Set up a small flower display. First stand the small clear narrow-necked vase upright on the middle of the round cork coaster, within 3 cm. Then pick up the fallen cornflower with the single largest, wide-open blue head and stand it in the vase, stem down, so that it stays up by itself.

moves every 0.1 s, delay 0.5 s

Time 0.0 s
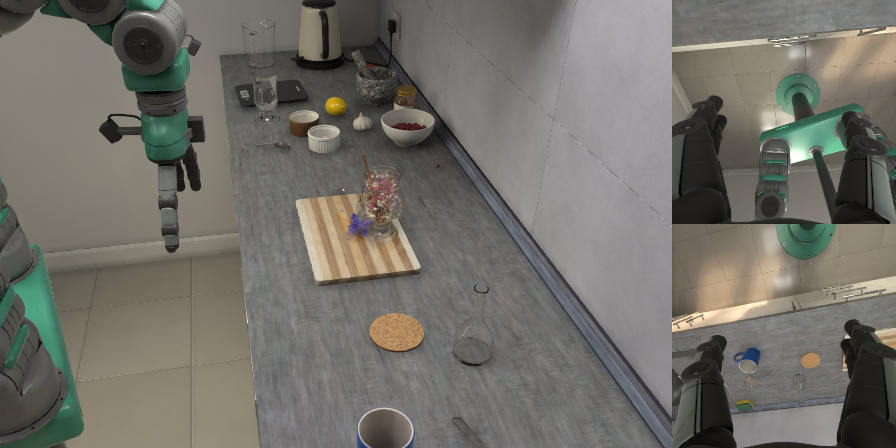C533 R447618439500600500494500600126t500425646i512574647m488574647e386556437 L418626540500600500506500400126t500575645i512426647m488426647e356560539

hold
R504503501500500499500t500506500i500494500m500494500
R510507502500500498500t500512500i500489500m500489500
R520514504500500496500i500489500m500489500
R531520507501500493500t500510499i500490499m500490499
R537525509501500492500t500507500i500489500m500489500
R541526509501500490500t500506500i500489500m500489500
R543527509501499489500t500505500i500495500m500495500
R543528509501499489500t500506500i500496500m500496500
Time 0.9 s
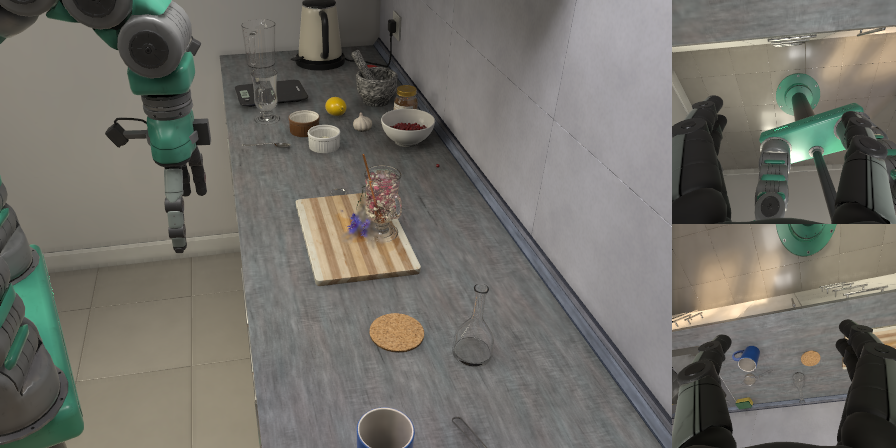C533 R450620439502600500494500600115t500433646i512566647m488566647e386556437 L418626540500600500506500400126t500575645i512426647m488426647e356560539

R544529510500500489500t500505500i500501500m500501500
R545529510500500489500t500503501i500493500m500493500
R544529510501500489500t500499500i500498500m500498500
R542529509501500489500t500501500i500500499m500500499
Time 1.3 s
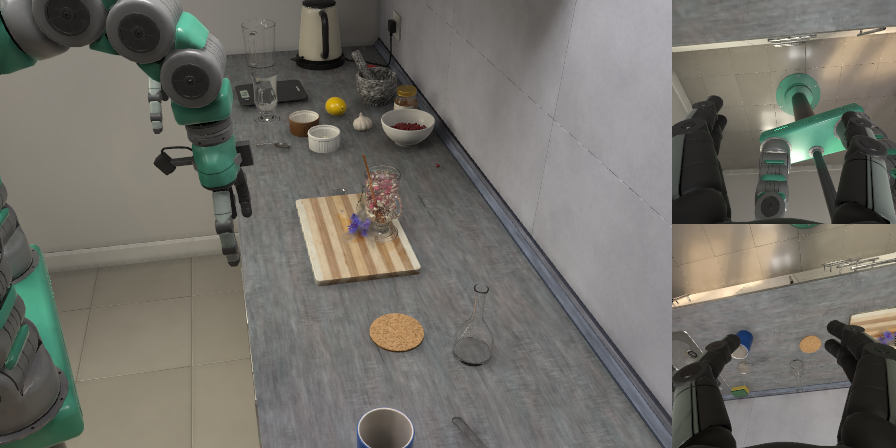C533 R469632443515599501494500600093t500443646i512553647m488553647e396561438 L418626540500600500506500400126t500575645i512426647m488426647e356560539

R542527509501500489500t500511499i500493500m500493500
R542527509501499489500t500502499i500500499m500500499
R543528510501499489500t500504500i500496500m500496500
R544529510501500489500t500496500i500503500m500503500
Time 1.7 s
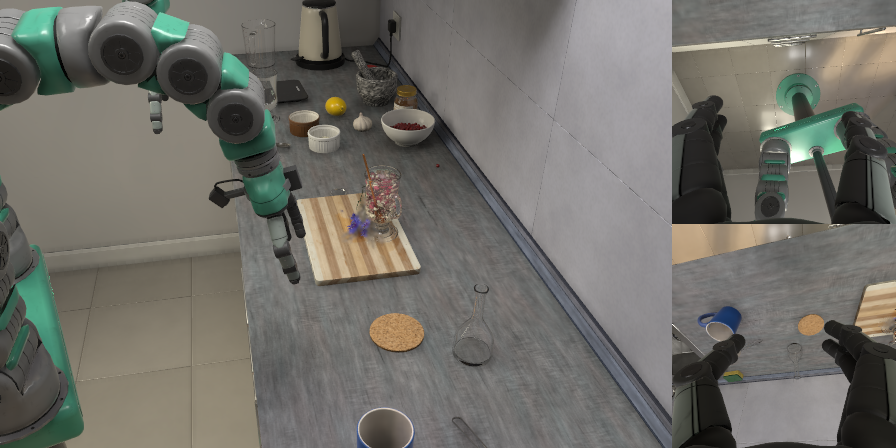C533 R486643447527596502494500600086t500447646i512550647m488550647e404565439 L418626540500600500506500400126t500575645i512426647m488426647e356560539

R544529510501500489500t500498500
R544530510501500489500
R544530510501500489500
R543528510501500489500
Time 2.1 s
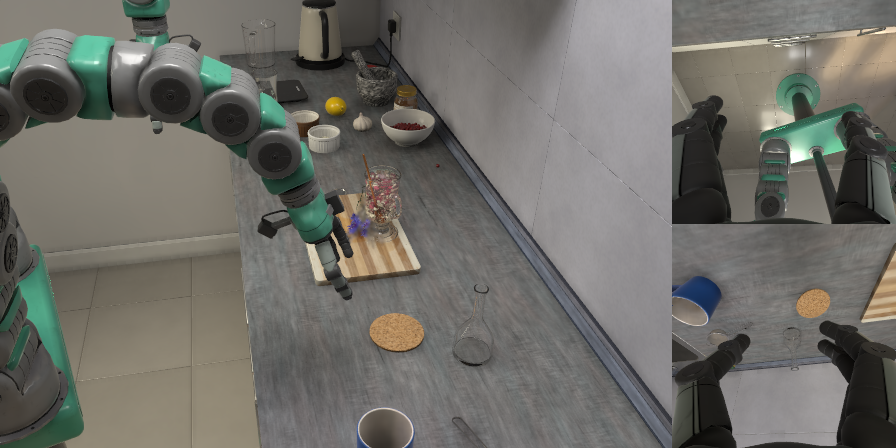C533 R505655451540592503493500600078t500452645i512547646m488547646e415572441 L418626540500600500506500400126t500575645i512426647m488426647e356560539

R542527510501499489500
R541525509501499490500
R533520507500500491500
R523515505500500493500
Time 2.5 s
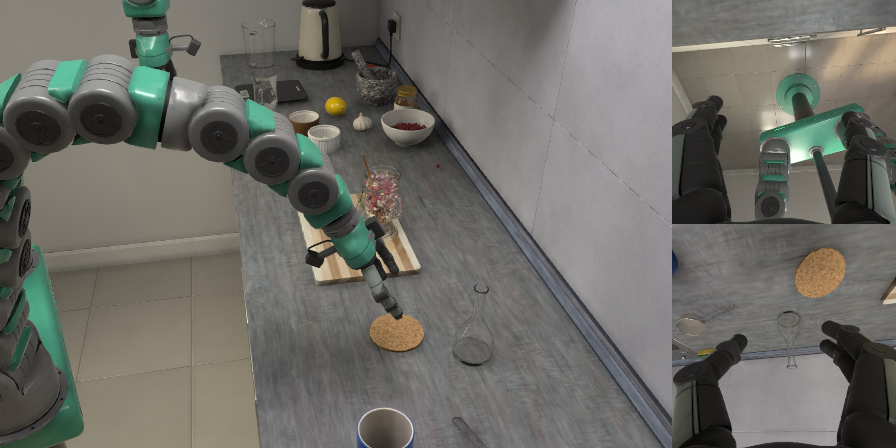C533 R524668455552585504493500600082t500450646i512549647m488549647e429581444 L418626540500600500506500400126t500575645i512426647m488426647e356560539

R513507504
R506503501
hold
hold
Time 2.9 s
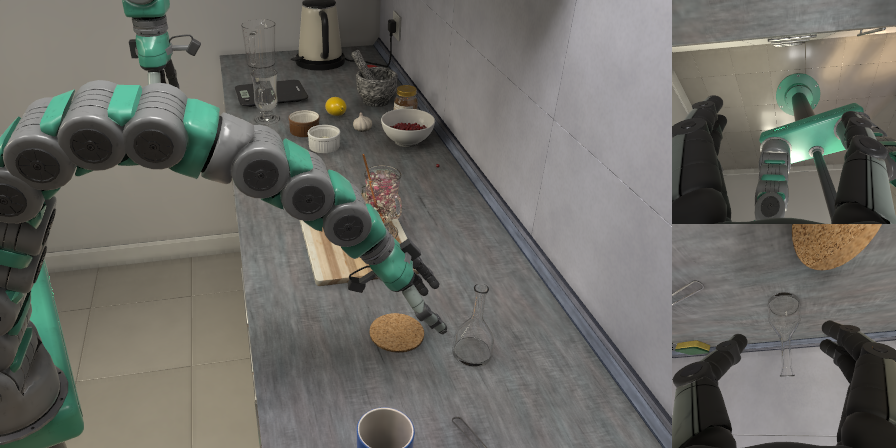C533 R542679459563578505492500600083t500449646i512549647m488549647e442591448 L418626540500600500506500400126t500575645i512426647m488426647e356560539

R500501501
R503506501
R506512500
R511521500
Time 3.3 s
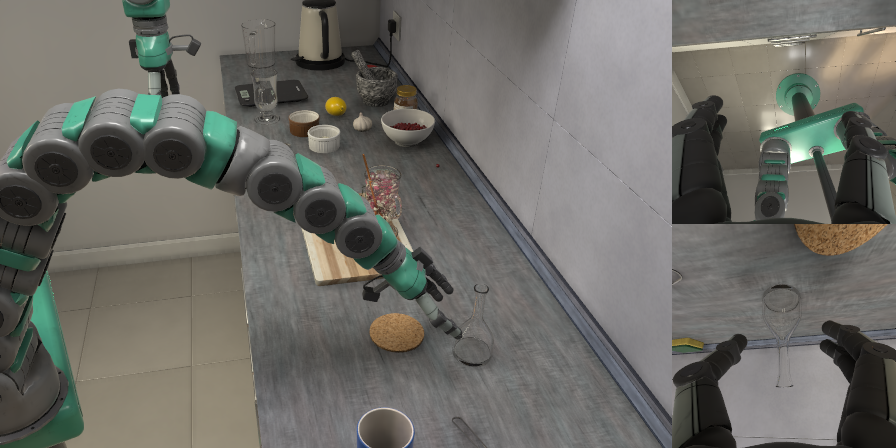C533 R547682460566575505492500600083t500449646i512549647m488549647e447596450 L418626540500600500506500400126t500575645i512426647m488426647e356560539

R515528500
R516529500
R514524501
R512520501
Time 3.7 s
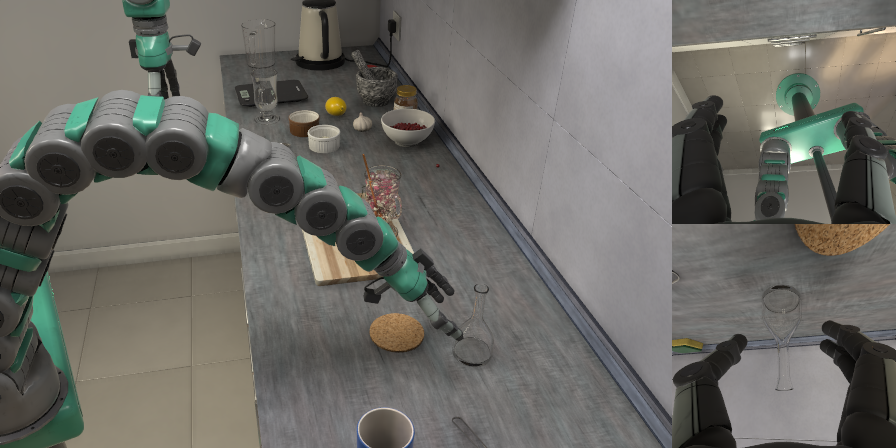C533 R548683460566575505492500600083t500449646i512549647m488549647e448597450 L418626540500600500506500400126t500575645i512426647m488426647e356560539

R511516501t500504500i500497500m500497500
R508510501t500506500i500495500m500495500
R506505501i500495500m500495500
R503502500i500495500m500495500
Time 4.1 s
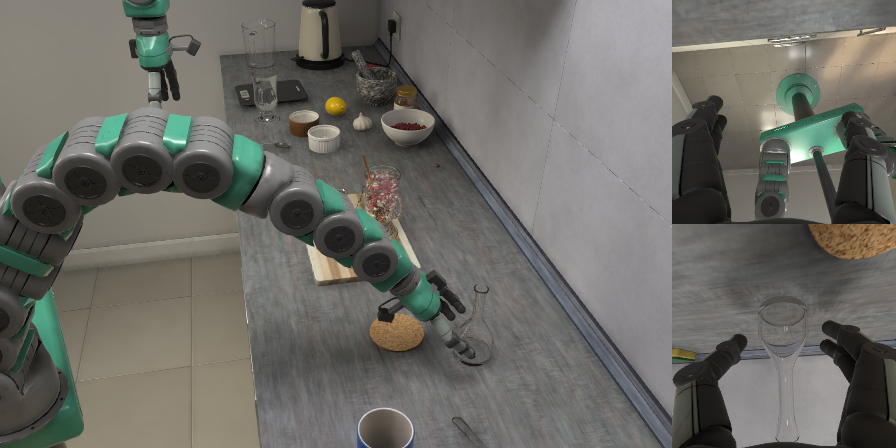C533 R554694460566575505492500600083t500449646i512549647m488549647e455605450 L418626540500600500506500400126t500575645i512426647m488426647e356560539

R501501500i500495500m500495500
Ri500495500m500495500
Rt500502500i500495500m500495500
Rt500504500i500495500m500495500
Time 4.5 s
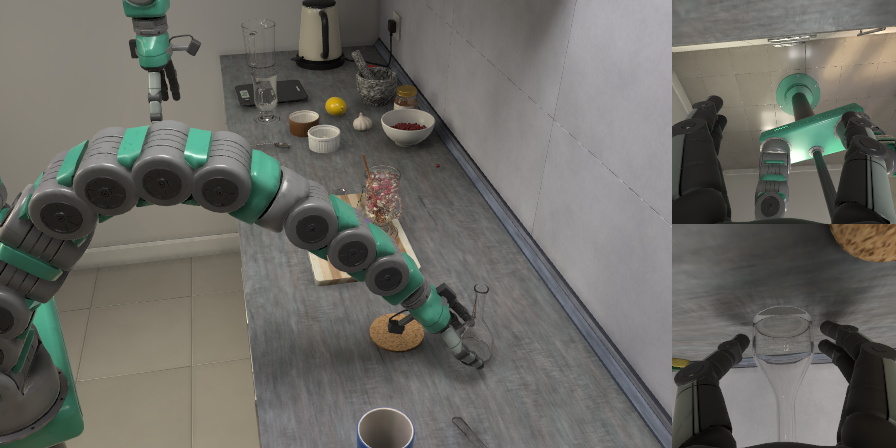C533 R558700460566575505492500600076t500453646i512546646m488546646e461610451 L418626540500600500506500400126t500575645i512426647m488426647e356560539

Rt500505500i500495500m500495500
Rt500505500i500495500m500495500
Rt500499500i500500501m500495500
Rt500501500i500499500m500499500
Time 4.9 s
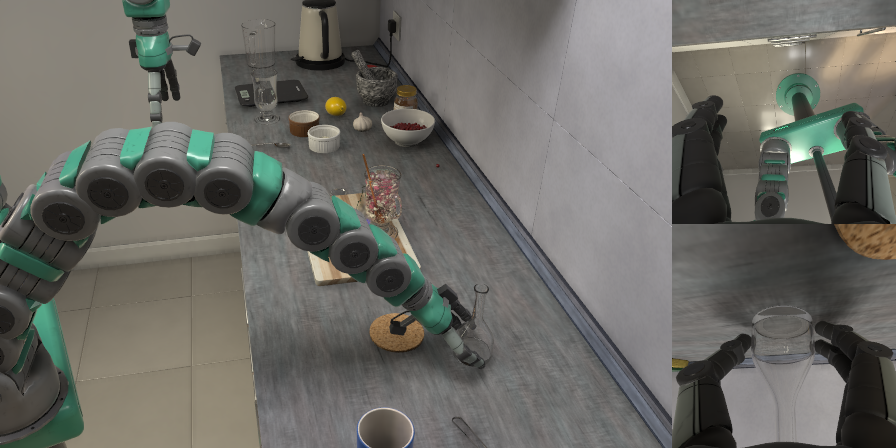C533 R558701460566575505492500600069t500455646i512541646m488541646e462611451 L418626540500600500506500400126t500575645i512426647m488426647e356560539

Rt500505500i500496500m500497500
Rt500511499i500493499m500495499
Rt500513499i500491499m500492499
hold
R500496500t500512498i500490498m500491498
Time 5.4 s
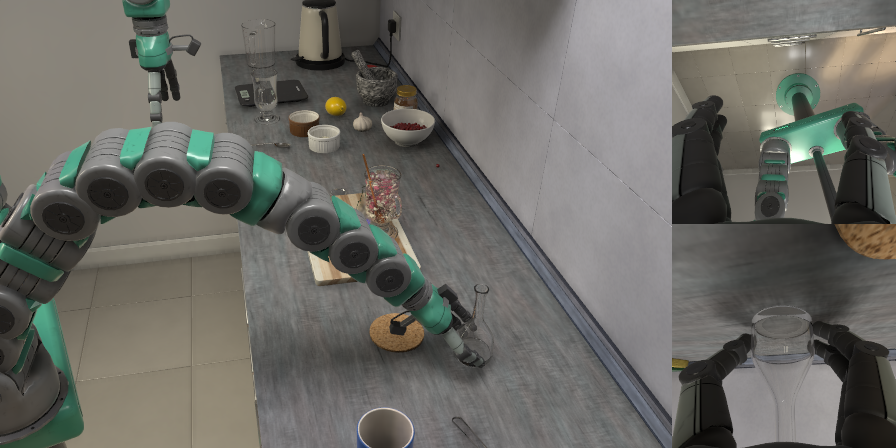C533 R558701460567574505492500600063t500457646i512538647m488536647e462611451 L418626540500600500506500400126t500575645i512426647m488426647e356560539

R498492501
R492485503
R485480506500499500500t500512498m500491499
R473480511500497500500
R463485516500496500500
R457493518500496500500
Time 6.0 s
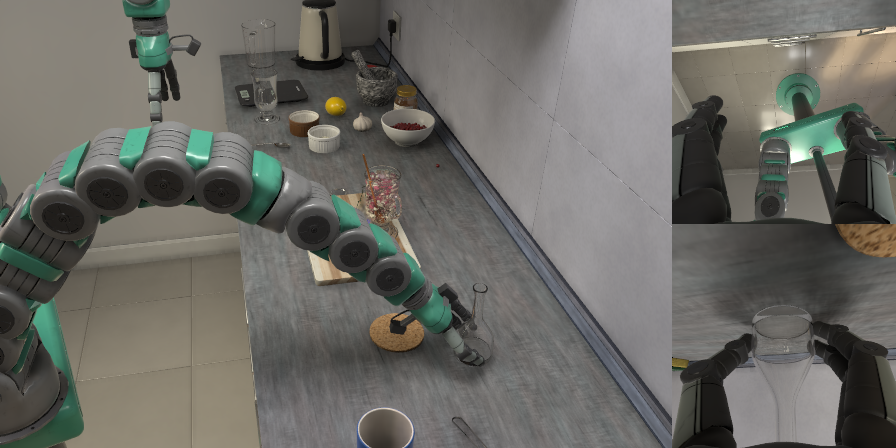C533 R558700460567575505492500600060t500459646i512537647m488536646e461611451 L418626540500600500506500400126t500575645i512426647m488426647e356560539

R457497517500496500500
R460503516500497501500
R465505514501497501500
R477505511
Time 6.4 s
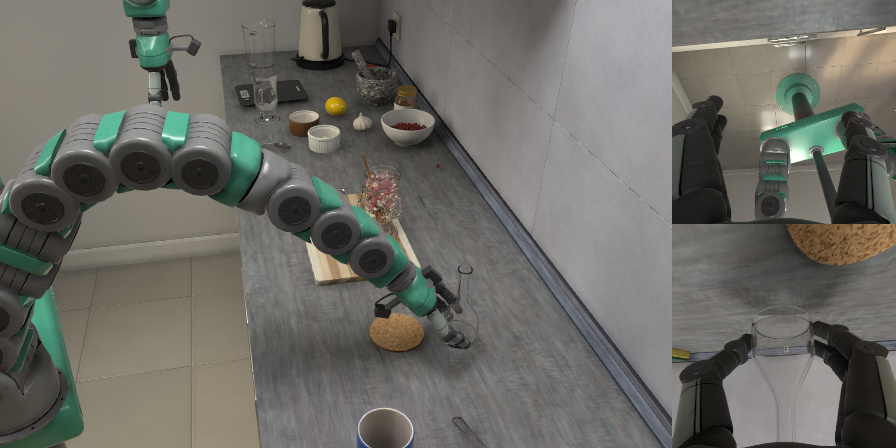C533 R550692464567574507489500599060t500459645i512537646m488535646e455604452 L418626540500600500506500400126t500575645i512426647m488426647e356560539

R486506506
R494502503
hold
hold
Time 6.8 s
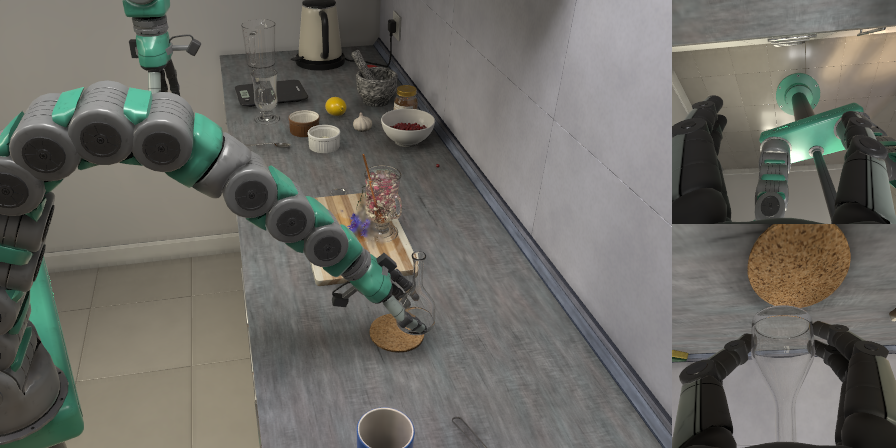C533 R532691471567574510485501599060t500459645i512537646m488536646e441598456 L418626541500600500506500400126t500575645i512426647m488426647e356560539

hold
R500503500
R500507500
R500511500
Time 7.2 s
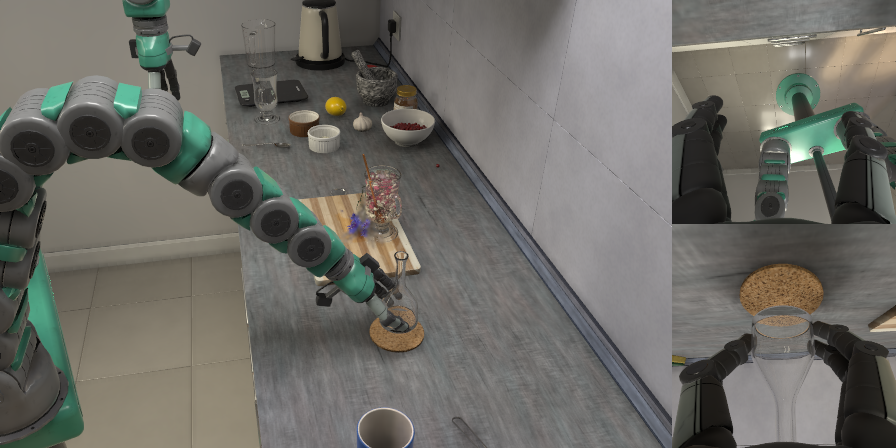C533 R527694474566574511483500599060t500459645i512537646m488536646e437597458 L418626541500600500506500400126t500575645i512426647m488426647e356560539

R499512501
R499510501
R499506500
hold
hold
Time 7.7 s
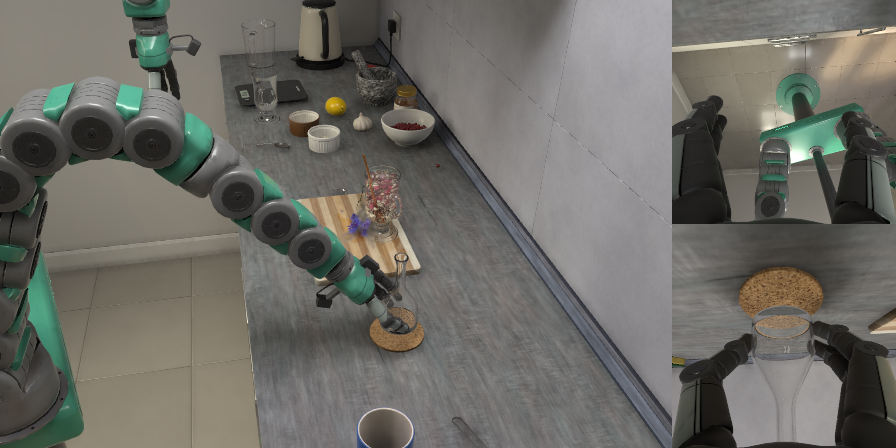C533 R527695474566574511483500599060t500459645i512537646m488536646e438598458 L418626540500600500506500400126t500575645i512426647m488426647e356560539

hold
R500501500t500506500i500495500m500495500 Lt500495500i500505500m500505500
Rt500501500i500499500m500499500
Rt500499500i500501500m500501500 Lt500495500i500505500m500505500
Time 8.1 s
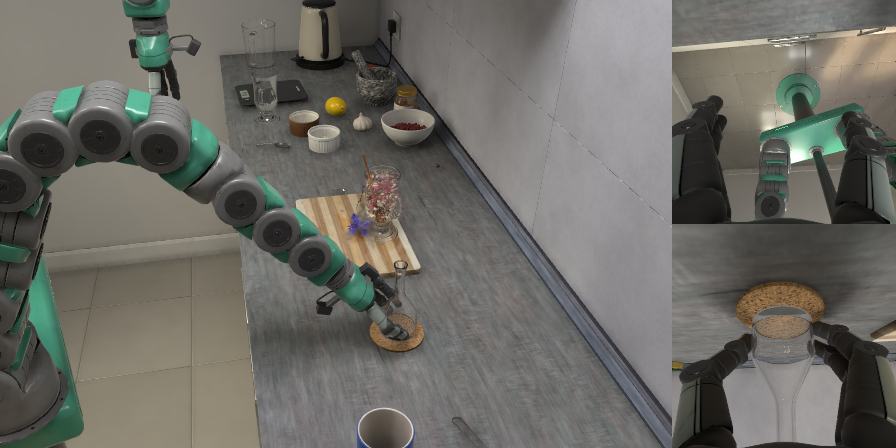C533 R527699474566574511483500599060t500459645i512537646m488536646e439600459 L418626540500600500506500400126t500575645i512426647m488426647e356560539

Rt500498500i500502500m500502500 Lt500496500i500504500m500504500
Rt500498500i500502500m500502500 Lt500498501i500502501m500502501
Rt500497500i500503500m500503500 Lt500490503i500508502m500508502
Rt500494500i500506500m500508500 Lt500499500i500499500m500499500
Rt500496500 Lt500494501i500505501m500505501
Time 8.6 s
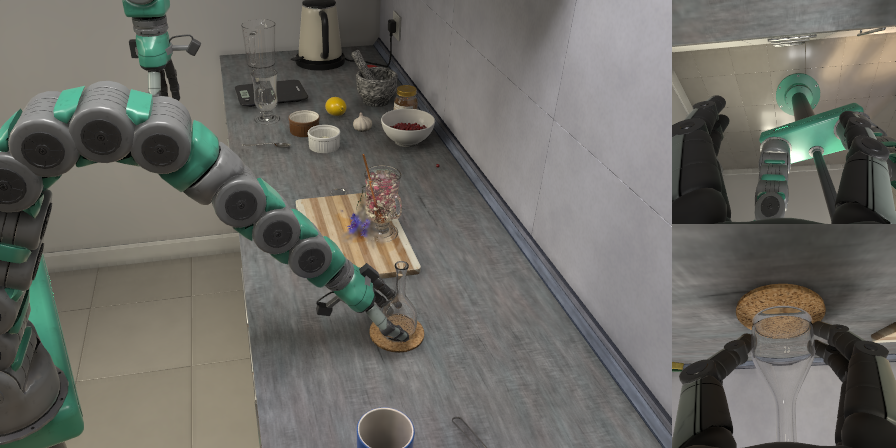C533 R527699474566574511483500599061t500459646i512538647m488536647e439600459 L418626541500600500506500400124t500571646i512430647m488430647e356560539

Rt500498500 Lt500504498i500498499m500498499
Lt500498500i500502500m500502500
Lt500504499i500498499m500498499
Ri500501500 Lt500502499i500498499m500498499
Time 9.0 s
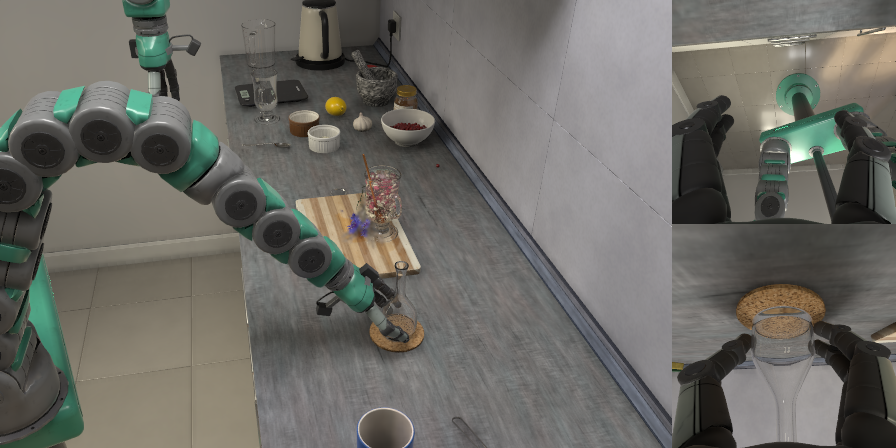C533 R527699474566574511483500599068t500455646i512541647m488540647e439600459 L418626540500600500506500400111t500564648i512436648m488436648e356560539

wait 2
R497497499t500496500i500504500m500504500 L504503500500500499500t500494500i500504500m500504500
R493492499 L508506501501500498500t500488500i500510500m500510500
R487486498t500497500i500504500m500504500 L515511501502501496500t500488500i500511500m500511500
R482480497 L521516501502502493500t500491500i500511500m500511500
R479474495 L526520502503502492500i500511500m500511500
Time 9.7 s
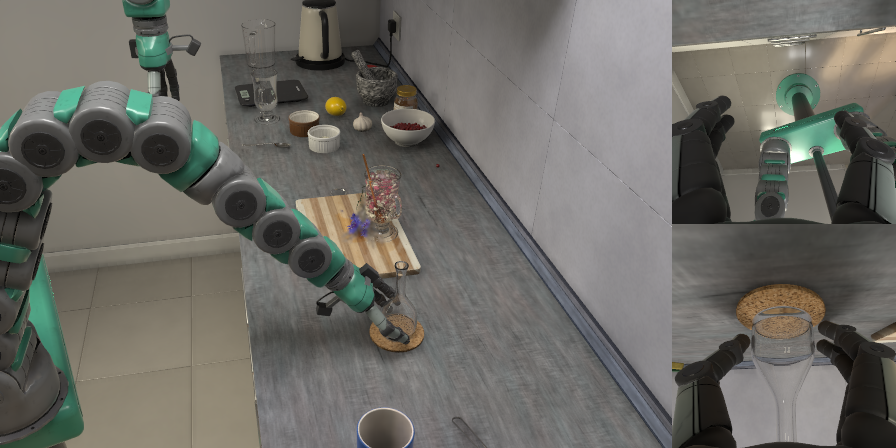C533 R527699474566574511483500599075t500453646i512545647m488545647e439600459 L418626540500600500506500400116t500567646i512434647m488434647e356560539

R478472494499500501500 L529521502503501491500t500496500i500511500m500511500
R479470491499501503500 L530521502503501490500t500496500i500511500m500511500
R481468488500503505500e473477491 L530522502503502490500t500494500i500512500m500512500
R482468485500504506500 L530522502503502490500t500492500i500512500m500512500
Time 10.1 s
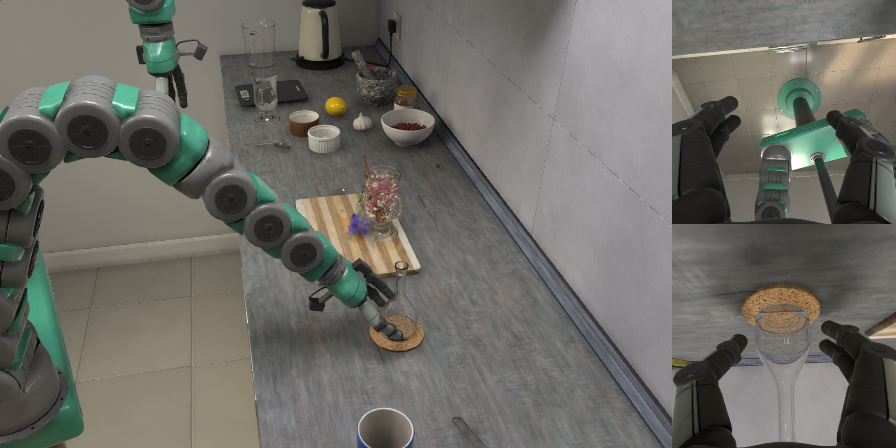C533 R523695473566574511483500599082t500450646i512549647m488549647e436597458 L423629541504600502505501400096t500556646i512443647m488443647e357561538

R482466485500503506500 L530521502503502489500t500491500i500512500m500512500
R482466484499503507500 L529521502503502490500t500491500i500505500m500505500
R482467483499504507500 L528521502504502490500t500492500i500505500m500505500
R482467483499504507500 L529520501504502490500t500490500i500503500m500503500
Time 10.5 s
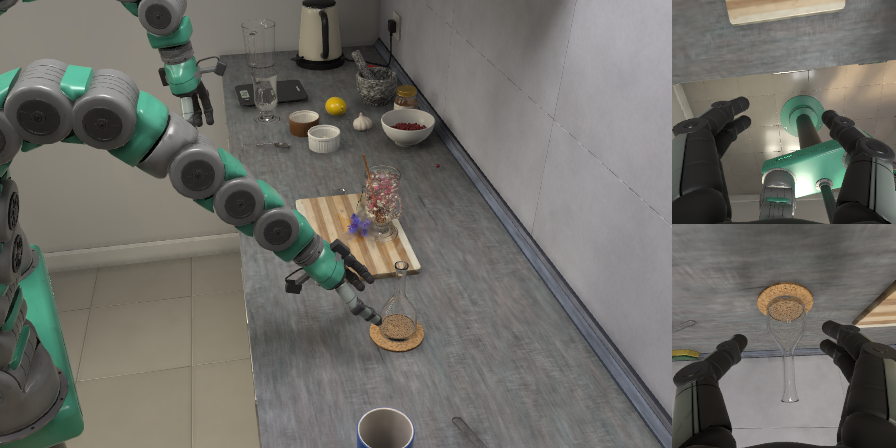C533 R513683470564576510485500599083t500450646i512549647m488549647e424589455 L436638542516599506503505400079t500551646i512456647m488456647e361564536

R482466483500504507500 L530520501503502490500t500498499i500504499m500504499
R481466483500504508500 L529521502503502490500t500489498i500511498m500511498
R480467483499505508500 L529522502503502490500t500496500i500501500m500501500
R482467483499504507500 L530522502503502490500t500494500i500503500m500503500
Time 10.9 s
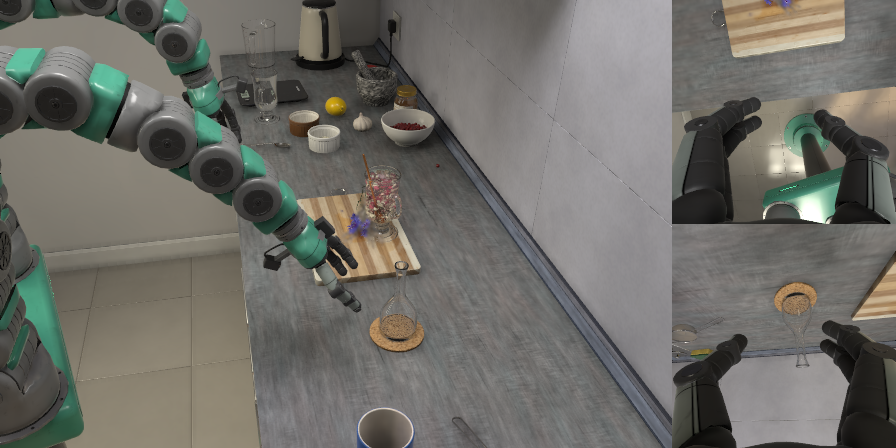C533 R504669463558581506490500599083t500450646i512549647m488549647e413579451 L449648543528595509501509400058t500541646i512467647m488467647e366569534

R485471485499503506500 L530522502503502490500t500500501i500496501m500496501
R489478489499503505500 L528521502503501491500
R493485493 L526519502503501492500
R497493496500501502500 L525517502502501493500
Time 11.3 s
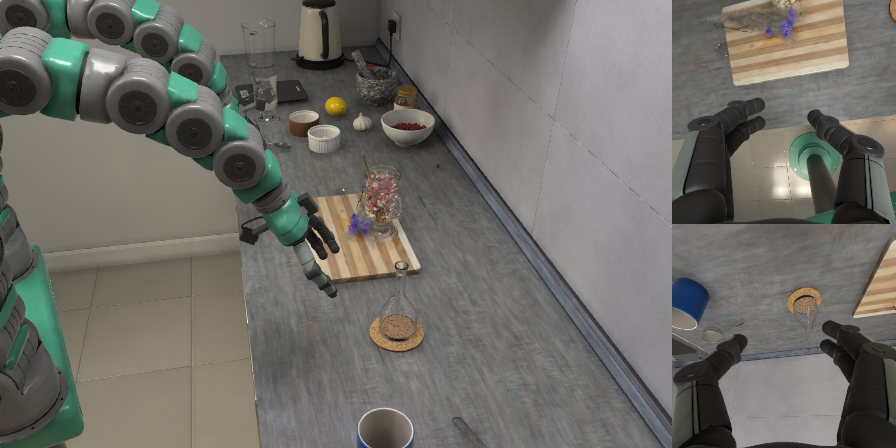C533 R496655456550587503495499600083t500450646i512549647m488549647e404572446 L461657543541590513500514401043t500533645i512473646m488473646e372574531

L525517501501501494500
L524518501501501495500
L525517502502501495500
L524516502502501495500
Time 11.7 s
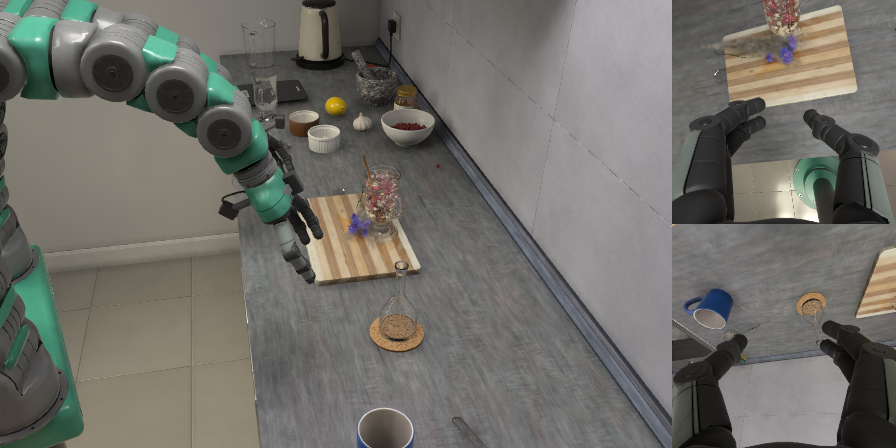C533 R489644450543590500500500600083t500450646i512549647m488549647e398567444 L474667544551584515500518402043t500531646i512471647m488471647e379581529

R500500500 L523516501501501495500
L522516501501501495500
L519515501501501496500
L514511501501501497500
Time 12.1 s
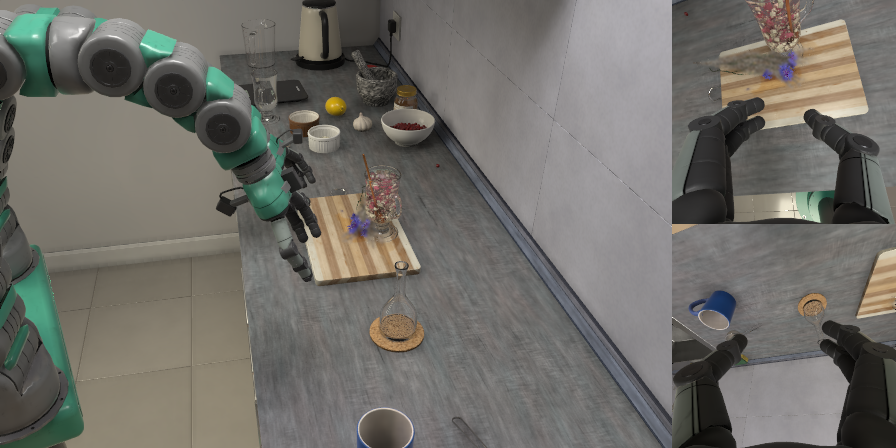C533 R489643450542591500501500600083t500450646i512549647m488549647e398566444 L485674545558580516500520402043t500531646i512471647m488471647e388588528

L508506501
L504503501
L502501500500500499500
hold
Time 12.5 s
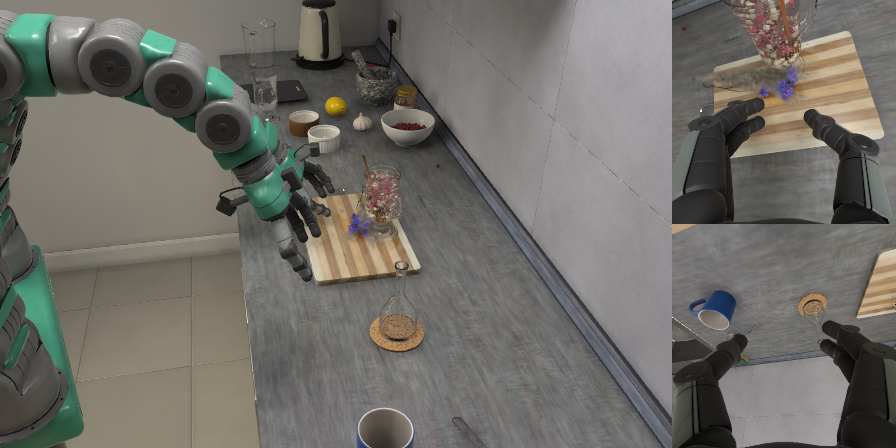C533 R489643450542591500501500600083t500450646i512549647m488549647e398566444 L495681546562576517500522403043t500531646i512471647m488471647e396596527

hold
hold
L502504501t500497500i500502500m500502500
L505508502500499500500
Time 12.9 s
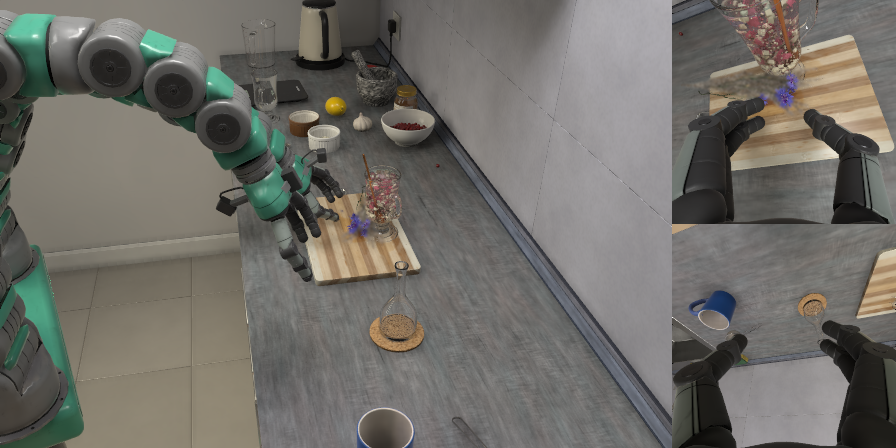C533 R489643450542591500501500600083t500450646i512549647m488549647e398566444 L498683546564575517500523403043t500531646i512471647m488471647e399599527

L510514504500498500500
L515518504500498500500t500499500
L515518504
L513513504500499499500t500501500
L510511503
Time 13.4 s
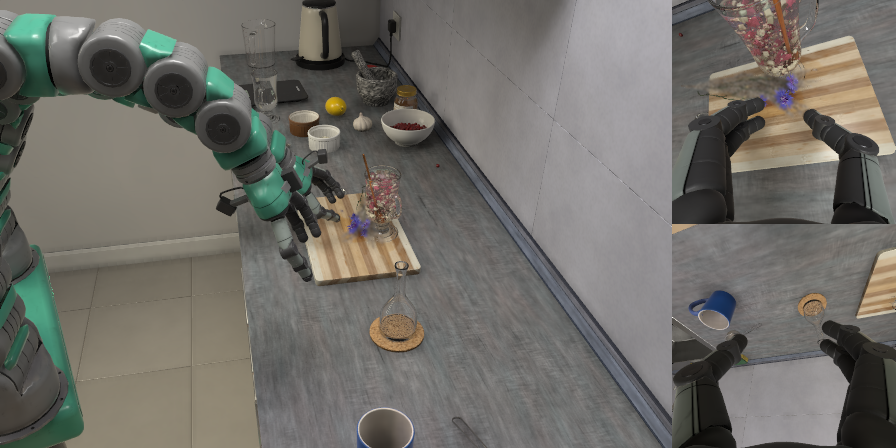C533 R489643450542591500501500600083t500450646i512549647m488549647e398566444 L499685546564574518500523403041t500529646i512472647m488472647e400600527

L508511502
L507510503
L506508502t500497500i500503500m500503500
L505505501t500495500i500505500m500505500
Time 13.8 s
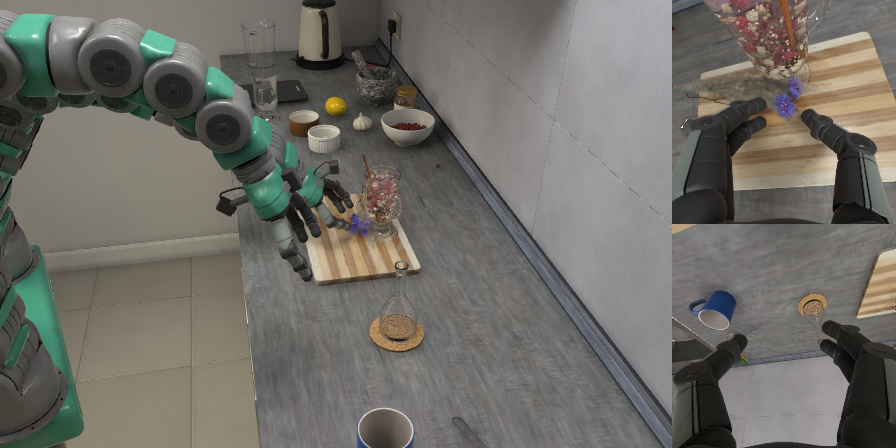C533 R489643450542591500501500600083t500450646i512549647m488549647e398566444 L505691548564575519502523403039t500528646i512472647m488472647e406606527

L504503501t500495500i500505500m500505500
Lt500495500i500505500m500505500
Lt500495500i500505500m500505500
Lt500499500i500501500m500505500
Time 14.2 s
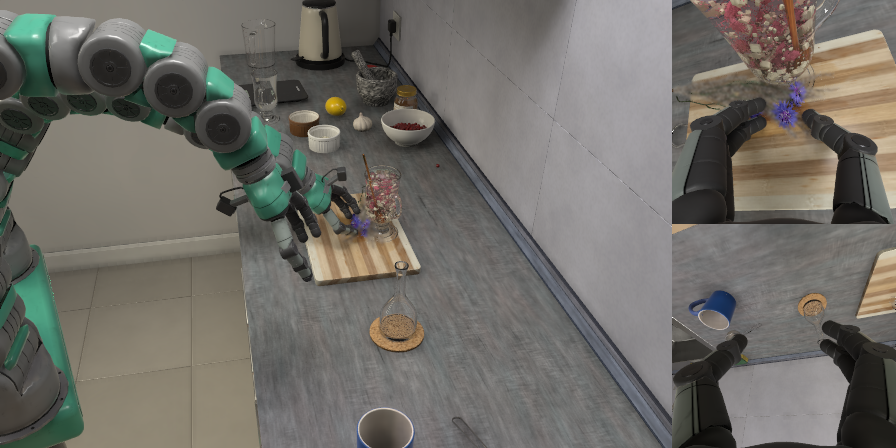C533 R489643450542591500501500600083t500450646i512549647m488549647e398566444 L508696549564574519503523403040t500529646i512473647m488473647e410610528

Lt500498500i500501500m500501500
L500500500t500496499i500503499m500501499
hold
hold
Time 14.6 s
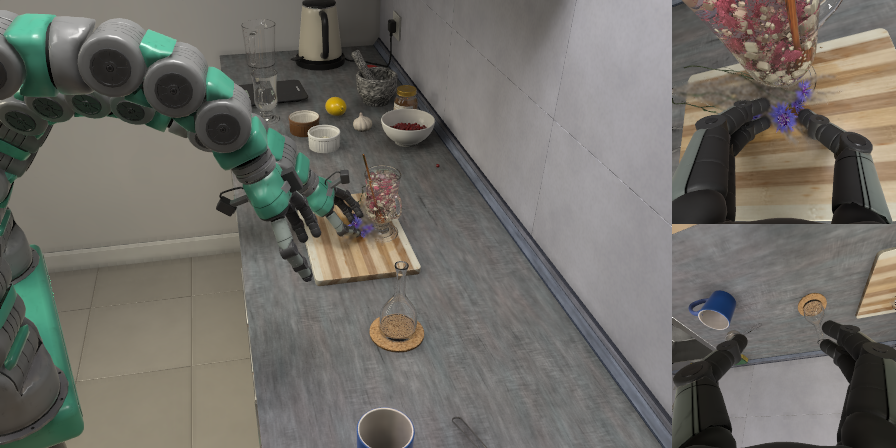C533 R489643450542591500501500600083t500450646i512549647m488549647e398566444 L509697549564574519503523403030t500524646i512477647m488478647e411612529

hold
hold
hold
hold
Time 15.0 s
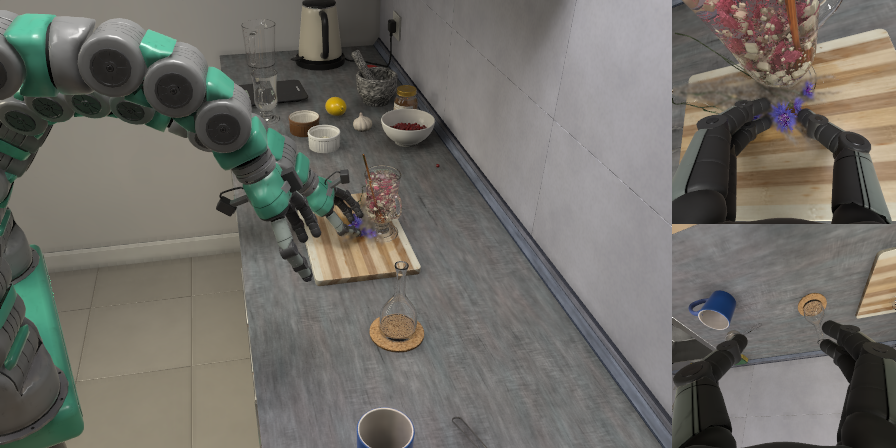C533 R489643450542591500501500600083t500450646i512549647m488549647e398566444 L509697549564574519503523403029t500524646i512477647m488479647e411612529

L500499500500501500500
L500498500500502500500
L499497500500503500500
L499496500500504500500
L499495500500505500500
L499494501500505500500
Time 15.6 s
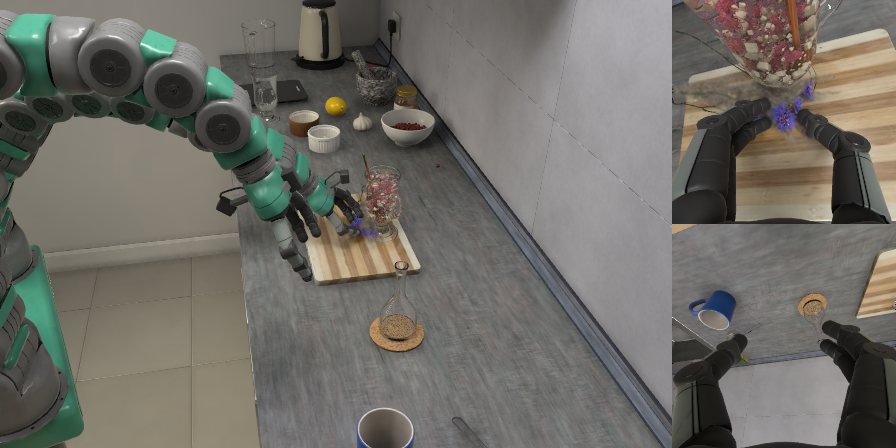C533 R489643450542591500501500600083t500450646i512549647m488549647e398566444 L509697549564574519503523403028t500523646i512478647m488479646e411612529

L499493500500505500500
L499492500500504500500
L497491499500504500500
L495490499500504500500
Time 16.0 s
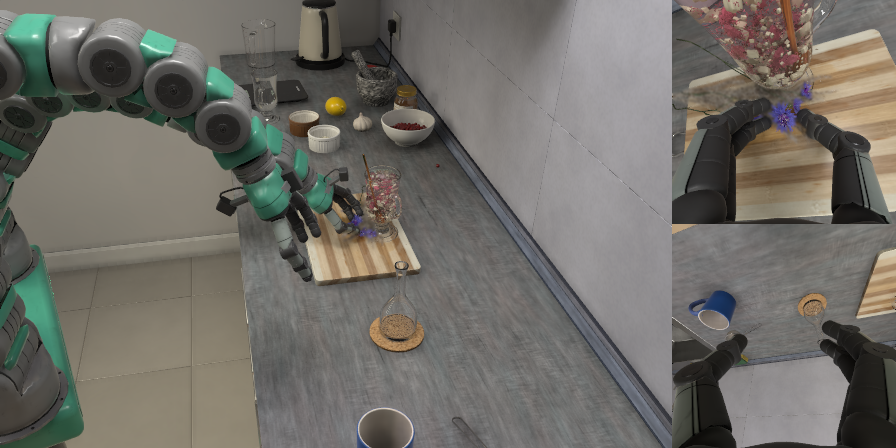C533 R489643450542591500501500600083t500450646i512549647m488549647e398566444 L509696549565574516498523403028t500523646i512478647m488479646e411610531

L490486497
L486484495500502500500
L488486496
L492490498500500501500
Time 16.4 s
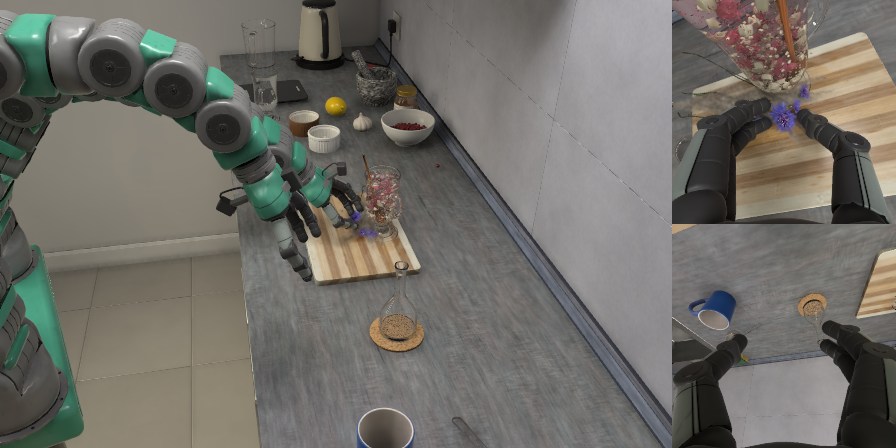C533 R489643450542591500501500600083t500450646i512549647m488549647e398566444 L509692549566574511491523403028t500523646i512478647m488479646e410607536

L495495499
L498498499
hold
hold
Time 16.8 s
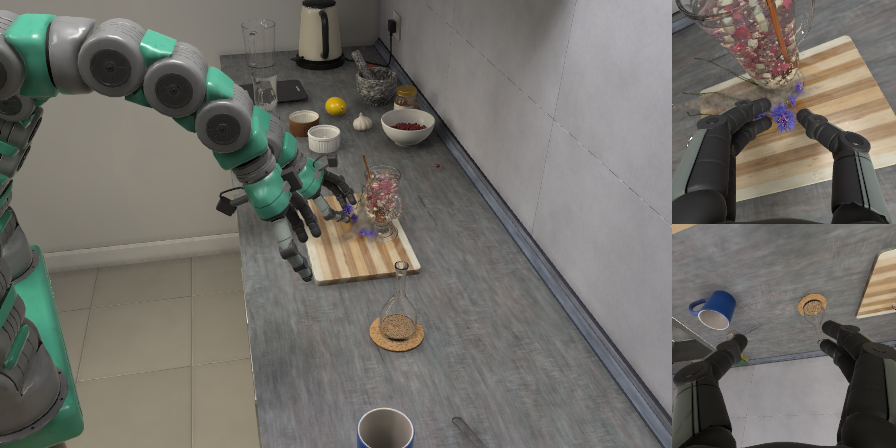C533 R489643450542591500501500600083t500450646i512549647m488549647e398566444 L504687548567574509487523403028t500523646i512478647m488479646e405602537

hold
L498497499498499499500
L496492497496499499500
L493485495493498499500
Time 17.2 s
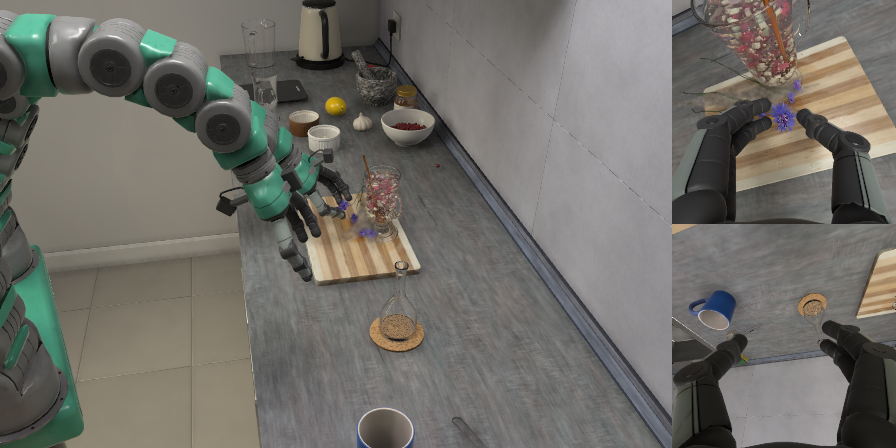C533 R489643450542591500501500600083t500450646i512549647m488549647e398566444 L502684547566574509487523403028t500523646i512478647m488479646e402599537

L491480493490496498500
L488473490486494498500
L485467488483494498500
L484464487483494497500e473479519
L485466488483493497500
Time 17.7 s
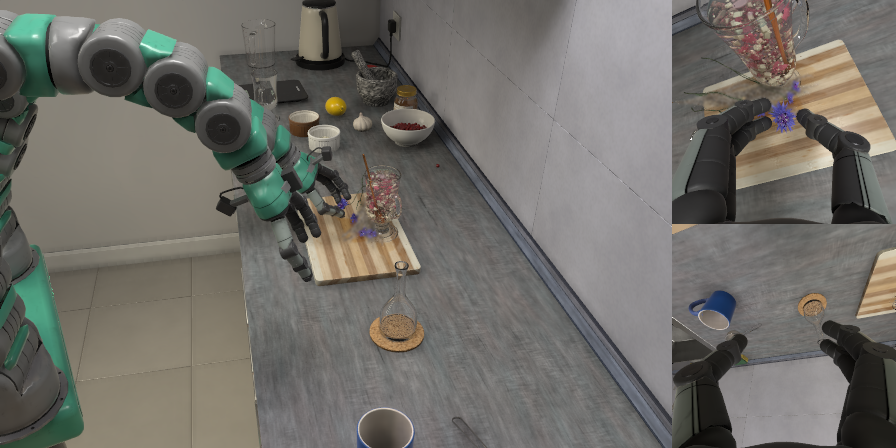C533 R489643450542591500501500600083t500450646i512549647m488549647e398566444 L501683547567574508489520403028t500523646i512478647m488479646e401598537

L489466486482493497500
L493466485482494497500
L498469482482494497500
L502470481482493497500
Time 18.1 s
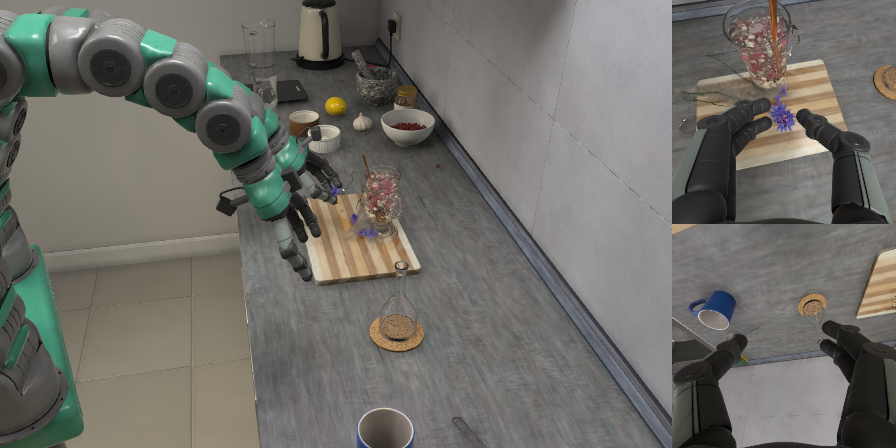C533 R489643450542591500501500600083t500450646i512549647m488549647e398566444 L496671542569572498496501400027t500523646i512478647m488479646e393591542

L506472479482493497500
L508473479482494496500
L509473479482494496500
L509473478482493497500
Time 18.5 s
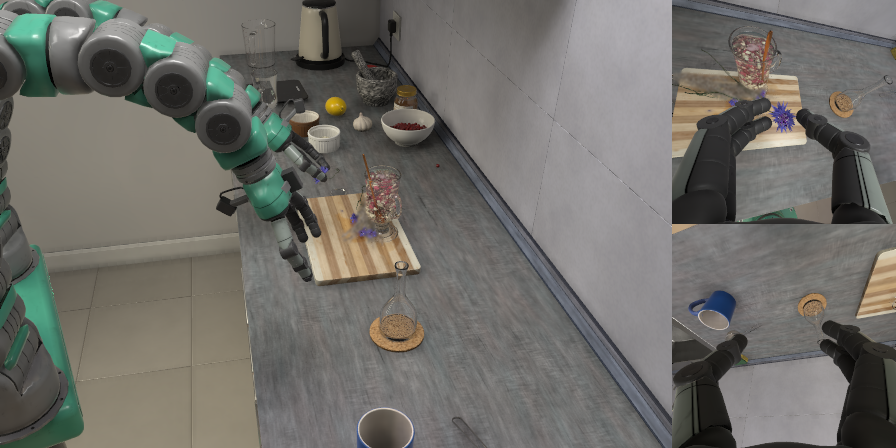C533 R489643450542591500501500600083t500450646i512549647m488549647e398566444 L491657536573567487506475403027t500523646i512478647m488479646e383584548

L509473478482493497500
L508474478482494496500
L508474478482494496500
L509474479483493496500
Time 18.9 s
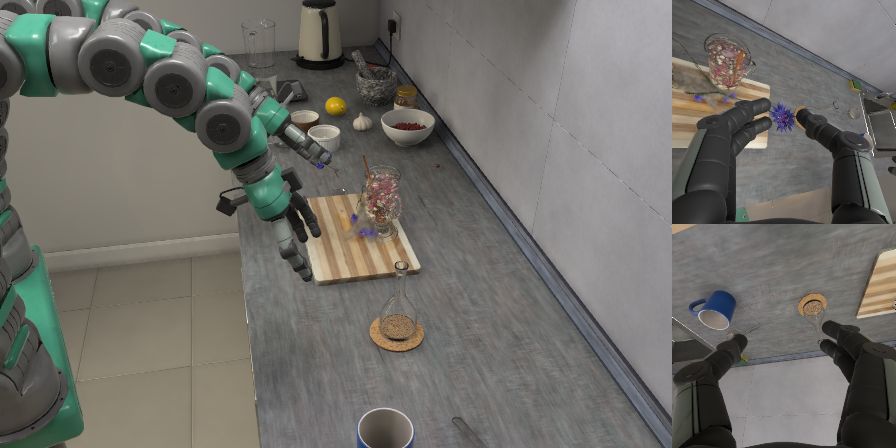C533 R489643450542591500501500600083t500450646i512549647m488549647e398566444 L494644527578559478514450414027t500523646i512478647m488479646e380581548

L511476476483493496500
L513479473483493496500
L518484469483493496500
L522489466483494496500
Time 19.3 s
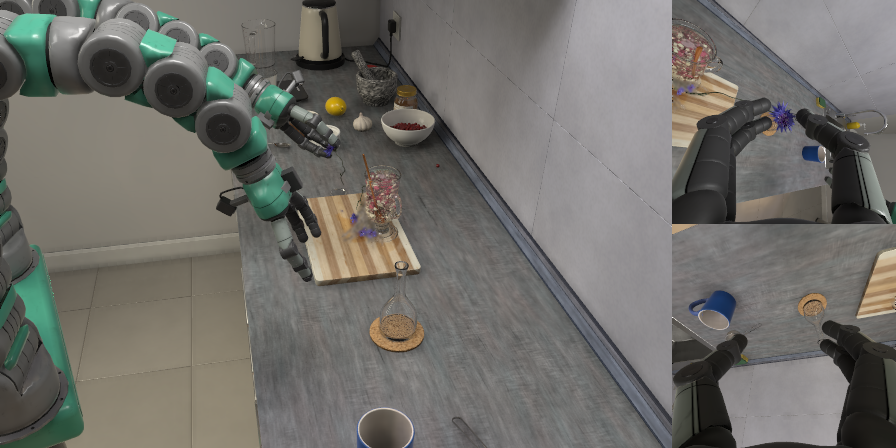C533 R489643450542591500501500600083t500450646i512549647m488549647e398566444 L497632517583549472519429432027t500522646i512478647m488479646e380580546

L525496462484494497500
L527501460486494497500
L525504459488495497500
L522506462490496497500
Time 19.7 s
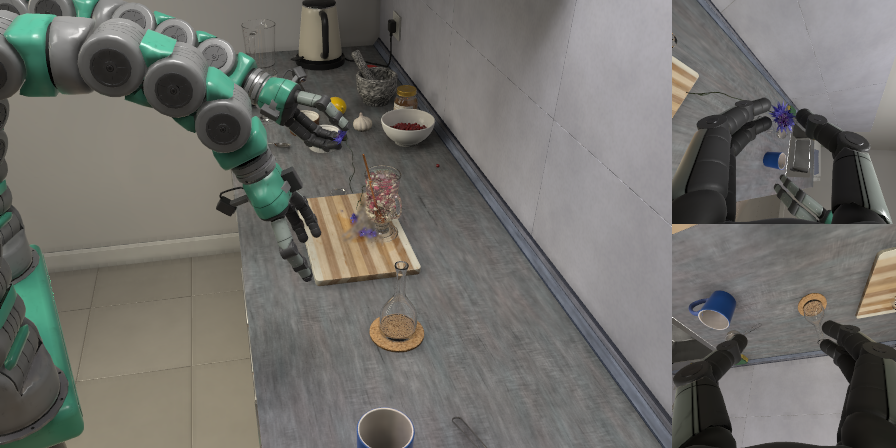C533 R489643450542591500501500600083t500450646i512549647m488549647e398566444 L502622507588537470521413455027t500522646i512478647m488479646e381580540

L517506470494497497500
L511505476497499498500
L506505484
L503503491
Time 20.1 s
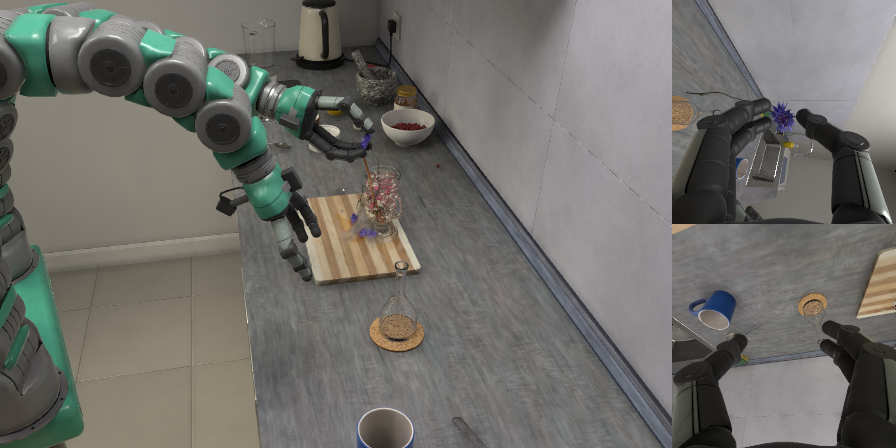C533 R489643450542591500501500600083t500450646i512549647m488549647e398566444 L513618491592527470521405478027t500522646i512478647m488479646e389585528

L501501496
hold
hold
L500499500
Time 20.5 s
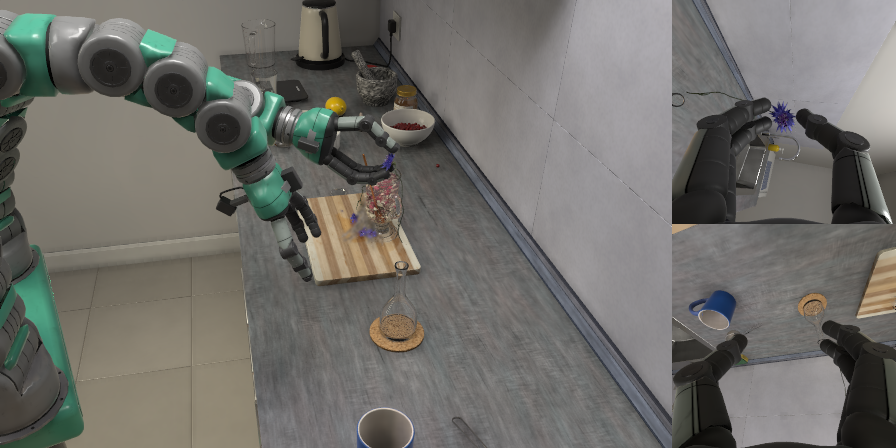C533 R489643450542591500501500600083t500450646i512549647m488549647e398566444 L520621478594521472519402489027t500522646i512478647m488479646e396591517

hold
hold
L500502501499500501500
L500505501498499501500
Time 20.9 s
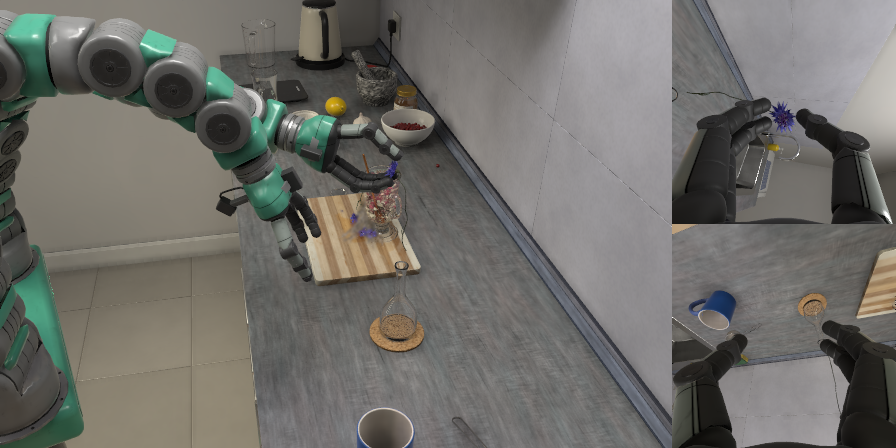C533 R489643450542591500501500600083t500450646i512549647m488549647e398566444 L521622475594521472518402489027t500522646i512478647m488479646e397592515

L500509502497499501500
L500512502497499501500
L500513502
L499514500499500501500
L499514500
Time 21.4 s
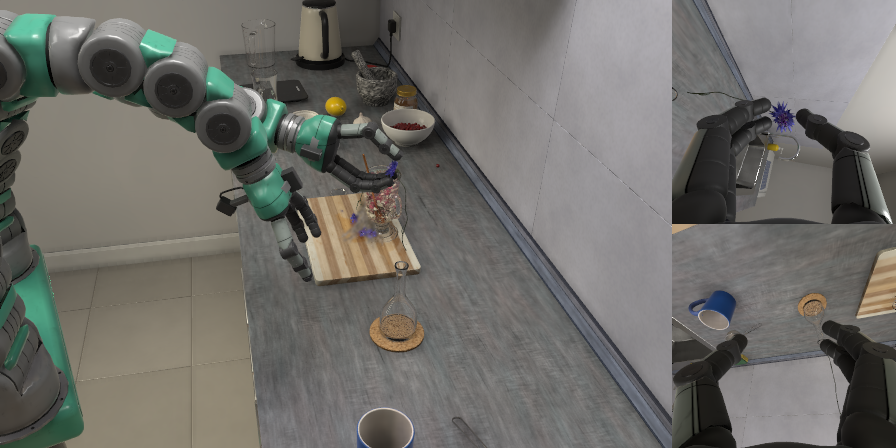C533 R489643450542591500501500600083t500450646i512549647m488549647e398566444 L521622475594521471519402489027t500522646i512478647m488479646e397592515

L500513500
L501512500
L501512500
L500511499
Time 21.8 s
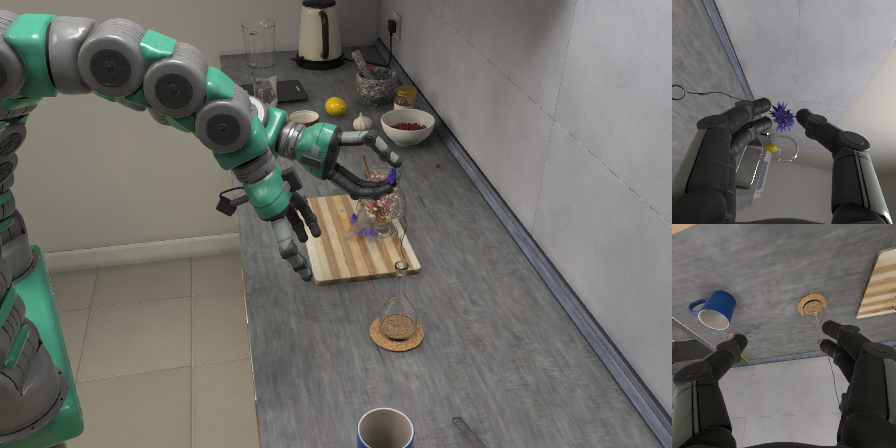C533 R489643450542591500501500600083t500450646i512549647m488549647e398566444 L521626476594521472520402493027t500522646i512478647m488479646e399595518

L500512499
L500513498
L501515499
L500517499
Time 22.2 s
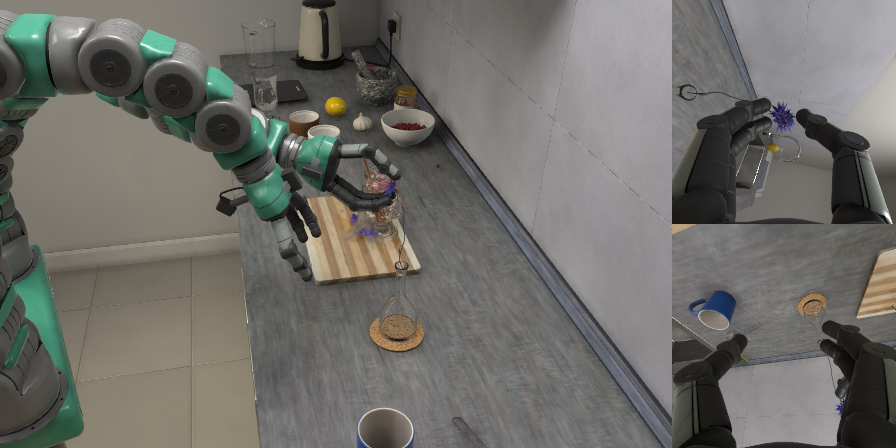C533 R489643450542591500501500600083t500450646i512549647m488549647e398566444 L521632476594521472520402494027t500522646i512478647m488479646e400598520

L500520499e504512502
L500520499e505512501
L500520499
L500520499
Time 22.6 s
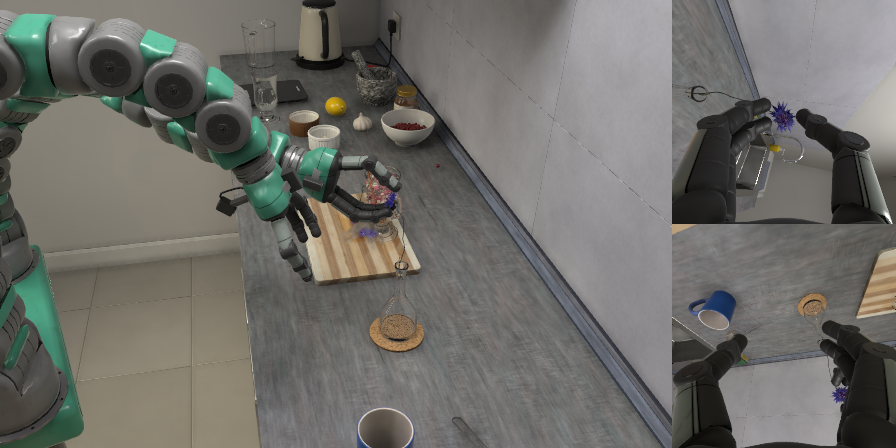C533 R489643450542591500501500600083t500450646i512549647m488549647e398566444 L521637475593521472520402494027t500522646i512478647m488479646e402602522

L500521500
L500520500
L500518500
L500516501
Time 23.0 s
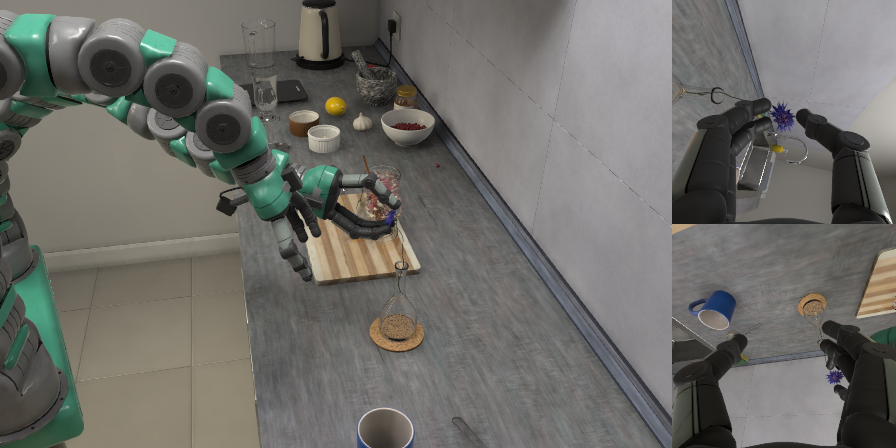C533 R489643450542591500501500600083t500450646i512549647m488549647e398566444 L521645475593521472520402494027t500522646i512478647m488479646e404608523

L500513500
L500510501
L500506500
L500503500
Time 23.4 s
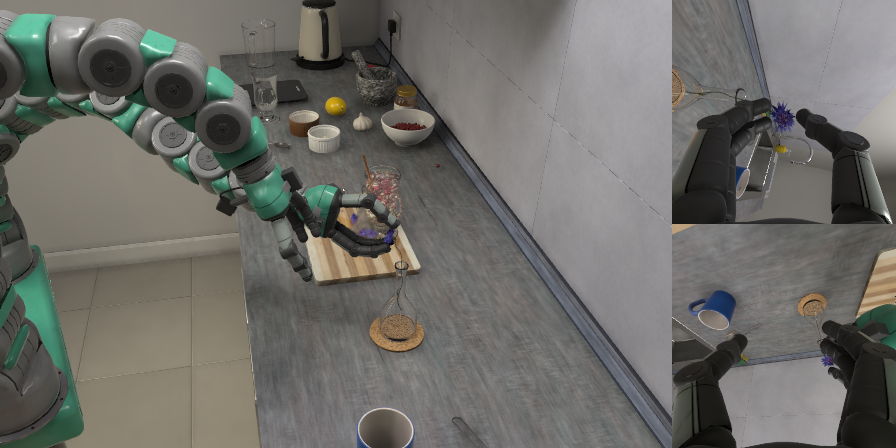C533 R489643450542591500501500600083t500450646i512549647m488549647e398566444 L521654474593521471520402494027t500522646i512478647m488479646e405615524

hold
hold
Lt500499499m500501500
Li500501500
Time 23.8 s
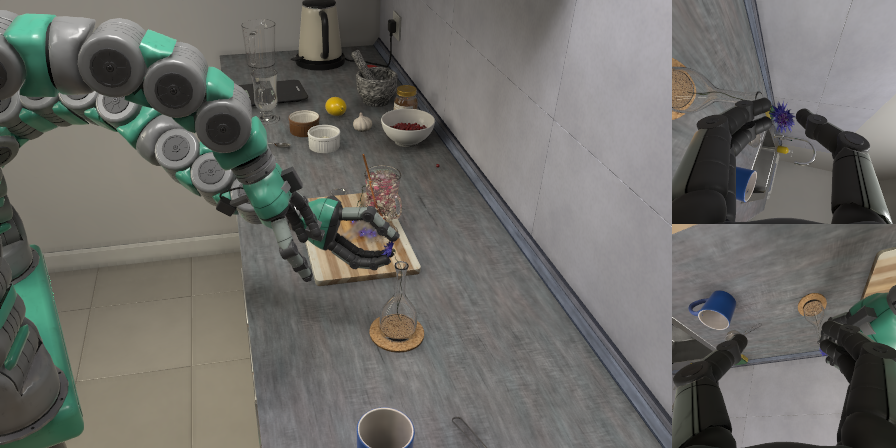C533 R489643450542591500501500600083t500450646i512549647m488549647e398566444 L521660475594521472520402494027t500522646i512478647m488479646e406620525

Lt500501500i500499500m500499500
Lt500501500i500498500m500498500
Lt500502500i500497500m500497500
Lt500503500i500497500m500497500
Lt500507500i500495500m500494500
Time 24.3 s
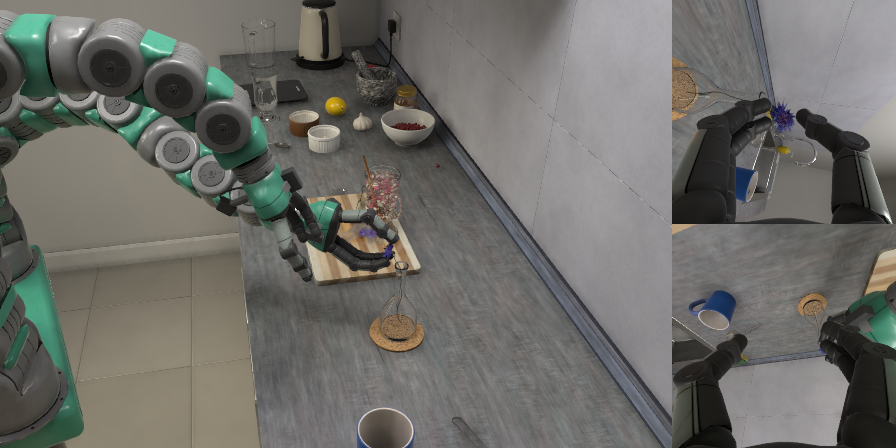C533 R489643450542591500501500600083t500450646i512549647m488549647e398566444 L521660475594521472520402494027t500522646i512478647m488479646e406620525

Lt500507500i500495500m500494500
Lt500505500
hold
hold
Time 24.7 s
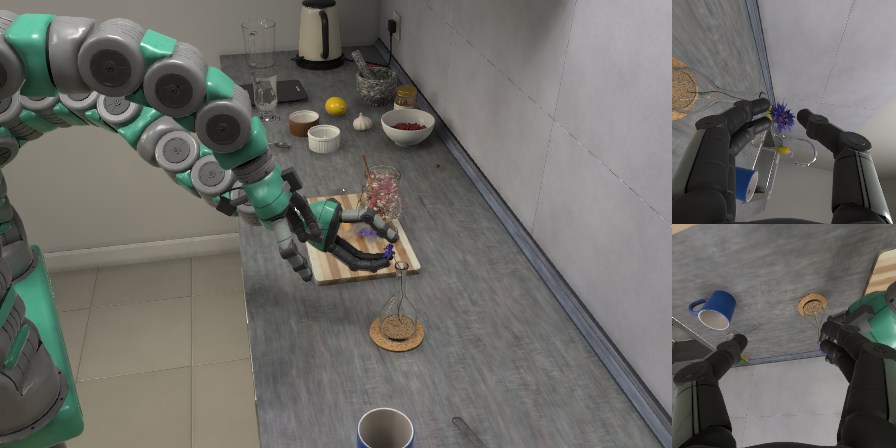C533 R489643450542591500501500600083t500450646i512549647m488549647e398566444 L521660475594521472520402494030t500523646i512476647m488478646e406620525

hold
L499499500
L499499501
L498499501
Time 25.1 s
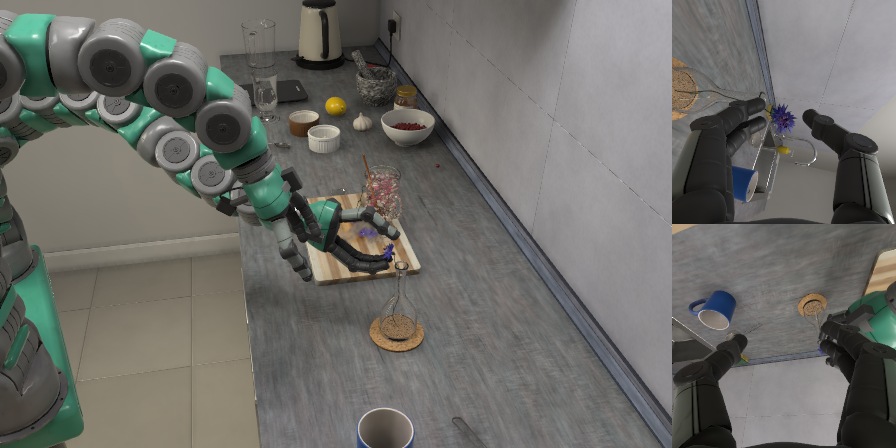C533 R489643450542591500501500600083t500450646i512549647m488549647e398566444 L521660475594521472520402494042t500530646i512471647m488472646e406620525

L495499501
L491500502
L487500504
L484500505t500503500i500497500m500497500
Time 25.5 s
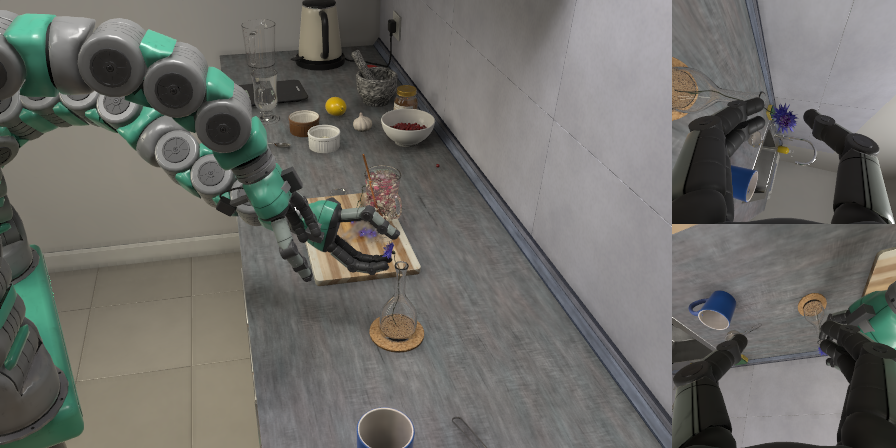C533 R489643450542591500501500600083t500450646i512549647m488549647e398566444 L521660475594521472520402494043t500531646i512470647m488471646e406620525

L479497506t500508500i500492500m500492500
L474492508t500511500i500489500m500489500
L468487509
L466484511m500494500
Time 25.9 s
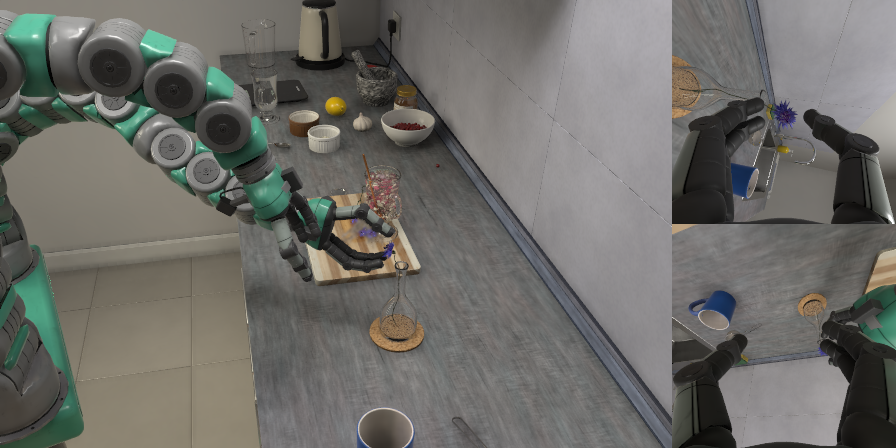C533 R489643450542591500501500600083t500450646i512549647m488549647e398566444 L518660476594521472520402494043t500531646i512470647m488471646e405619527

L464484510
L465483510
L474487509e479482512
L483492505e486487506
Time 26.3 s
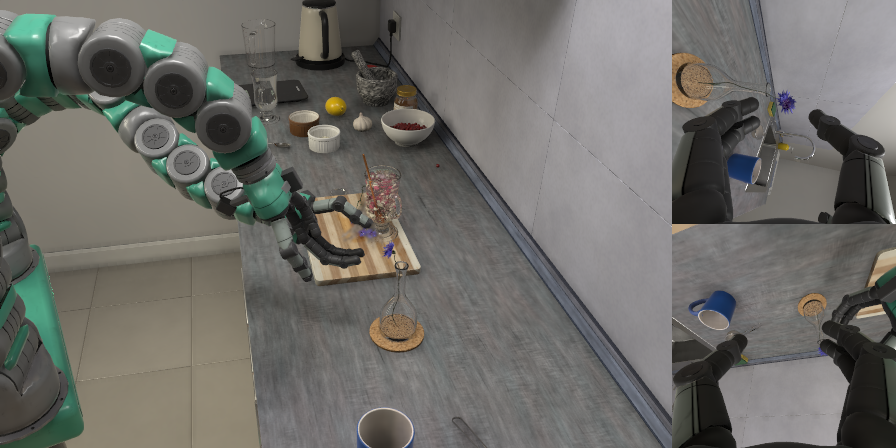C533 R489643450542591500501500600083t500450646i512549647m488549647e398566444 L508657479594521472520402494059t500539646i512463647m488463647e400616534

L493496503e493494503
hold
hold
L500501500
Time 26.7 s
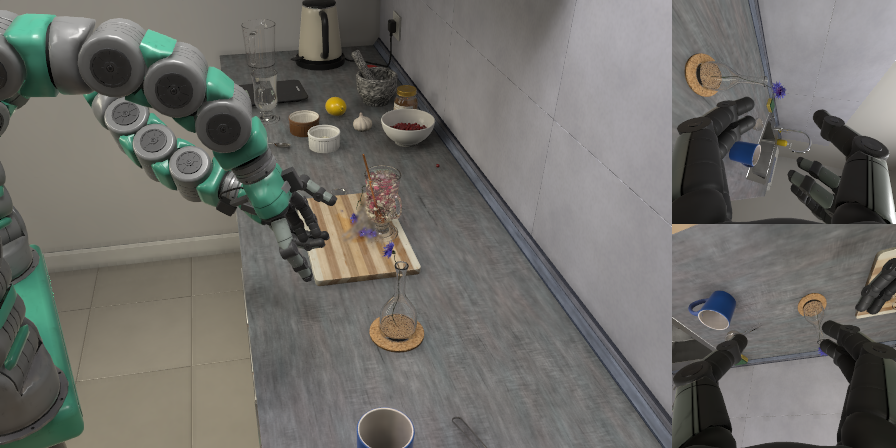C533 R489643450542591500501500600083t500450646i512549647m488549647e398566444 L493651483594521472520402494065t500542646i512460647m488459646e390609543

L500501501t500497500i500503500m500503500
L500500506501500501500t500495500i500505500m500505500
L499500513501500503500
L498499526502500505500t500495500i500505500m500505500
L498499538503500508500t500495500i500505500m500505500
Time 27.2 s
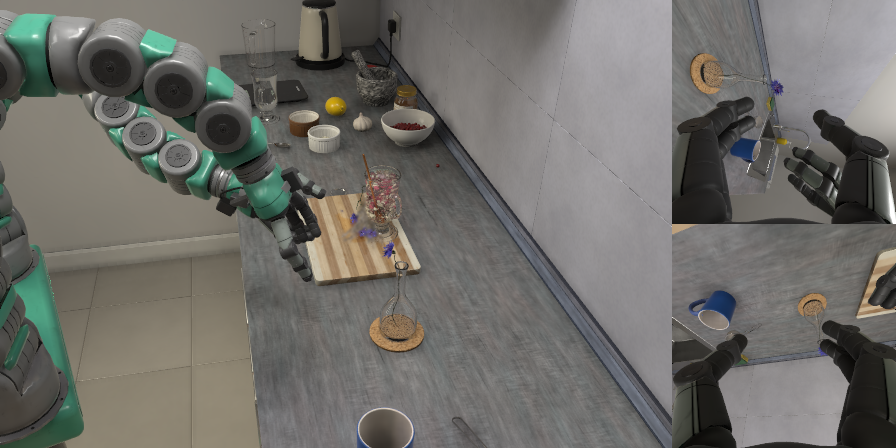C533 R489643450542591500501500600083t500450646i512549647m488549647e398566444 L490649484594521472520402494065t500542646i512459647m488459646e386605545

L497499545504500510500t500495500i500505500m500505500
L497499550504499510500t500495500i500505500m500505500
L497499552504499510500t500495500i500506500m500505500
L498499552504499511500t500495500i500506500m500505500
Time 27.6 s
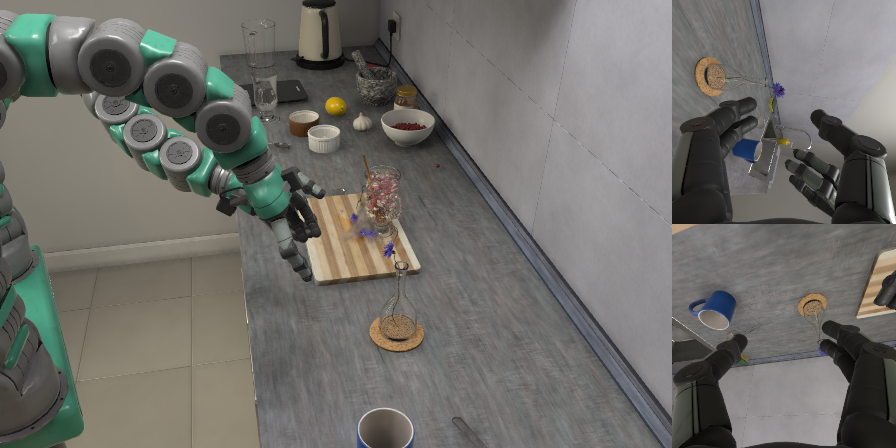C533 R489643450542591500501500600083t500450646i512549647m488549647e398566444 L490649487593523472522403493058t500538646i512463647m488463647e385604547

L498499551504500511500t500495500i500506500m500505500
L497500551505500511500t500495500i500506500m500505500
L497500551505499511500t500495500i500506500m500505500
L497499551504499511500t500495500i500506500m500505500
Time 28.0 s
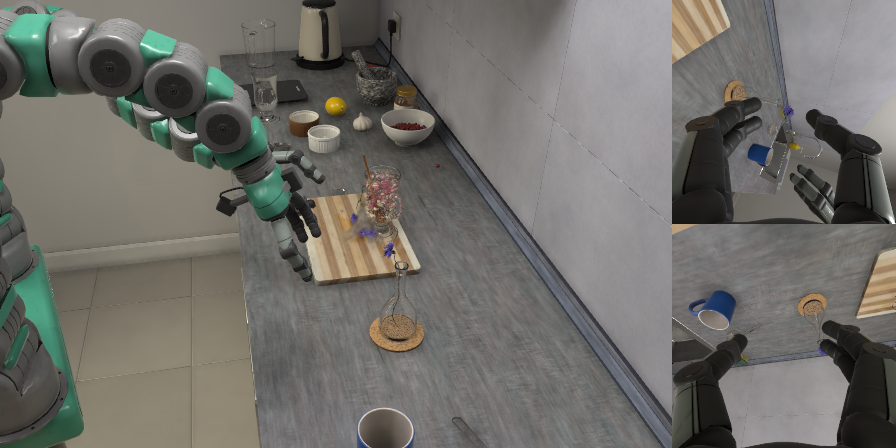C533 R489643450542591500501500600083t500450646i512549647m488549647e398566444 L488650505590536474534407488048t500533646i512468647m488468647e379594553

L497501549504500511500t500495500i500506500m500505500e505492509
L498502549504500510500t500495500i500506500m500505500
L502502546504499510500t500495500i500506500m500505500
L506505541504499510500t500495500i500506500m500505500
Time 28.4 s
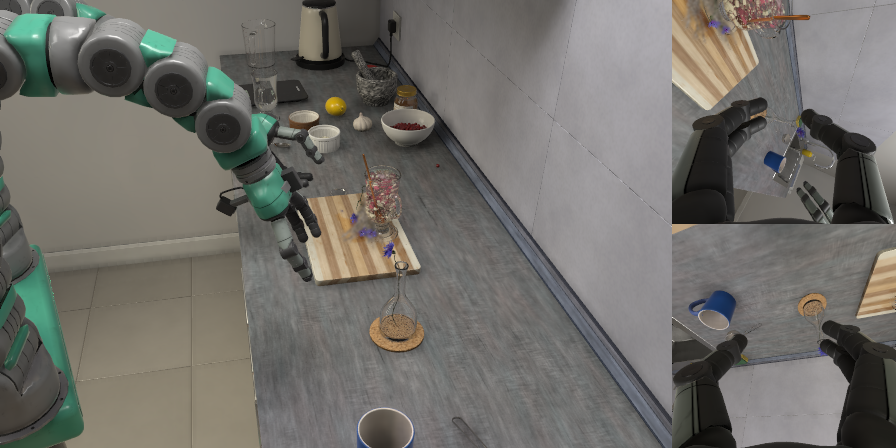C533 R489643450542591500501500600083t500450646i512549647m488549647e398566444 L487650528583551477548414483036t500527646i512475647m488473647e374584554

L516507532504500508500t500495500i500506500m500505500
L526513524503500507500t500495500i500506500m500505500
L534516516503499506500t500495500i500506499m500505500
L537517512502499506500t500495500i500506499m500505500
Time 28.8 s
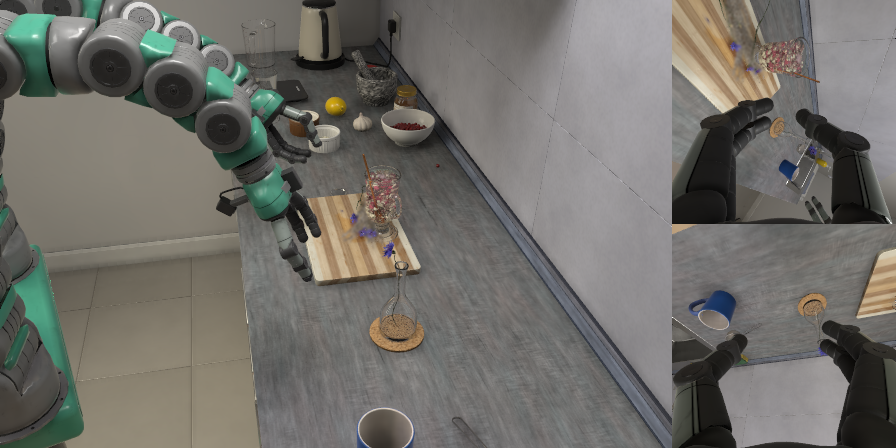C533 R489643450542591500501500600083t500450646i512549647m488549647e398566444 L486650549575564482561423478024t500521646i512481647m488479647e376580557

L538518510502500506500t500495500i500506500m500505500
L538520510502500505500t500495500i500505500m500505500
L536518509502499505500t500495500m500505500
L535516508502499504500t500495500m500505500
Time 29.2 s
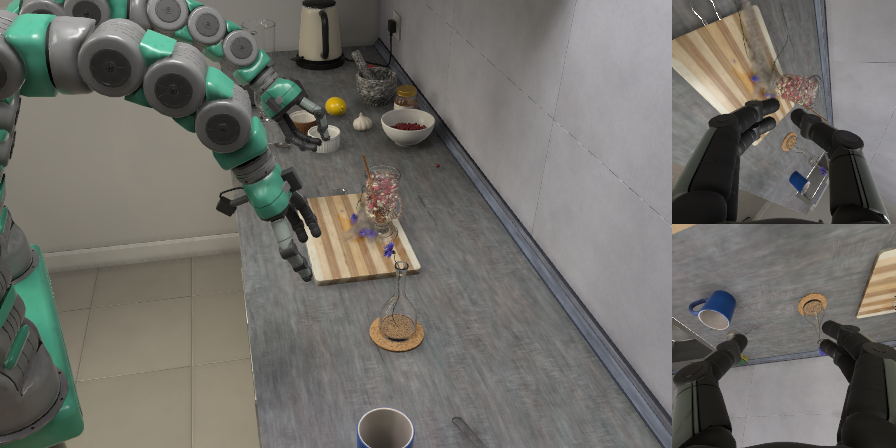C533 R489643450542591500501500600083t500450646i512549647m488549647e398566444 L492654564565574486570433475012t500515646i512488647m488484647e387583560

L532515508502500504500t500499499i500502499m500501499e535533511
L528514506502500503500t500496498i500504499m500503499e533533507
L524512506502500503500t500493496i500506497m500506497e530533504
L518508506501500502500t500491496i500507497
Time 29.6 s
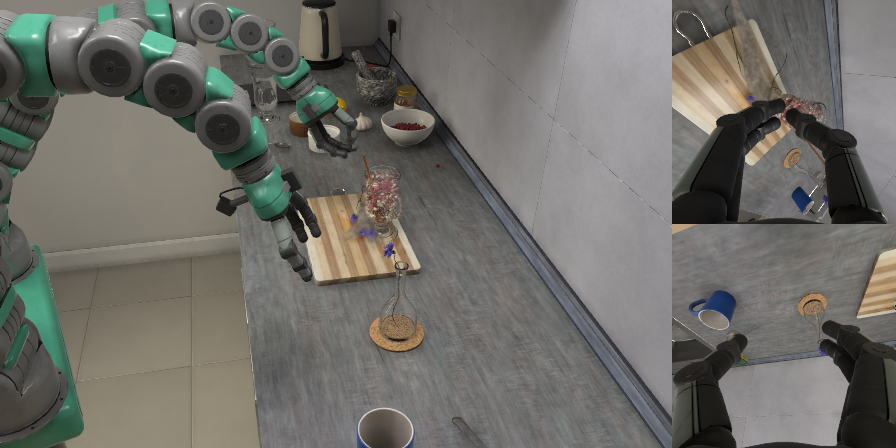C533 R489643450542591500501500600083t500450646i512549647m488549647e398566444 L508662569558581489577442473001t500510646i512494647m488490647e407595563

R500500500 L511508503t500495498i500503498m500503499
L505504502t500499500i500501500m500500501
L502500500501500500500t500499500
hold
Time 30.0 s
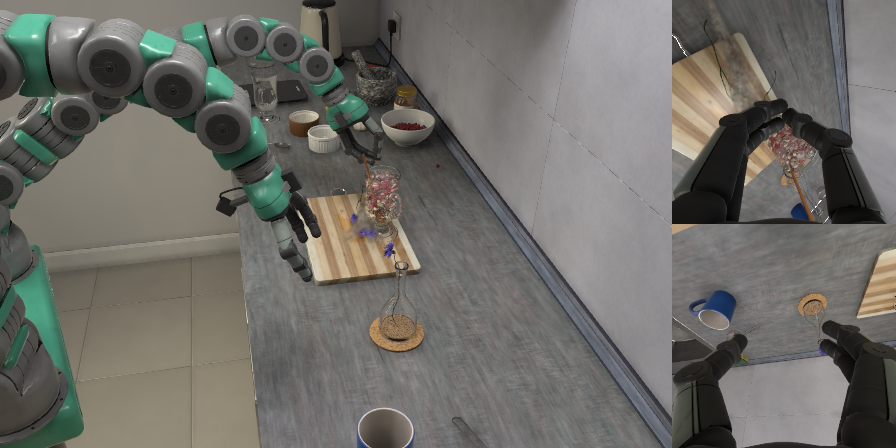C533 R489643450542591500501500600083t500450646i512549647m488549647e398566444 L522668572552585492581448472000t500506645i512496647m488494646e423610567

Li500502499m500501499
hold
L500500500
Li500502499
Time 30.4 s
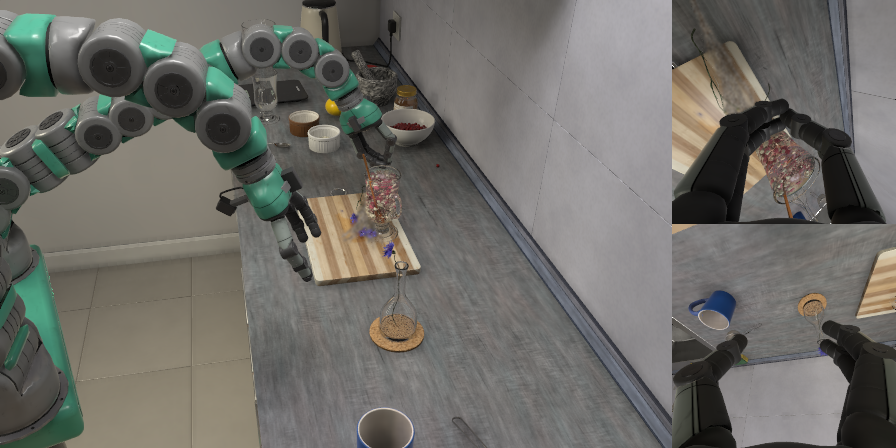C533 R489643450542591500501500600083t500450646i512549647m488549647e398566444 L527671574550586492582450471000t500505644i512497646m488495646e430620569

L501500500
L503503499
L505507498
L508513497
L511517496
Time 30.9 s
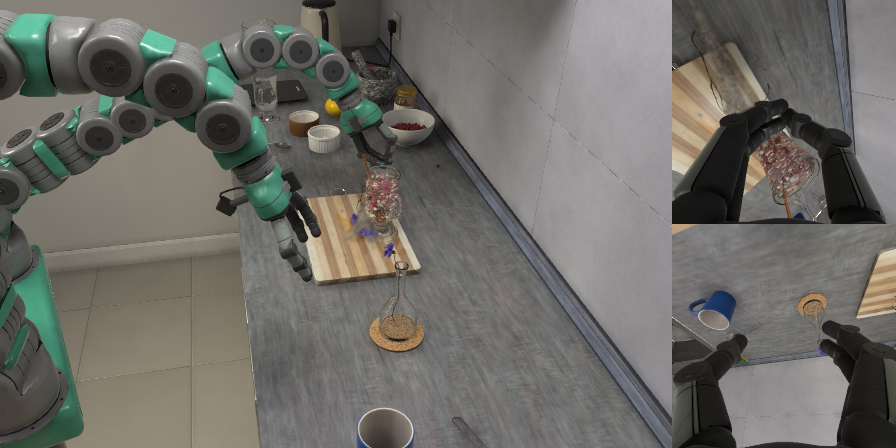C533 R489643450542591500501500600083t500450646i512549647m488549647e398566444 L527671574550586493582451471000t500505645i512496647m488495646e431621569

L511519496
L509518496499499500500
L505515499499497500500
L501512501499496500500
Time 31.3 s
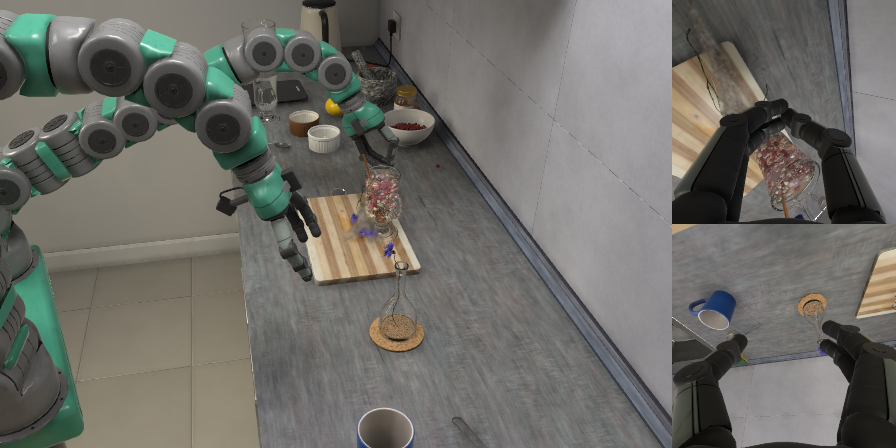C533 R489643450542591500501500600083t500450646i512549647m488549647e398566444 L529674573550587493582451471000t500505645i512496646m488495646e433625568

L496509502499496500500
L494509503499495501500
L492506504499495501500
L492507505499494501500
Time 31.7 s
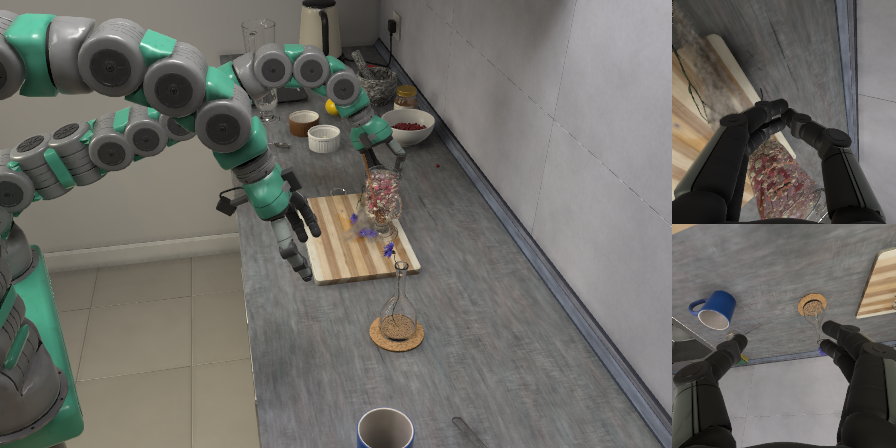C533 R489643450542591500501500600083t500450646i512549647m488549647e398566444 L533681571550587493582451472000t500505645i512496646m488495646e436632568

L492508505499494501500
L493506505499494501500
L492505505499494501500
L492507504499494502500
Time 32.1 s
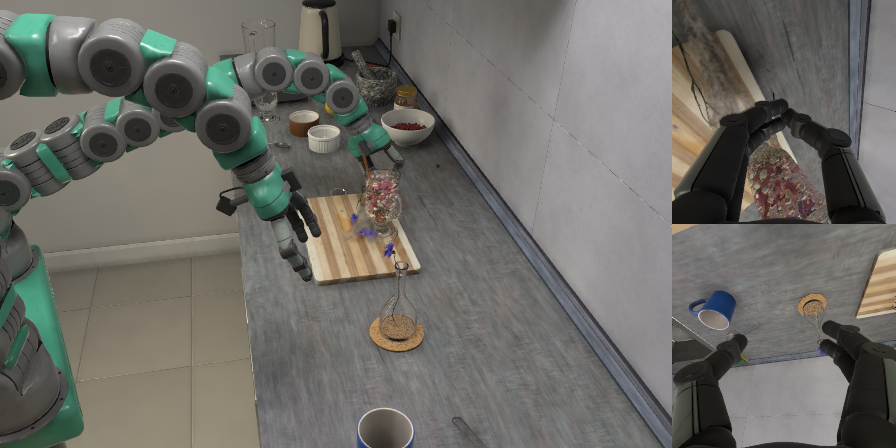C533 R489643450542591500501500600083t500450646i512549647m488549647e398566444 L531685573549587495584451479000t500505645i512496646m488495646e434628567

L493508503500494501500
L494509503500495501500
L495509503499496502500
L496508503499497502500
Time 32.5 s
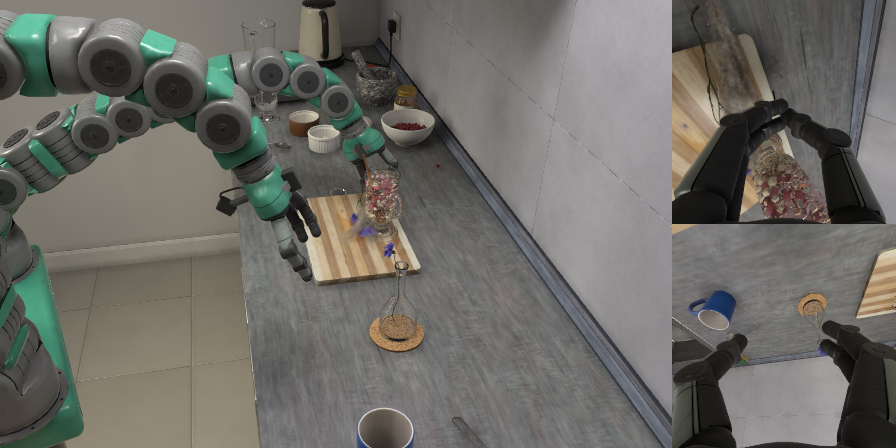C533 R489643450542591500501500600083t500450646i512549647m488549647e398566444 L528688575549587498587452487000t500505645i512496646m488495646e432624566

L498507502499498501500
L499504501500499501500
L500501501500499501500
L500498500
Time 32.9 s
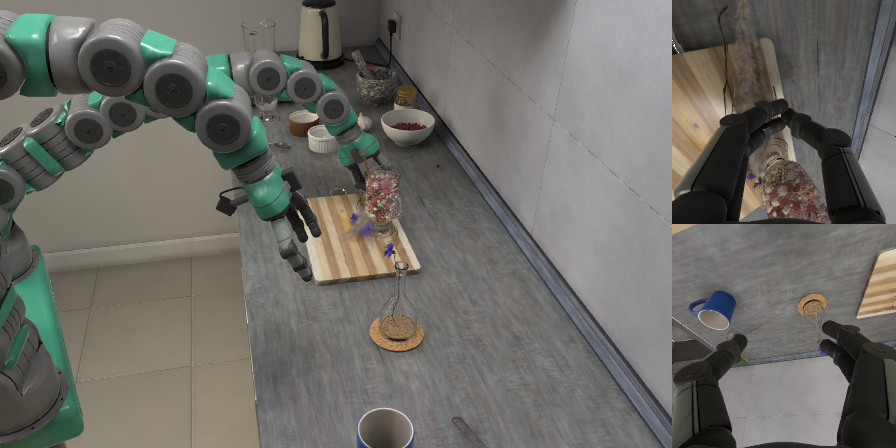C533 R489643450542591500501500600083t500450646i512549647m488549647e398566444 L525691577547588501588453494000t500505645i512496646m488495646e430622565

L501497500
L501496500
L502495500
L502494500
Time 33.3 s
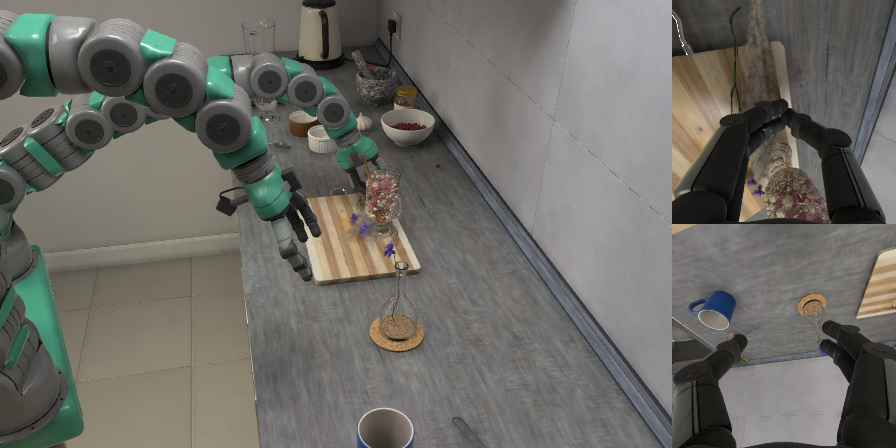C533 R489643450542591500501500600083t500450646i512549647m488549647e398566444 L524694577545589501589455497000t500505645i512496646m488495646e430623565

L502491500
L501486500
L501478500
L499472501
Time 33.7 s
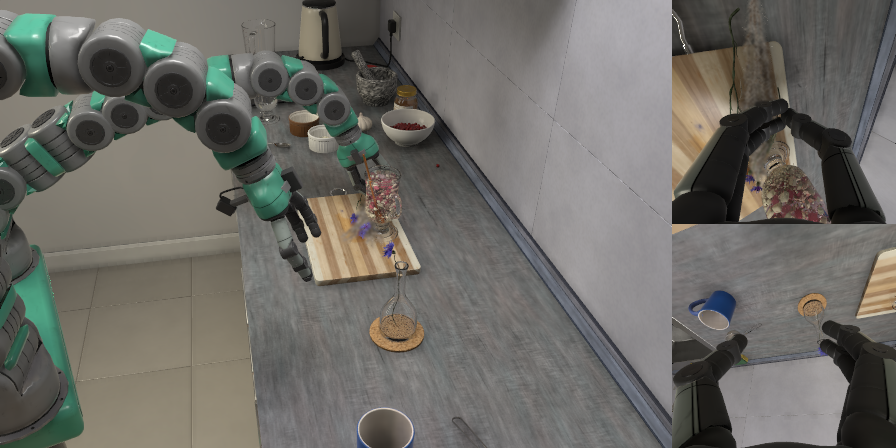C533 R489643450542591500501500600083t500450646i512549647m488549647e398566444 L524692577545589501589455498000t500505645i512496646m488495646e431623565

L490473503
L480474505
L471475508
L464476509
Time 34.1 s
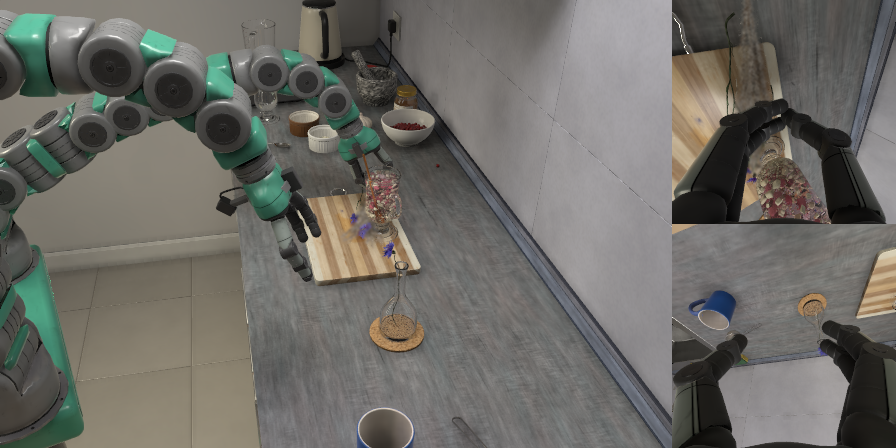C533 R489643450542591500501500600083t500450646i512549647m488549647e398566444 L525685577545589501589455498000t500505645i512496646m488495646e431622565

L462478509
L462478509t500498499
L462478509
L465481508
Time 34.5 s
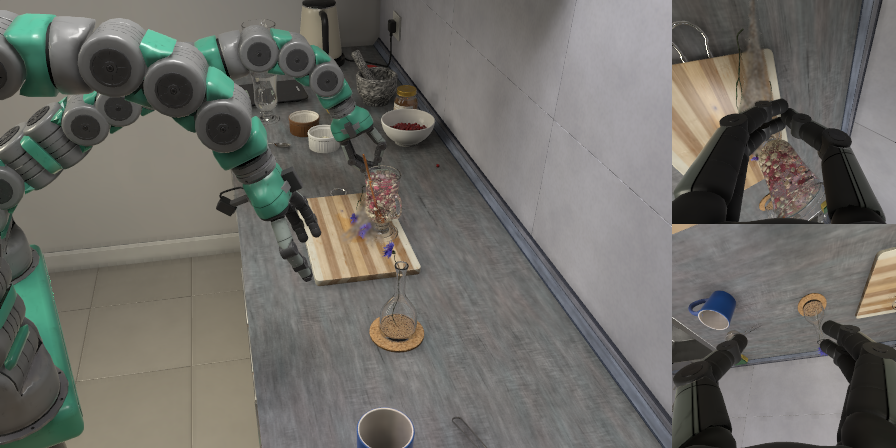C533 R489643450542591500501500600083t500450646i512549647m488549647e398566444 L519676579545589501589455498000t500505645i512496646m488495646e427615566

L474484506
L483491504
L492494502
hold
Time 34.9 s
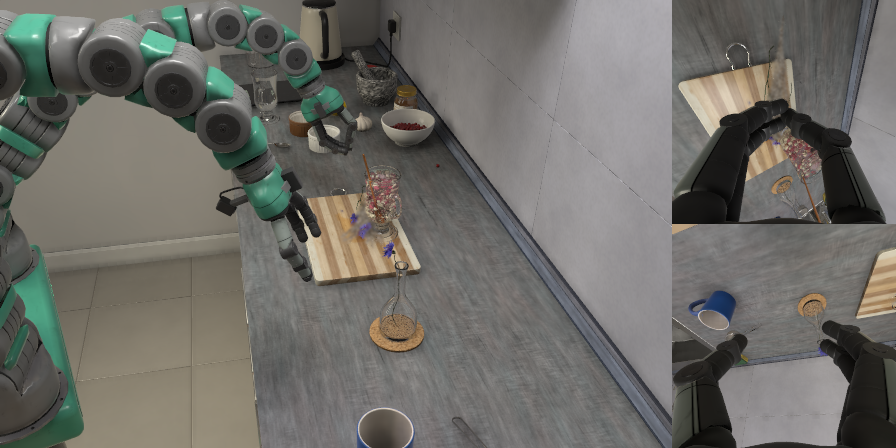C533 R489643450542591500501500600083t500450646i512549647m488549647e398566444 L503666583546589501589454498000t500505645i512496646m488495646e412598567

hold
hold
hold
Lt500502500i500498500m500497501
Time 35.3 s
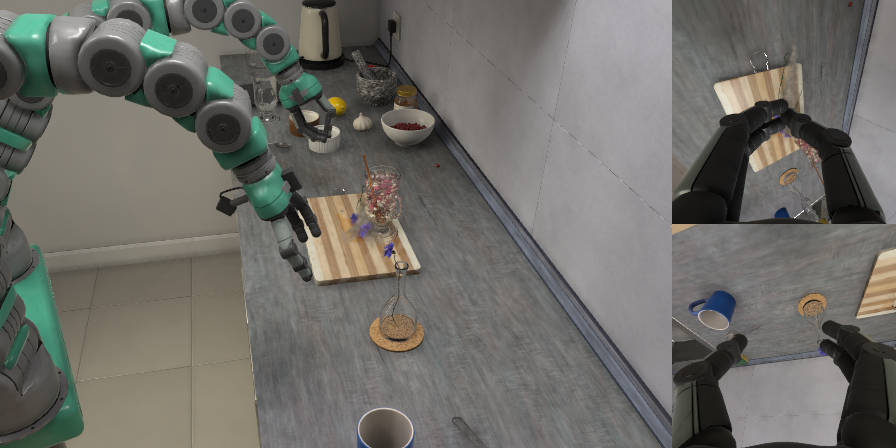C533 R489643450542591500501500600083t500450646i512549647m488549647e398566444 L493660585546589501589454498000t500505645i512496646m488495646e401590568

Lt500514501i500486501m500486501
Lt500520501i500479500m500481501
Lt500526500i500474500m500476500
Lt500519500i500480500m500481500
hold
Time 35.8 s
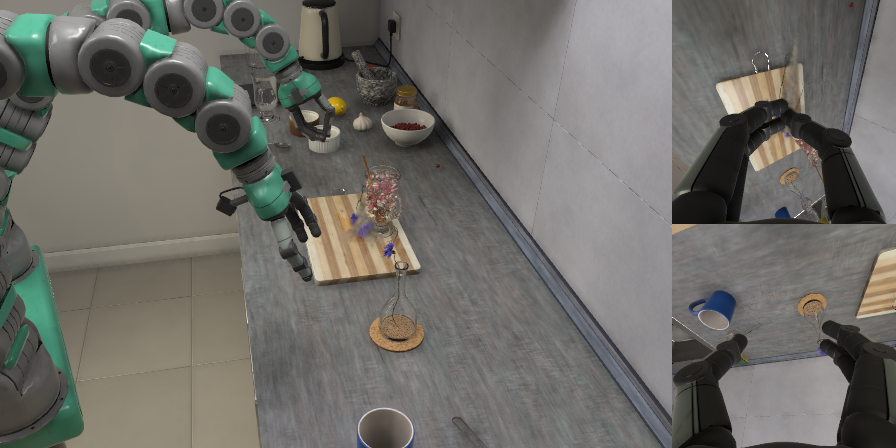C533 R489643450542591500501500600083t500450646i512549647m488549647e398566444 L493660585545589501589455498000t500505645i512496646m488495646e401589568

hold
Lm500498500
hold
hold
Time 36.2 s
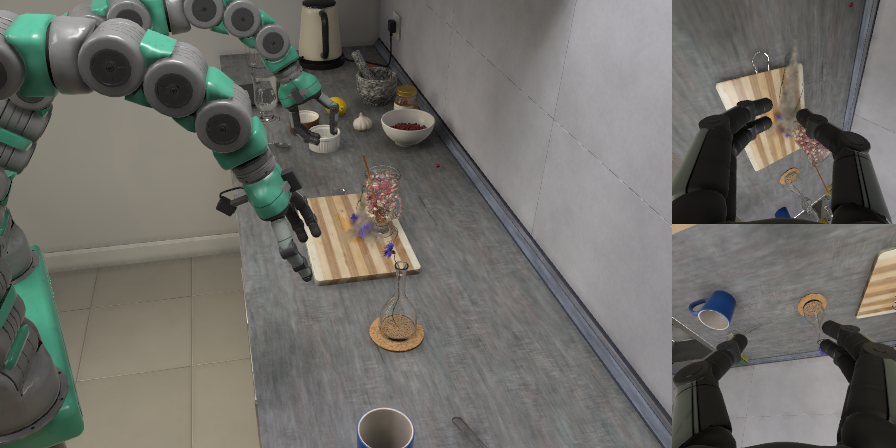C533 R489643450542591500501500600083t500450646i512549647m488549647e398566444 L493660585545589501589455498034t500526646i512476647m488476647e401589568

hold
hold
hold
hold
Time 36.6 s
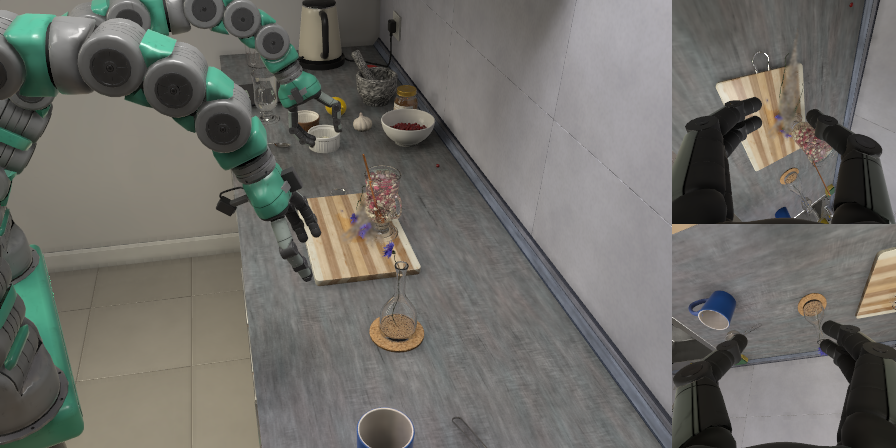C533 R489643450542591500501500600083t500450646i512549647m488549647e398566444 L493660585545589501589455498050t500534646i512468647m488467647e401589568

hold
hold
hold
hold
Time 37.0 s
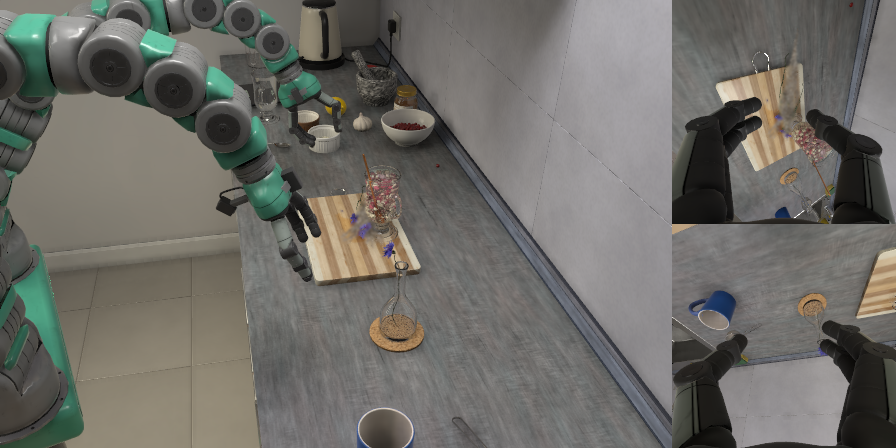C533 R489643450542591500501500600083t500450646i512549647m488549647e398566444 L493660585545589501589455498050t500534646i512467647m488467647e401589568

hold
hold
hold
hold
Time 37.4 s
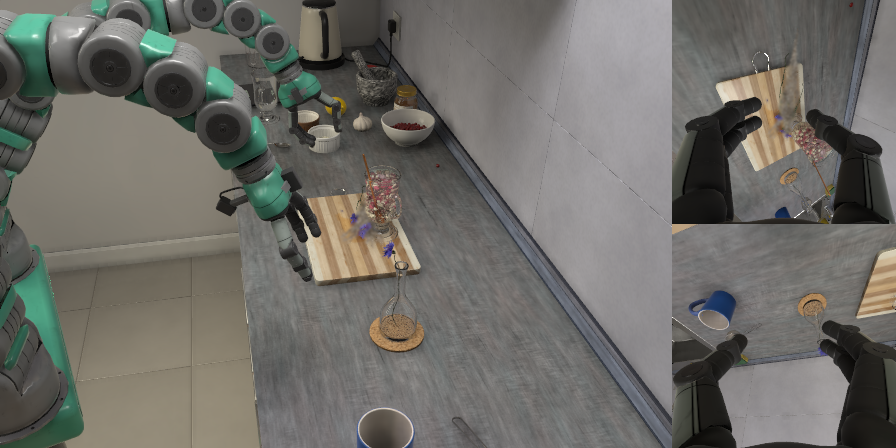C533 R489643450542591500501500600083t500450646i512549647m488549647e398566444 L493660585545589501589455498050t500534646i512467647m488467647e401589568

done
